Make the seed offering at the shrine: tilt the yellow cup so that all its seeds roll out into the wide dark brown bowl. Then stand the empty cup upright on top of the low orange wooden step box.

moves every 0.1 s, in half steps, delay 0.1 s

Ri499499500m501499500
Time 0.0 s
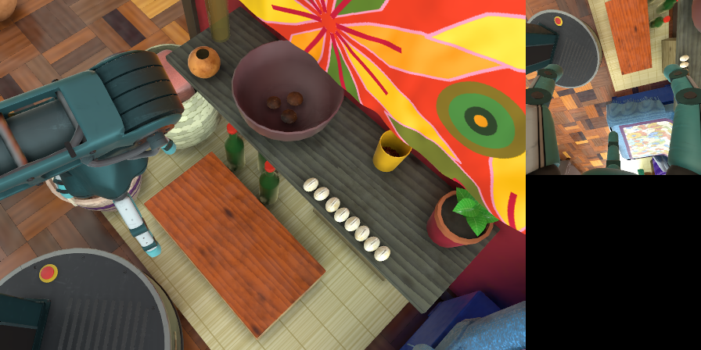C567 R456634301500600500600500495148t500416653i573542653m427542653e420559265

Ri494496501m506496501
Ri480488506m520488506
Ri480488505m520488505
Ri480488503m520488503
Ri483490501m517490501
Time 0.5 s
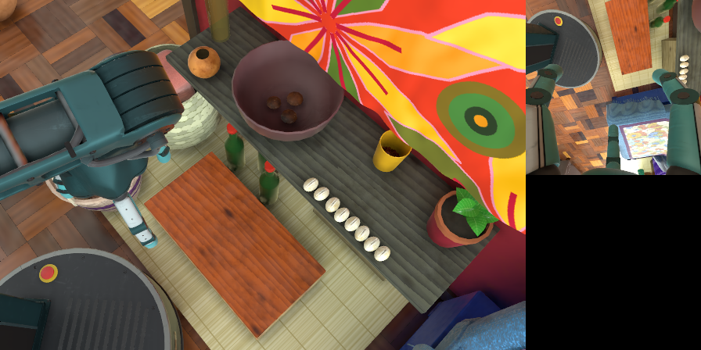C567 R456634301500600500600500495127t500416653i557533657m443533657e420559265

Ri486492499m514492499
Ri489494498m511494498
Ri492495498m508495498
Rt500499500i493496497m507496497
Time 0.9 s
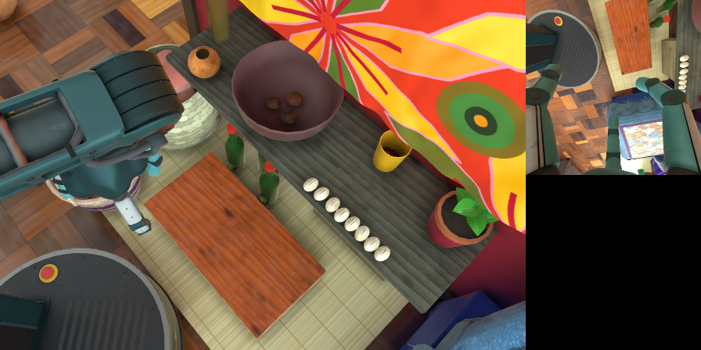C567 R456634301500600500600500495098t500416653i538522657m462522657e420559265

Rt500498500i494496497m506496497
Rt500497499i495497497m505497497
hold
Rt500497499
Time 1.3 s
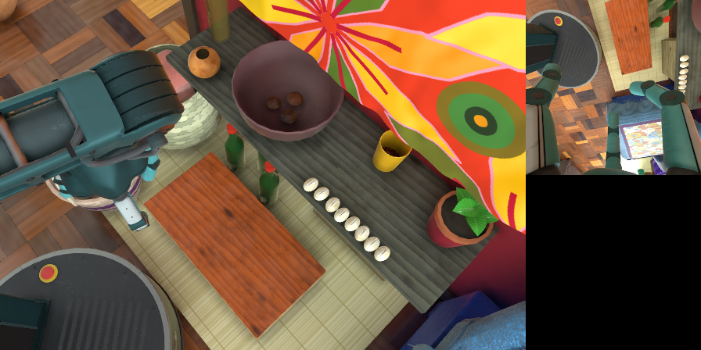C567 R456634301500600500600500495087t500413652i529517653m471517653e420559265

R504500502503504497500
R511498505507508494500
R519496506513514490500
R527496509519522484500
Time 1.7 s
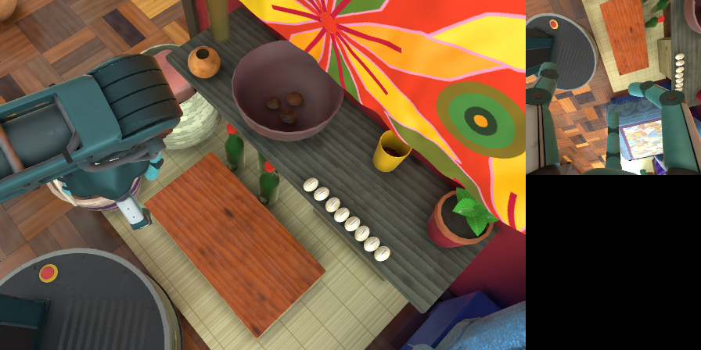C567 R458634302503600504599497490087t500411651i529517653m471517653e419559265

R537496511524528479500
R542496513529532475500
R545494516532536474500
R545494516530536473500
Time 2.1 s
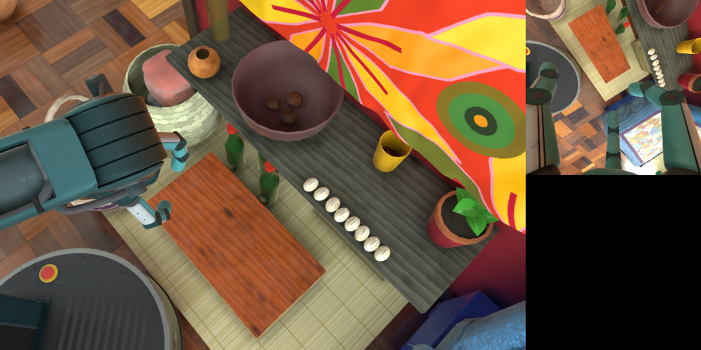C567 R466633305521596520593486467087t500411651i529517653m471517653e414561259

R547496517531536472500
R547496517533538472500
R546496519533538472500
R546496519531536472500
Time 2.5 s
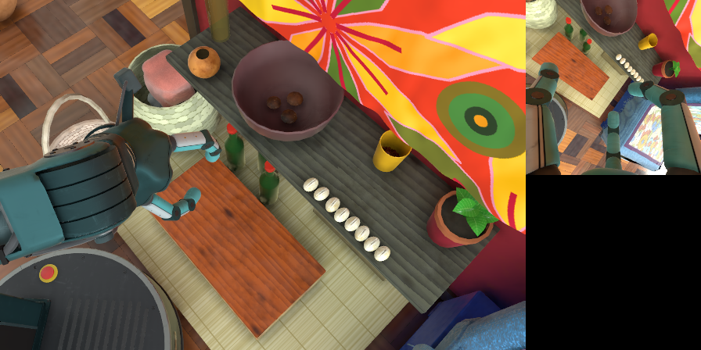C567 R478631309547582532576481438087t500411651i529517653m471517653e407563255

R544496518531536472500
R546496521534536470500
R544496520533534472500
R542496519529532475500
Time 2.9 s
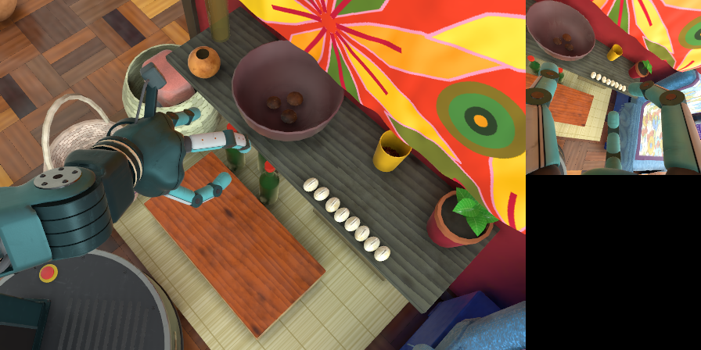C567 R489630314571562533552485416087t500411651i529517653m471517653e403563254

R537498515524528477500
R530500512520524482500
R525500512517520485500
R521498511514516486500
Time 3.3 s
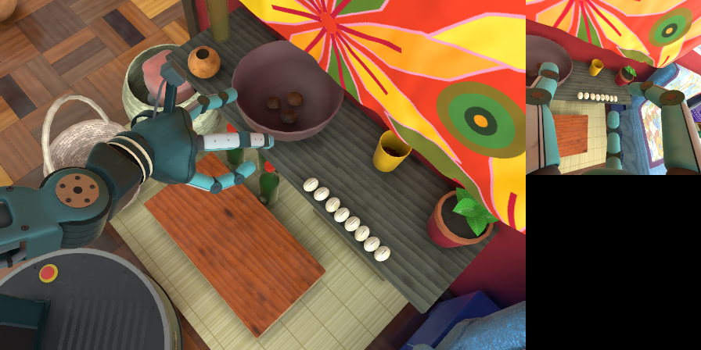C567 R497629317585545526532495405087t500411651i529517653m471517653e407562257

R517498507511512489500
R512500503507508494500
R506498500503504497500
R500498500
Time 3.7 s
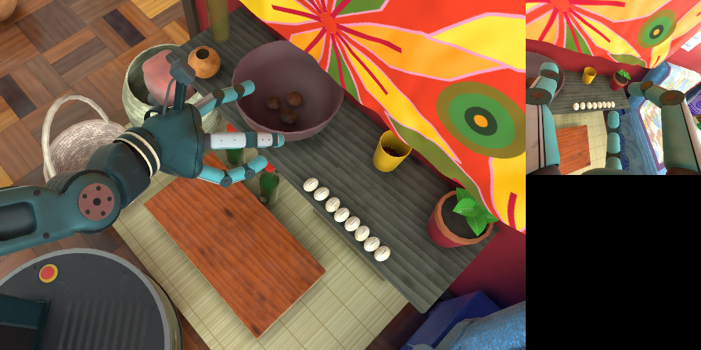C567 R500629318590538522524500403087t500411651i529517653m471517653e413561261

hold
hold
R500502500
R500508500e502508501
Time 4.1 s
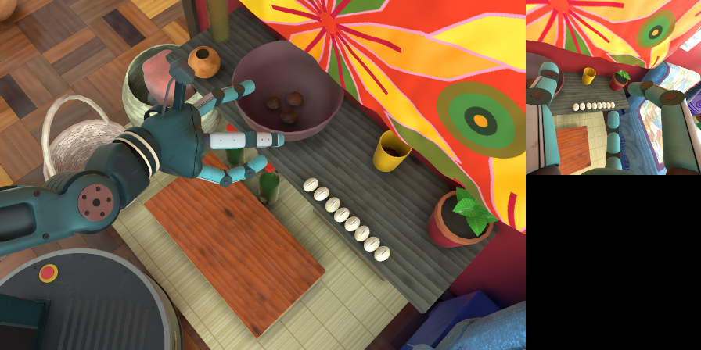C567 R500628318590538522524500403087t500411651i529517653m471517653e413561261

R500516500e500518500
R500526500e500528500
R500534500e500536500
R502540501e502540501
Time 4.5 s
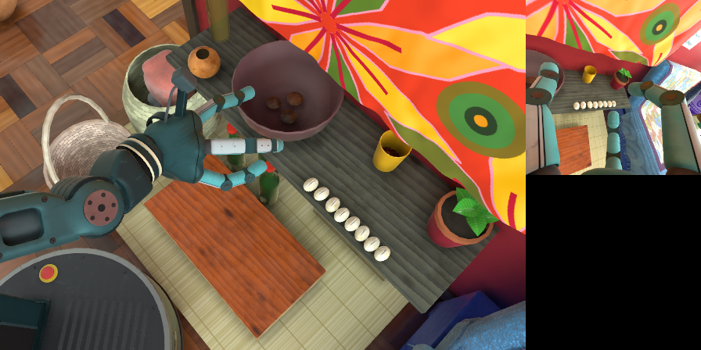C567 R500633318590538522524500403087t500411651i529517653m471517653e413565261

R502546501e507540505
R500550500e511538509
R500546500e507538505
R500540500e500540500
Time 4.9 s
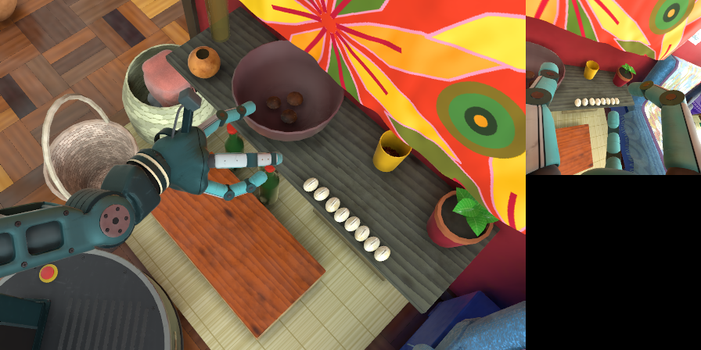C567 R500644318590538522524500403087t500411651i529517653m471517653e415573262

R500540500e498540499
R498542499e500542500
R500542500e500540500
R500542500e501540503
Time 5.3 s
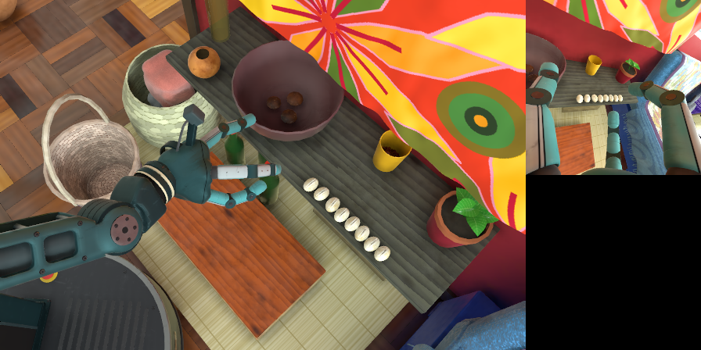C567 R500653318590538522524500403087t500411651i529517653m471517653e415582262

R500540500e500540500
R499538502e498540499
R500540500e500540500
R500540500e500540500
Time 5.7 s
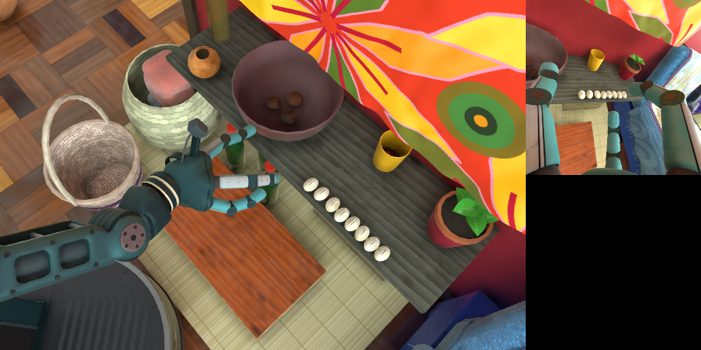C567 R500661318590538522524500403087t500411651i529517653m471517653e415591262

R500538500e498540499
R500540500e500540500
R500540500e500540500
R500540500e502540501
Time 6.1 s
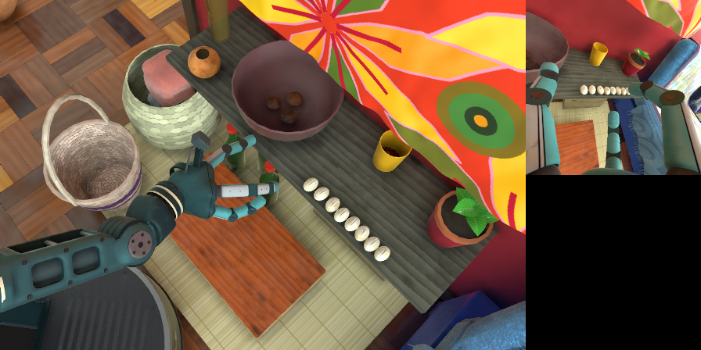C567 R500670318590538522524500403087t500411651i529517653m471517653e415600262

R500538500e498540499
R500538500e498540499
R500540500e500540500
R500540500e500540500
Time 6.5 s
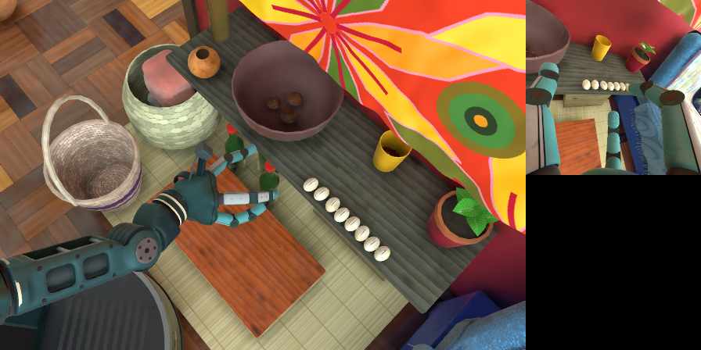C567 R500679318590538522524500403087t500411651i529517653m471517653e415609262

R500540500e500540500
R500540500e500540500
R500540500e500540500
R500538500e498540499
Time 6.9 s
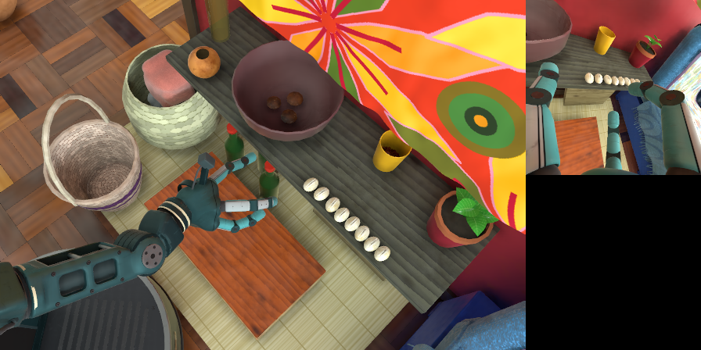C567 R500688318590538522524500403087t500411651i529517653m471517653e415617262

R500538500e498540499
R500536500e494542498
R500530500e486544492
R498520499e490532494
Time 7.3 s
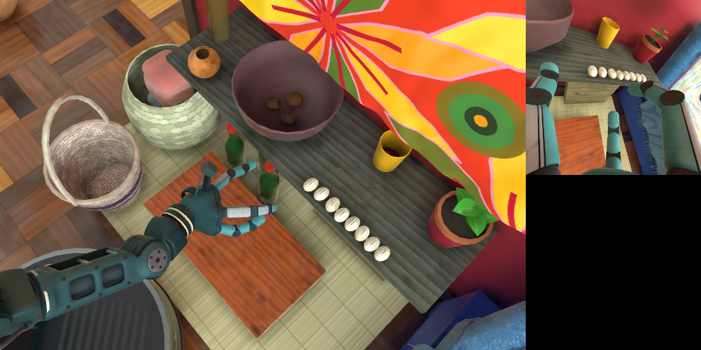C567 R500696318590538522524500403087t500411651i529517653m471517653e414626262

R498510499e496514498
Re502502501
R500502500
hold
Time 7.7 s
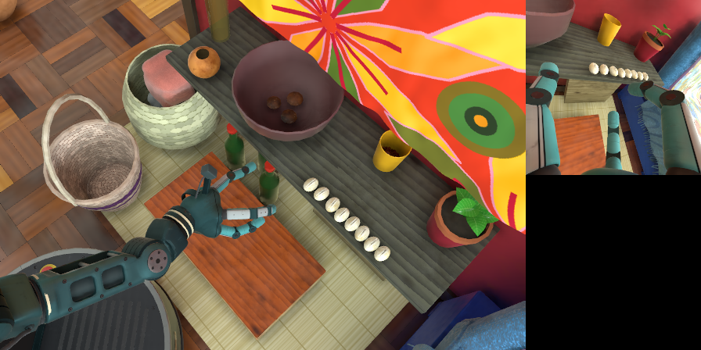C567 R500698318590538522524500403087t500411651i529517653m471517653e413631261

hold
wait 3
Re495508496
hold
R500500500e490514494
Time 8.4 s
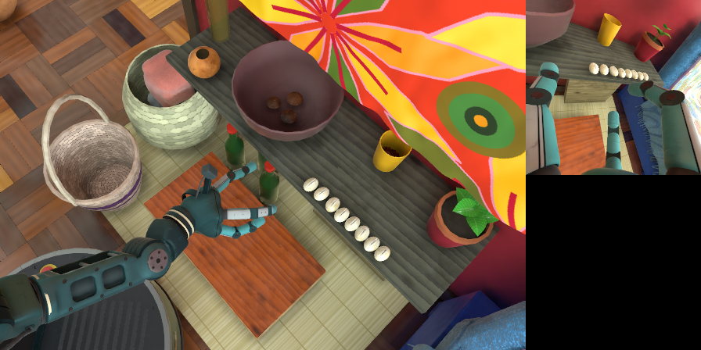C567 R500698318590538522524500403087t500411651i529517653m471517653e413631261

R500498500e488516493
Re487518490
Re487520490
Re487522490
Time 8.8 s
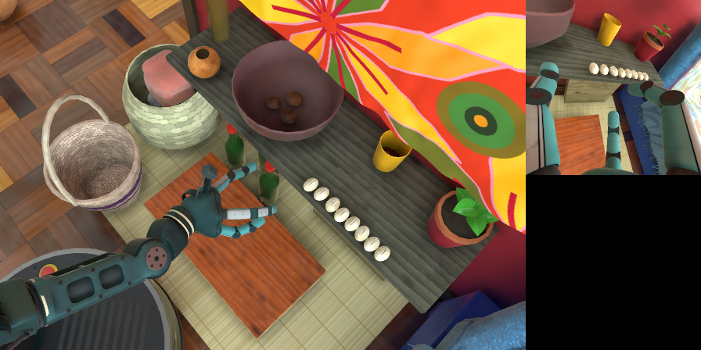C567 R500698318590538522524500403087t500411651i529517653m471517653e410634259

Re485524490
Re485526490
Re485528490
Re485530490
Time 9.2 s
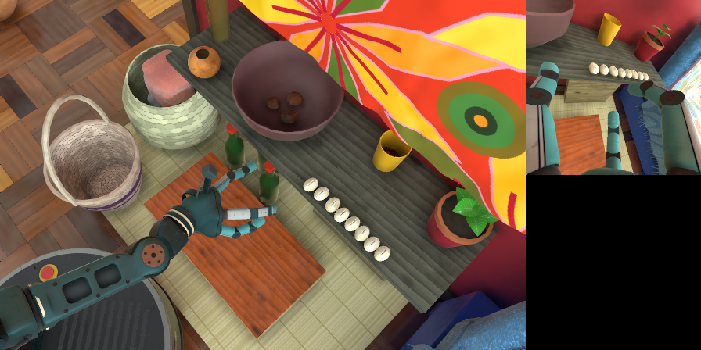C567 R500698318590538522524500403087t500411651i529517653m471517653e407640257

Re485532490
Re485532490
R500498500e487534490
Re487536490
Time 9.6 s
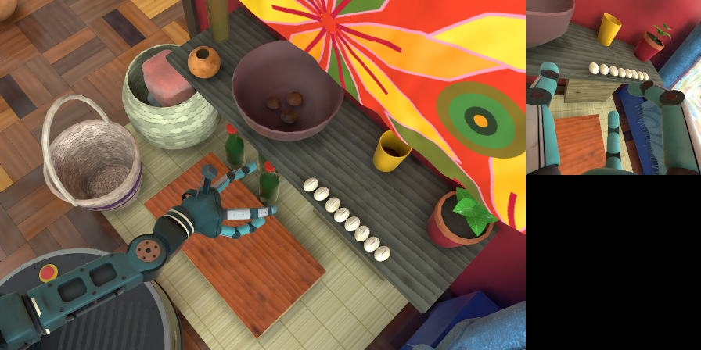C567 R500698318590538522524500403087t500411651i529517653m471517653e404646255

Re487538490
Re488538493
Re490540494
Re490540494
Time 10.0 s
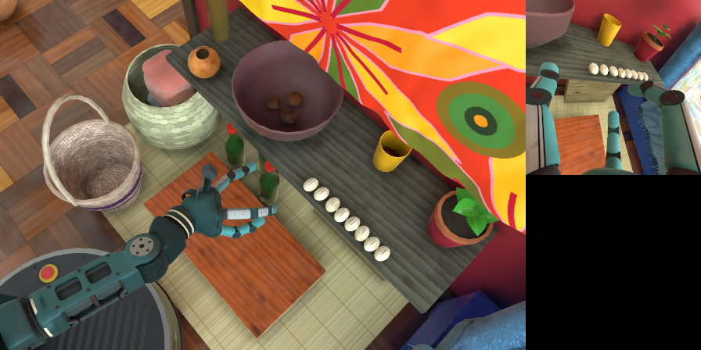C567 R500698318590538522524500403087t500411651i529517653m471517653e401655253

Re491540494
Re493540495
Re493540495
Re495540496
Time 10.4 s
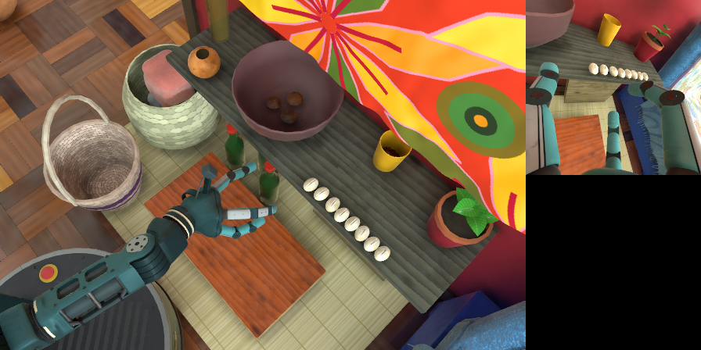C567 R500698318590538522524500403087t500411651i529517653m471517653e399663252

Re496540498
Re498540499
Re498540499
Re500540500
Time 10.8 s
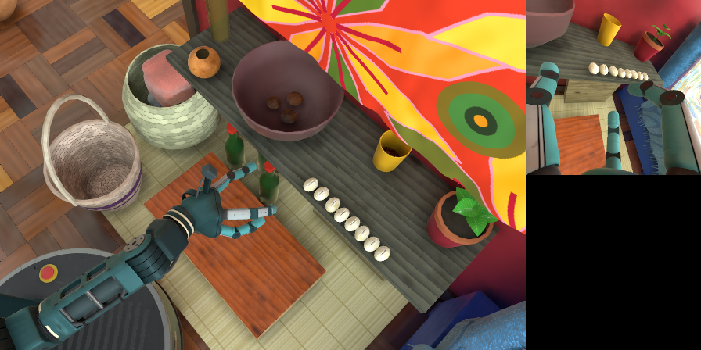C567 R500698318590538522524500403087t500411651i529517653m471517653e398672251

Re502540501
Re502540501
Re504540502
Re505540504
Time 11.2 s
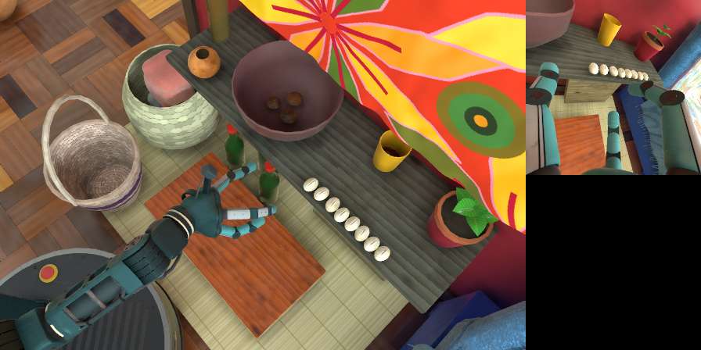C567 R500698318590538522524500403087t500411651i529517653m471517653e398681251

Re505540504
Re507540505
Re509540506
Re509540506
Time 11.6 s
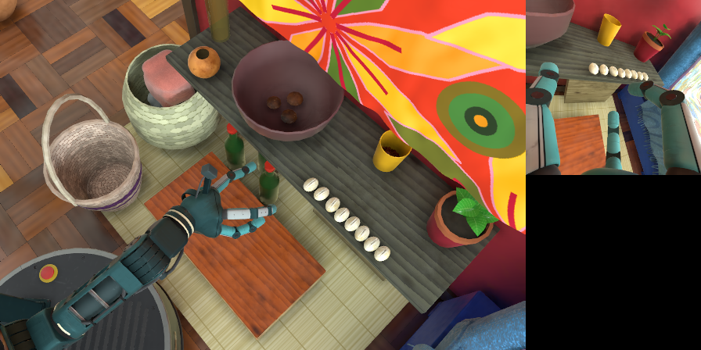C567 R500698318590538522524500403087t500411651i529517653m471517653e399690252

Re510540506
Re512540507
Re511540509
Re513540510
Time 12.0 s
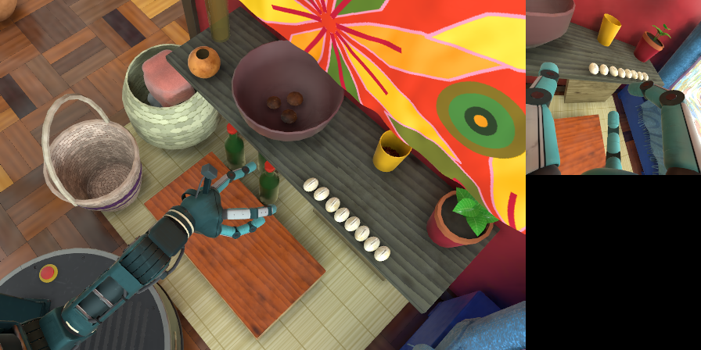C567 R500698318590538522524500403087t500411651i529517653m471517653e401699253

Re515540510
Re517540511
Re517540511
Re519538512
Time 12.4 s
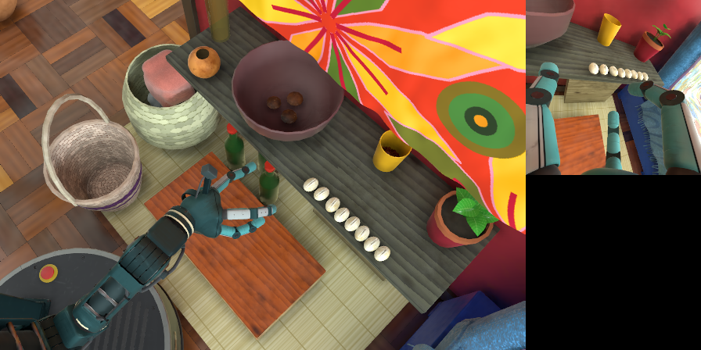C567 R500698318590538522524500403087t500411651i529517653m471517653e404708255

Re520536515
Re522536515
Re522536515
Re520532515
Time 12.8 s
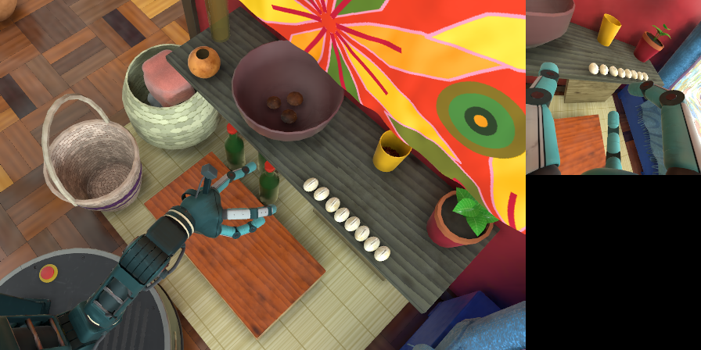C567 R500698318590538522524500403087t500411651i529517653m471517653e409716258

R500502500e519526512
Re517522511
Re515520510
Re515518510
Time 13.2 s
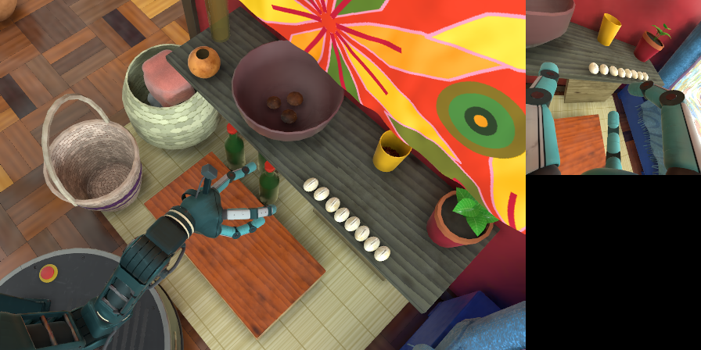C567 R500698318590538522524500403087t500411651i529517653m471517653e413722261

Re513516510
Re511514509
Re511512509
hold
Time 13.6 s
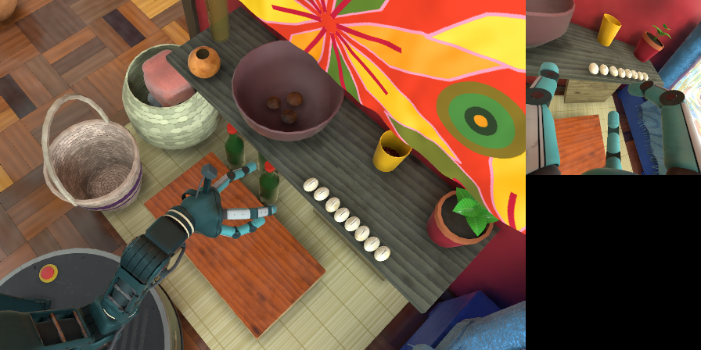C567 R500698318590538522524500403087t500411651i529517653m471517653e416726263

Re507510505
hold
R500502500
hold
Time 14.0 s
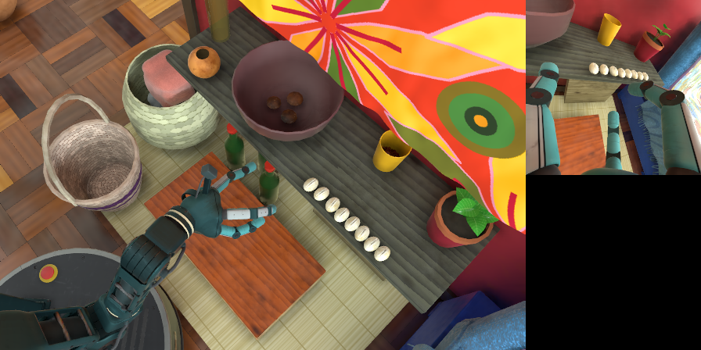C567 R500698318590538522524500403087t500411651i529517653m471517653e418728265

Re503504503
hold
hold
hold
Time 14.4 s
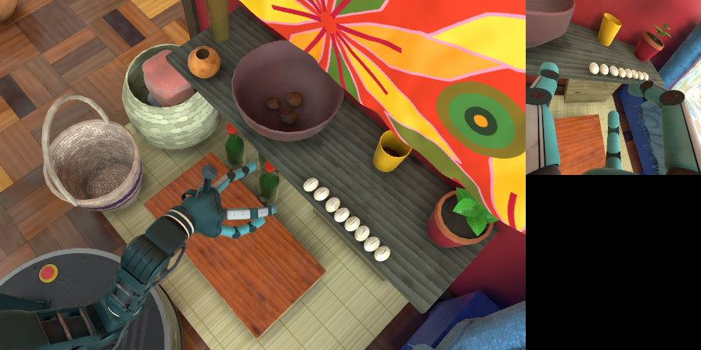C567 R500698318590538522524500403087t500411651i529517653m471517653e418728265

hold
R516500504
R532500511
R553498519499500502500
R570498524498500504500
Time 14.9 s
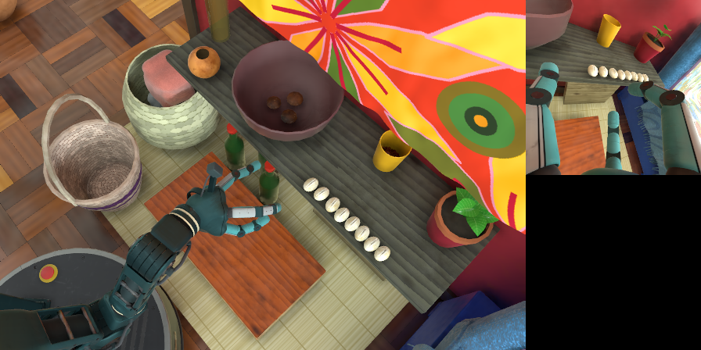C567 R504698319590538522524500403087t500411651i529517653m471517653e421727266

R587498529498500506500
R596498535500500506500
R600500536500500506500
R600502536498500506500
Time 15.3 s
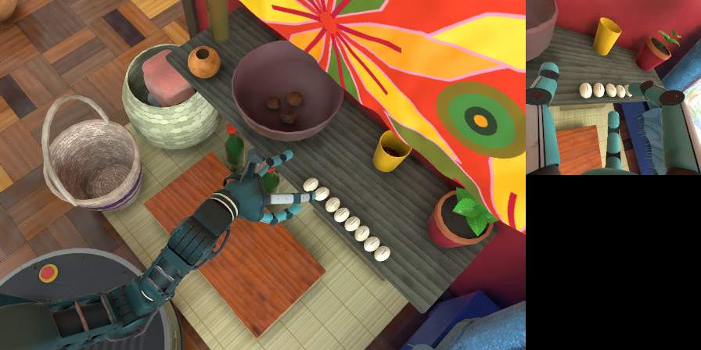C567 R522698326589541521523500403087t500411651i529517653m471517653e435720273

R602504537500500506500
R597506537500500506500
R586510533500498506500
R573512528498498506500
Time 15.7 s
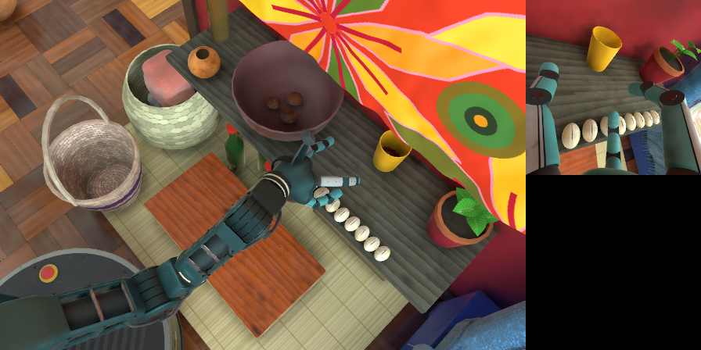C567 R544699334586546520523500403087t500411651i529517653m471517653e449709279

R552510521498500506500
R533506515
R516504509
hold
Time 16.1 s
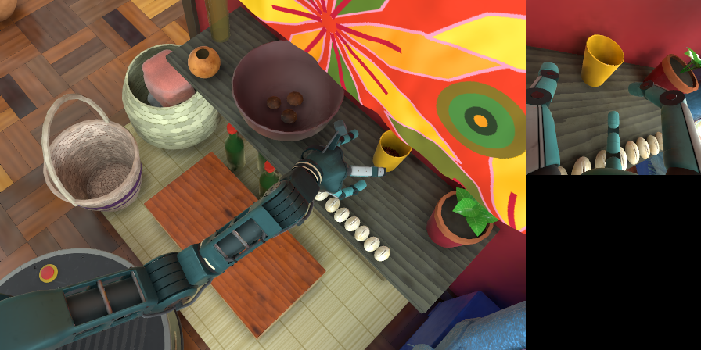C567 R556701339585550519523499403087t500411651i529517653m471517653e458699283

hold
hold
R512504503
R525508508
R537510515502500501500
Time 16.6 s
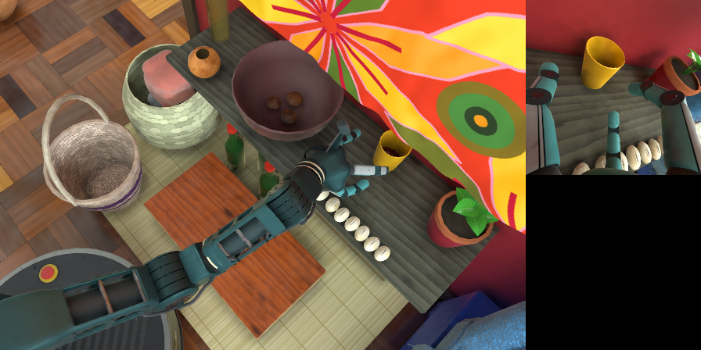C567 R557702340585550520523499403087t500411651i529517653m471517653e459698283

R542512519
R544512520
R543512522500498500500
R536510519
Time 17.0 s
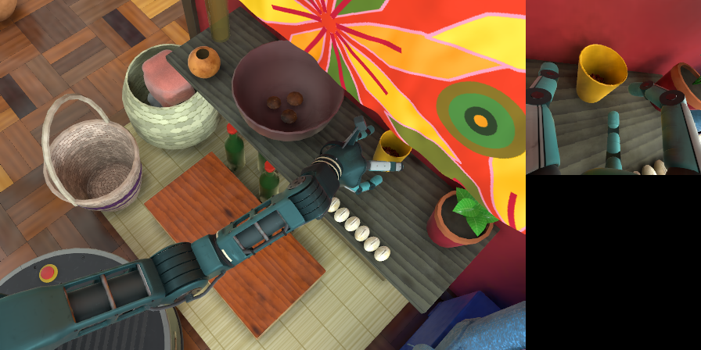C567 R566704344584550520523500403087t500411651i529517653m471517653e464689285

R523508512
R510504506
hold
hold
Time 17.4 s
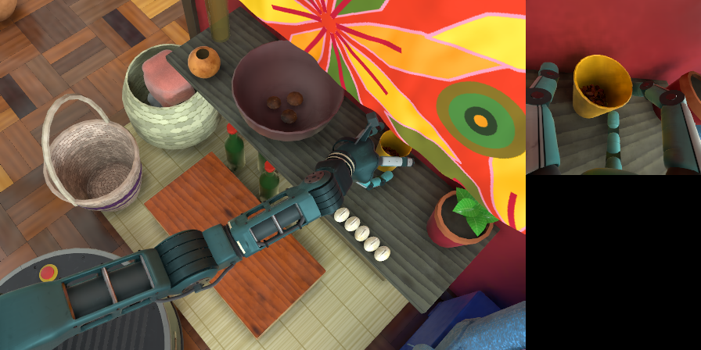C567 R572706346584550520524500403087t500411651i529517653m471517653e469679287

R500500500t500504500i493496500m507496500
Rt500507502
Rt500508502
Rt500510502
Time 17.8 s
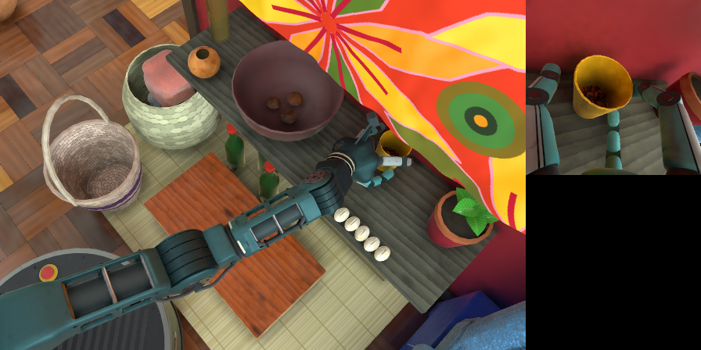C567 R572706347584550521524500403078t500415652i524514653m476514653e469679287

Rt500509501
Rt500509501
Rt500509500
Rt500509500
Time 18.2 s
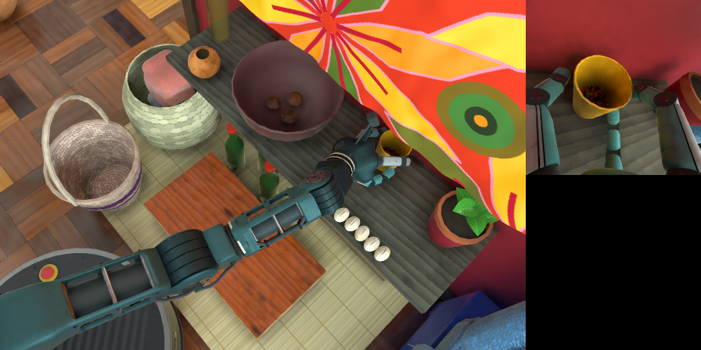C567 R572706347584550521524500403066t500427654i522513652m478513653e469679287

Rt500509499
Rt500509499
Rt500508499
Rt500510498
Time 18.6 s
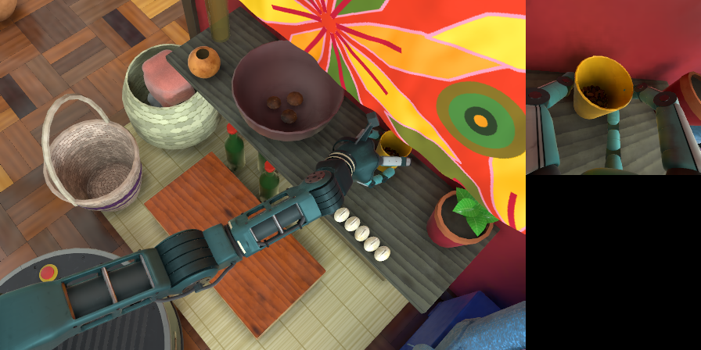C567 R572706347584550521524500403059t500438653i522513653m478513653e469679287

R500498500t500506499
R494486498t500509500i498499499
R485472494t500510500i497498499
R464466488501498503500i496497498
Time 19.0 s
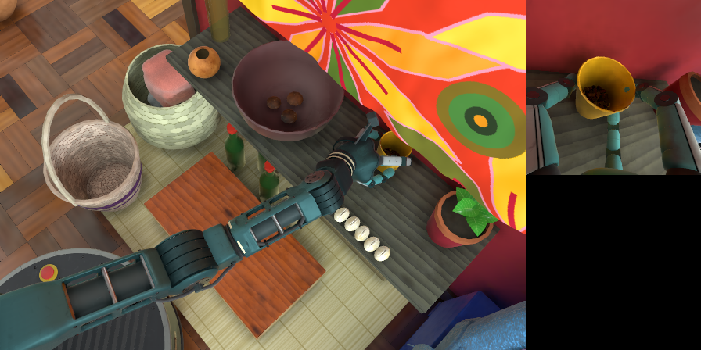C567 R571705346584550521524500403058t500441652i524514653m478513653e468680287

R446462480t500511500i494497498m501499499
R429460473501500503500
R414458472505500504500
R410454476508500507500
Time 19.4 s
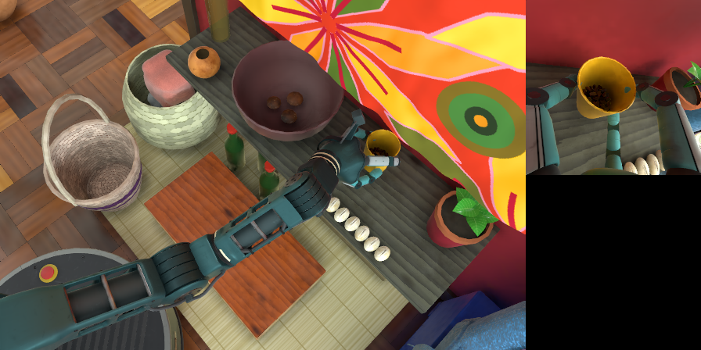C567 R560697342583551522525501403058t500442652i524514653m477513653e462692284

R414452484510500513500
R422452494512500513500
R434456503514502514500
R451466508512502513500
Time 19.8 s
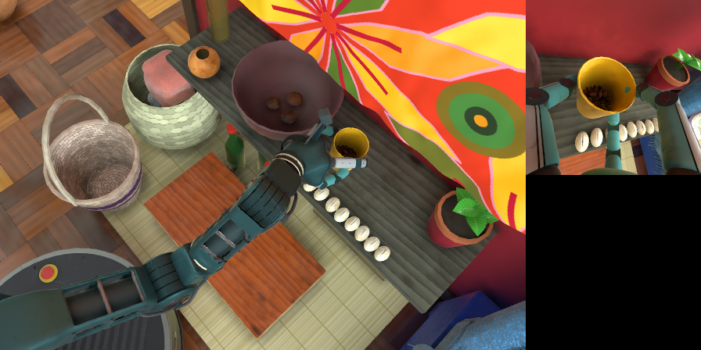C567 R541687339579555526525510404058t500442652i524514653m477513652e456700283

R470476509507502509500
R485488505504500506500
R495496502
hold
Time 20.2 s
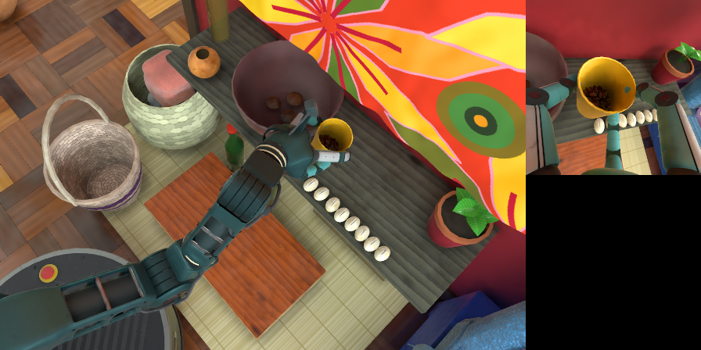C567 R533682340575559529523518404058t500442652i524514653m477513652e456700284

hold
hold
hold
R493490508500502500500
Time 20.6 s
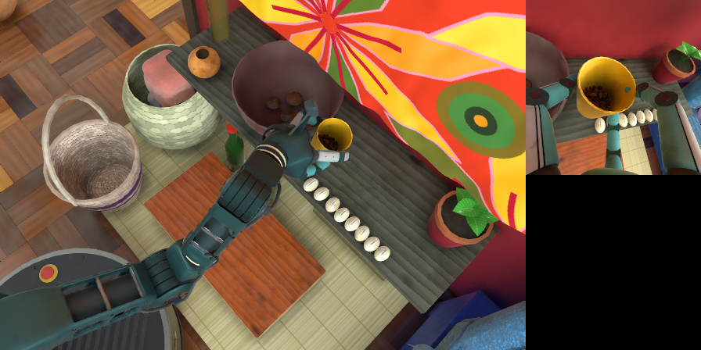C567 R533681340575559529523518404058t500442652i524514653m477513652e456700284

R482478518501502503500
R468470532509502510500
R454468544516504519500
R444482553523504529500
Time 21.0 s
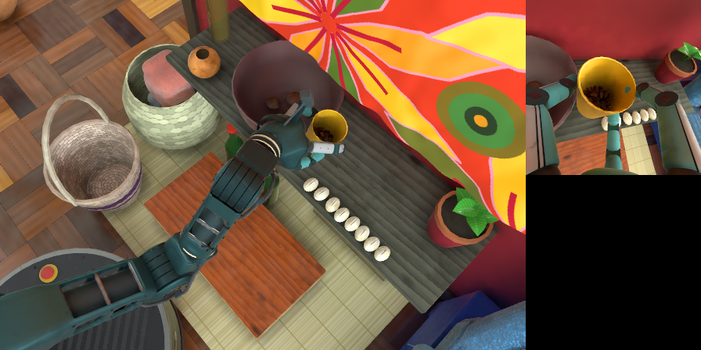C567 R529678344573561530521522405058t500442652i524514653m477513652e456698288

R435496558531502534500
R435512560533502535500
R435524560532502532500
R441528560532500532500
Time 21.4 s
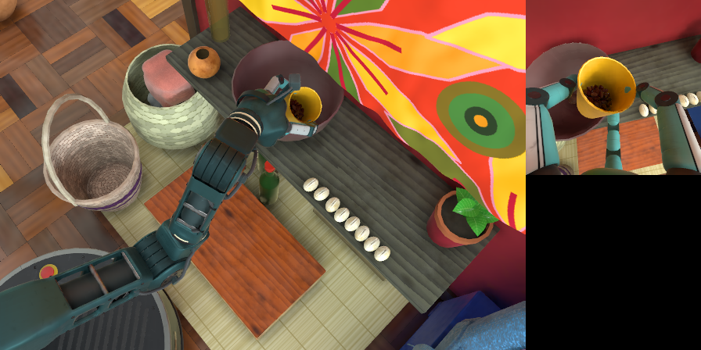C567 R516677357558570542510545411058t500442652i524514653m477513652e453697293

R447526561535498536500
R459516559537496537500
R470506559537496537500
R478496554537496537500
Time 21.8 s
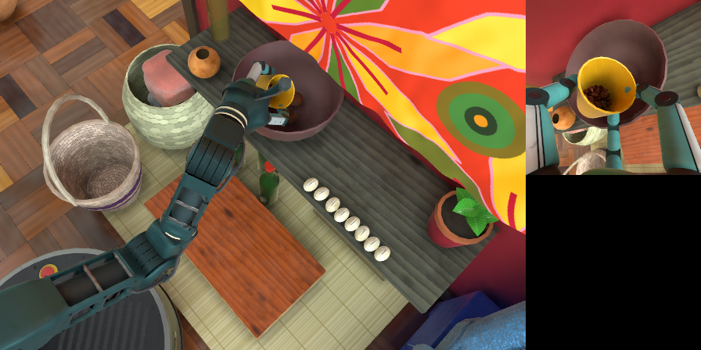C567 R503682371538570561496567426058t500443652i524514653m477513652e447702293

R485492548535494536500
R490490541531494534500
R493490534528496531500
R494492526527496528500
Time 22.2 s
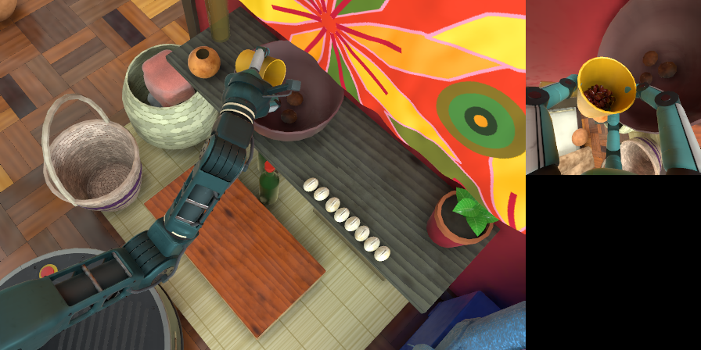C567 R499680382517560578477580444058t500443652i524514653m477513652e447702294

R495494522524496525500
R499494519523496524500
R500494517521496524500
R498496514521498524500
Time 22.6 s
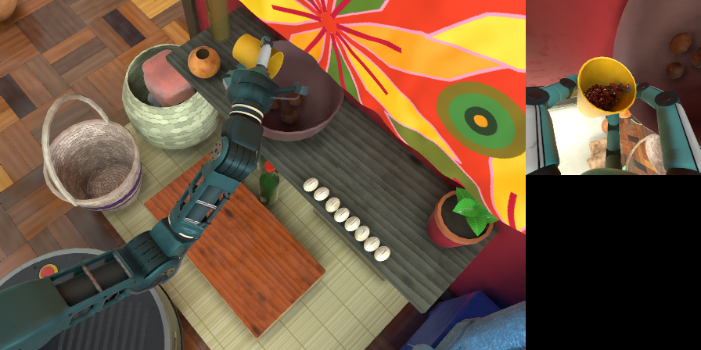C567 R497679388503546589462582458058t500443652i524514653m477513652e447703293

R499496513521498524500
R500496511519496523500
R503494510519496523500
R503494510520496525500
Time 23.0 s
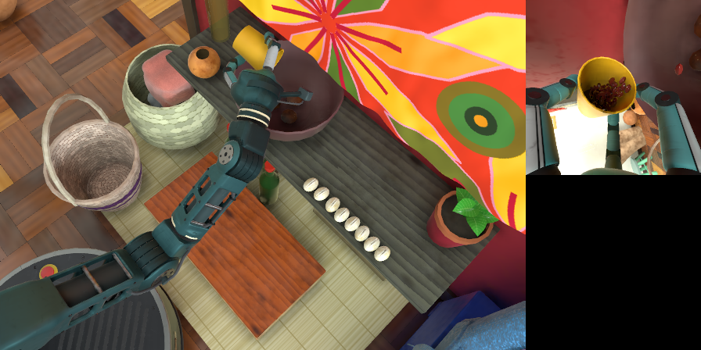C567 R497677391494532594448579469058t500443652i524514653m477513652e447703293

R501496507520498525500
R502498505519498523500
R503498503518496525500
R506498502520496525500
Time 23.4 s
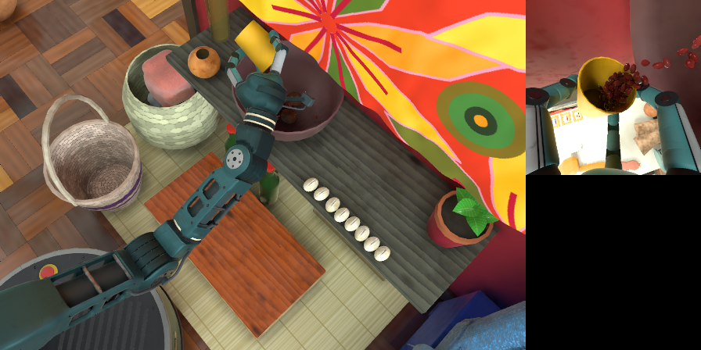C567 R497676393487516598434572479058t500443652i524514653m477513652e447703293

R506498500521496528500
R507498499521496528500
R508498497519496527500
R508500497513498521500
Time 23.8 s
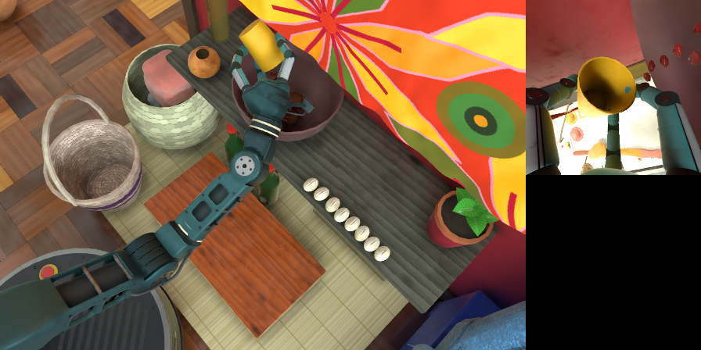C567 R499675393482498598421559487058t500443652i524514653m477513652e446704292

R505500498509498515500
hold
hold
R500500500
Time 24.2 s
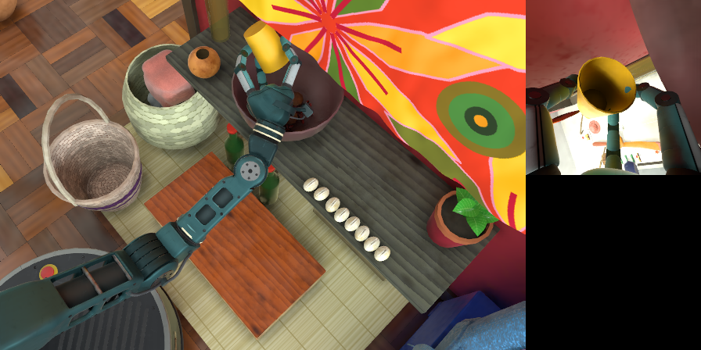C567 R500675392481488597414550489058t500443652i524514653m477513652e446704292

hold
hold
hold
hold
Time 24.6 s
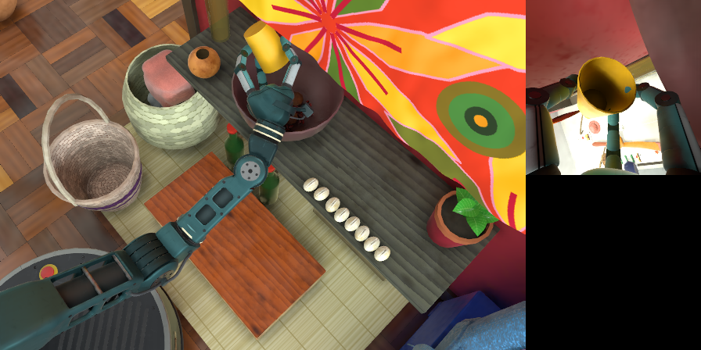C567 R500675392481488598414551489058t500443652i524514653m477513652e446704292

R497500490496498494500
R493500480491496485500
R491500470486494477500
R489500463482492471500
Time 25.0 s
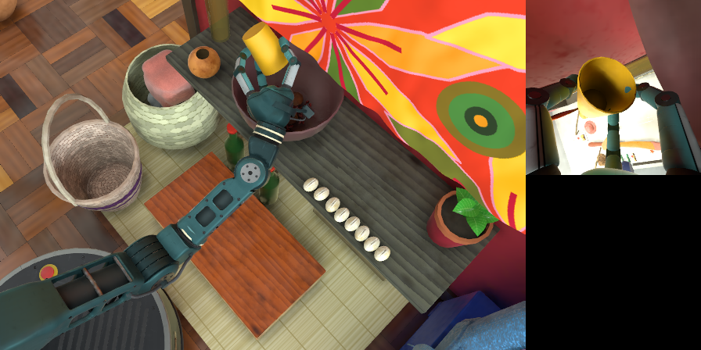C567 R499675390479493598417555487058t500443652i524514653m477513652e447704291

R485502451475492460500
R483504441472490452500
R483506437469488449500
R481510436470488447500
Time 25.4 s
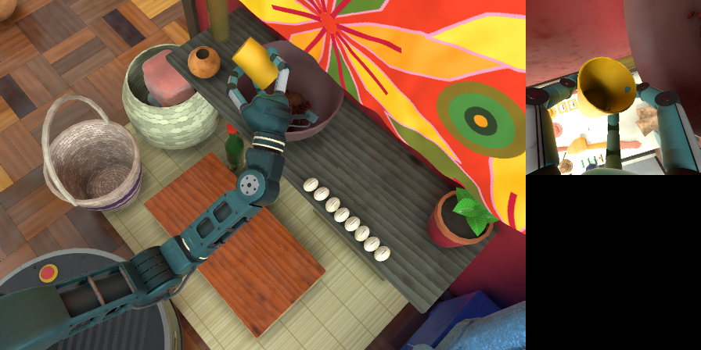C567 R496676380475516595437572471058t500443652i524514653m477513652e449706286

R479514435471490445500
R478518437471490443500
R477524439472490441500
R478532442472492441500
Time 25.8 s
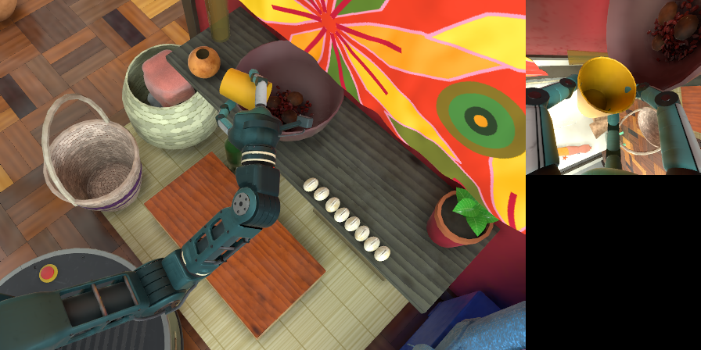C567 R492680366482547587473583450058t500443652i524514653m477513652e451707281

R480542444474492442500
R480552449474492442500
R480564453474494442500
R481574456474494442500
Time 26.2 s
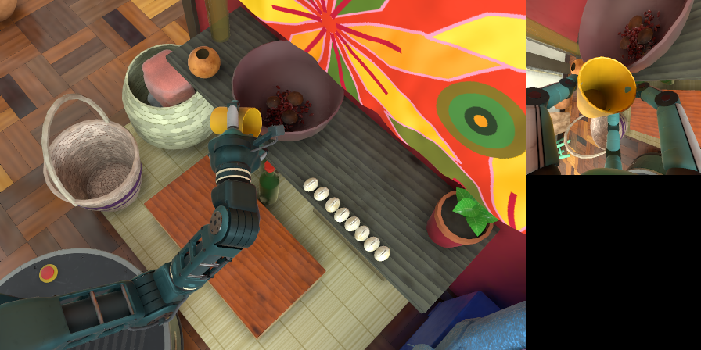C567 R488690353504566575512574434058t500443652i524514653m477513652e447712276

R482586458476492443500
R485598464476494443500
R486608466478494443500
R487614469480494444500
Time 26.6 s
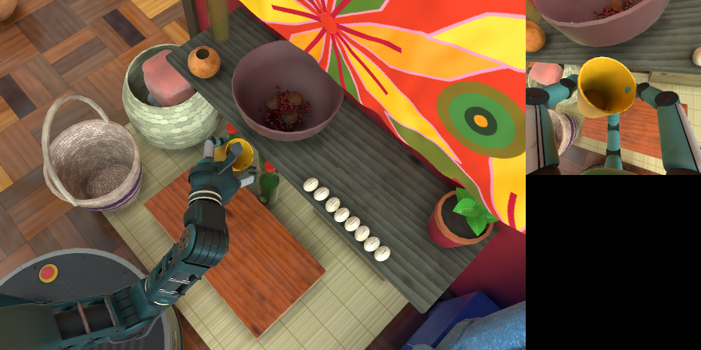C567 R485709343533570563543548424058t500443652i524514653m477513652e432722270

R488618471482494449500
R487620473484496455500
R488620476486496464500
R489622478490496472500
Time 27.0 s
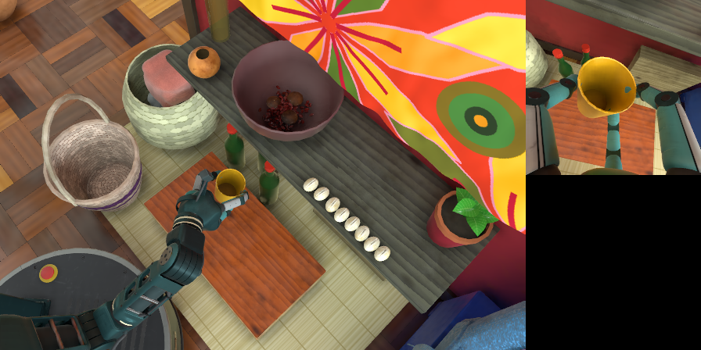C567 R483735336557561556559517421058t500443652i524514653m477513652e410730259

R490622481494496483500
R492620484497498492500
R495620487
R497616492499500497500
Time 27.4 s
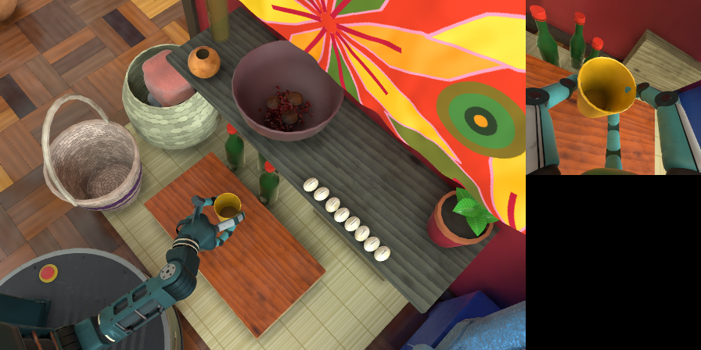C567 R481762332564555554562504422058t500443652i524514653m477513652e400732252

R498600495
R499580497500498500500
R501560498
R500544500
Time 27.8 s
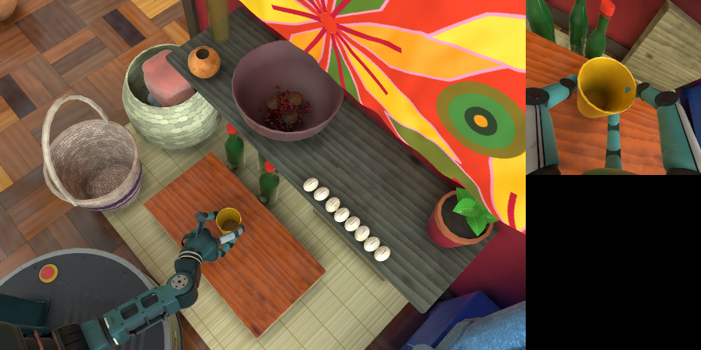C567 R481784331564554554563503422058t500443652i524514653m477513652e402731253

R500528500
R498520499
R500516500
R500512500
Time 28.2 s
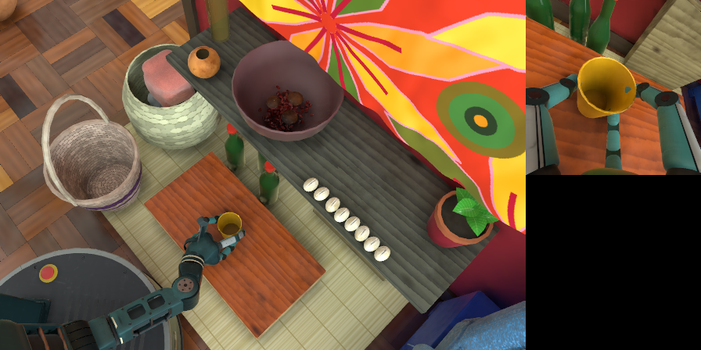C567 R481792330564555554563503422058t500443652i524514653m477513652e405731255

hold
hold
Rt500492499i503502500m497502500
Rt500496500i502501499m498501499
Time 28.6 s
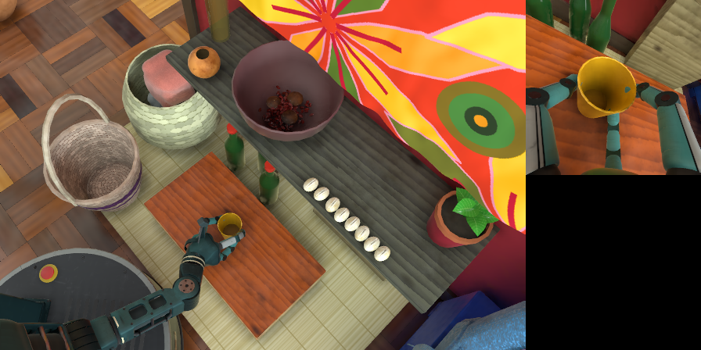C567 R481793331564554554563503422058t500443652i524514653m477513652e405731255

Rt500491499i502501499m498501499
Rt500491499i503502500m497502500
Rt500491498i504502500m495503500
Rt500491498i504502500m495503501
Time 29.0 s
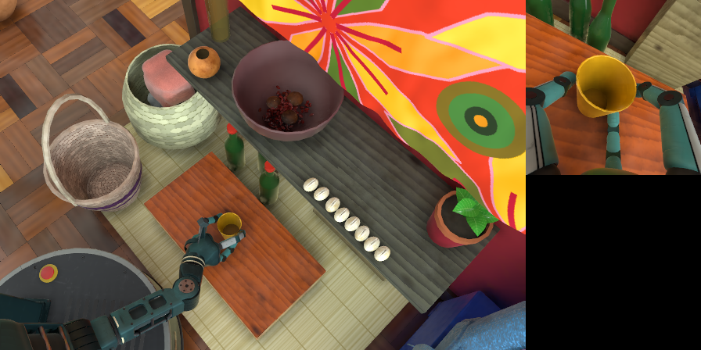C567 R481793330564555554563503422068t500433652i527515652m475515651e405731255

Rt500491498i504502500m495503501
Ri504502500m495503501
Rt500495499i503502500
Rt500496499
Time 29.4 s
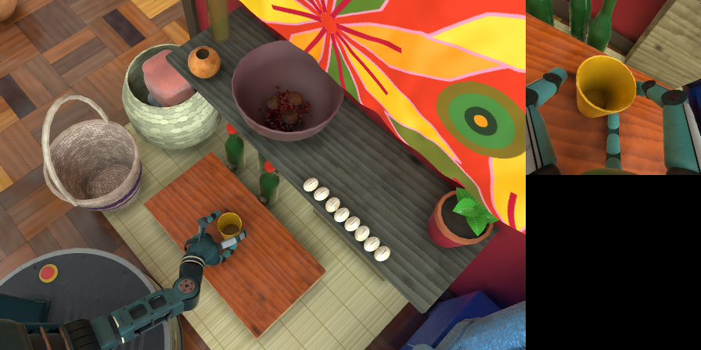C567 R481793330564555554563503422084t500422649i531518652m469518653e405731255

Rt500496499
hold
Rt500498500
R502490494t500498500
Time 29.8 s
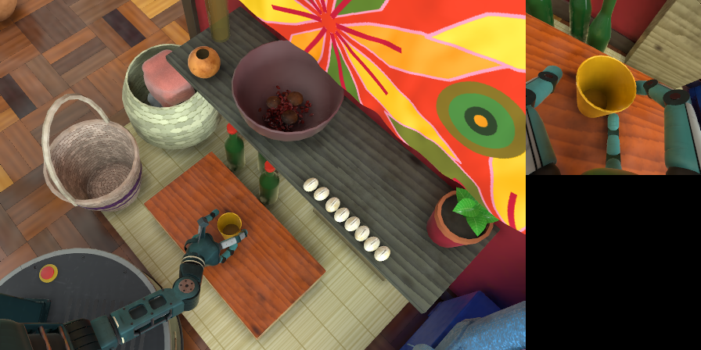C567 R481793330564555554563503422090t500417648i533519653m467519653e405731255

R505474489t500498500
R503454486t500498500
R501434487t500497500
R499418491
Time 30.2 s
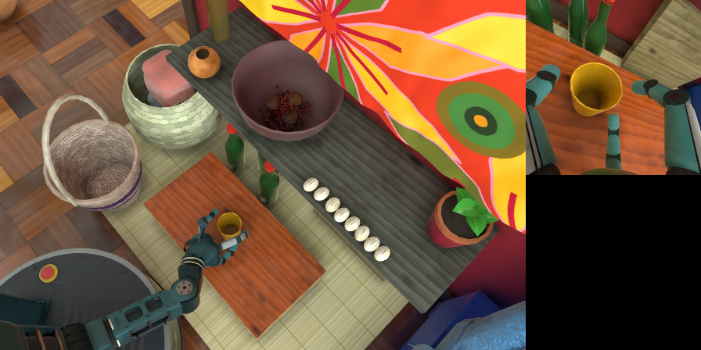C567 R481786328564555554563504422092t500414648i533519653m467519653e403731254

R500410494t500497499
R500404496t500496499
R499406497
R500416500t500497499
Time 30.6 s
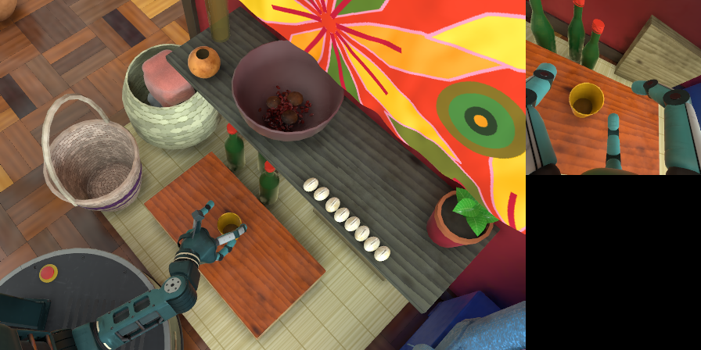C567 R481766327564555554563503422095t500409647i533519653m467519653e398732251

R500430500t500497499
R500448500t500497499
R500466500501500498500t500497499
R501484503t500497499
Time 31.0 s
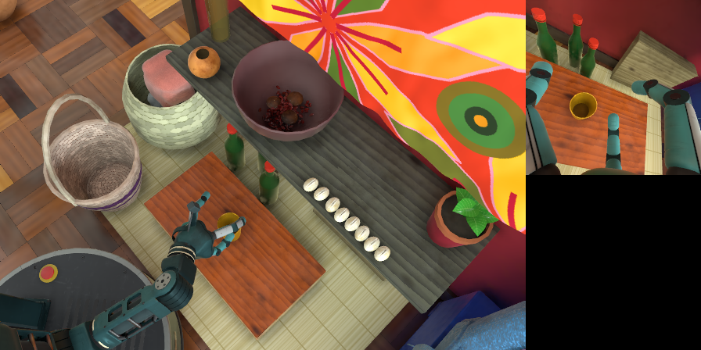C567 R481752327564555554563503422098t500406646i533519653m467519653e398732251

hold
R500500500t500497499
hold
Rt500497499
Rt500497499
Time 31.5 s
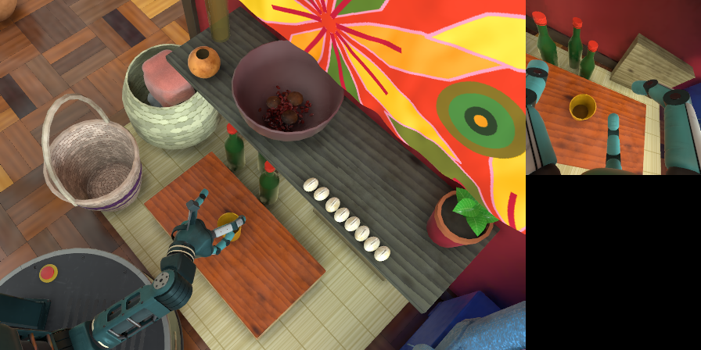C567 R481751327564554554563503422101t500401644i533519653m467519653e398732251

Rt500497499
Rt500496498
Rt500496498
Rt500496497
Rt500496497
Rt500496498
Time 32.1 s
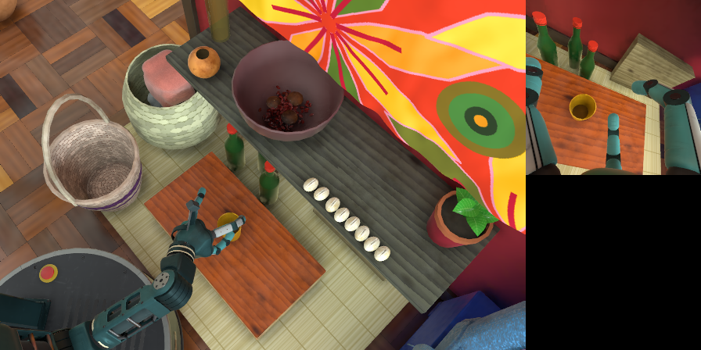C567 R481751327564554554563503422105t500395641i533519653m467519653e398732251

Rt500499499
Rt500497498
Rt500496497
Rt500498499
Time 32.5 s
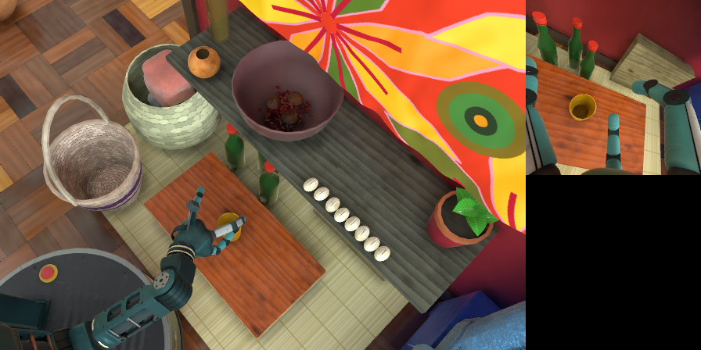C567 R481751327564554554563503422107t500391639i533519653m467519653e398732251

Rt500497498
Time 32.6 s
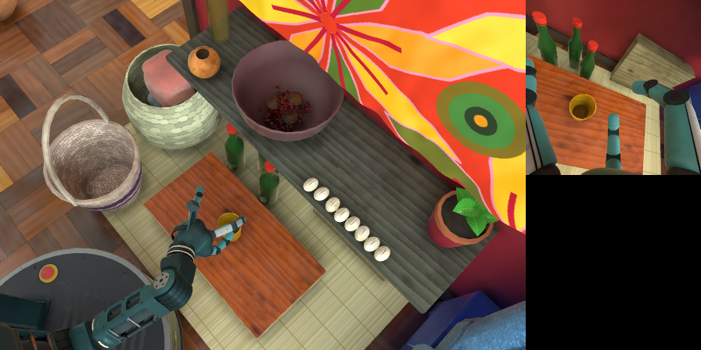C567 R481751327564554554563503422109t500389637i533519653m467519653e398732251

Rt500497498
Rt500498498
Rt500501500
Rt500501501
Rt500499500
hold
Rt500501500
hold
Rt500499500
Rt500501501
Rt500499500
done
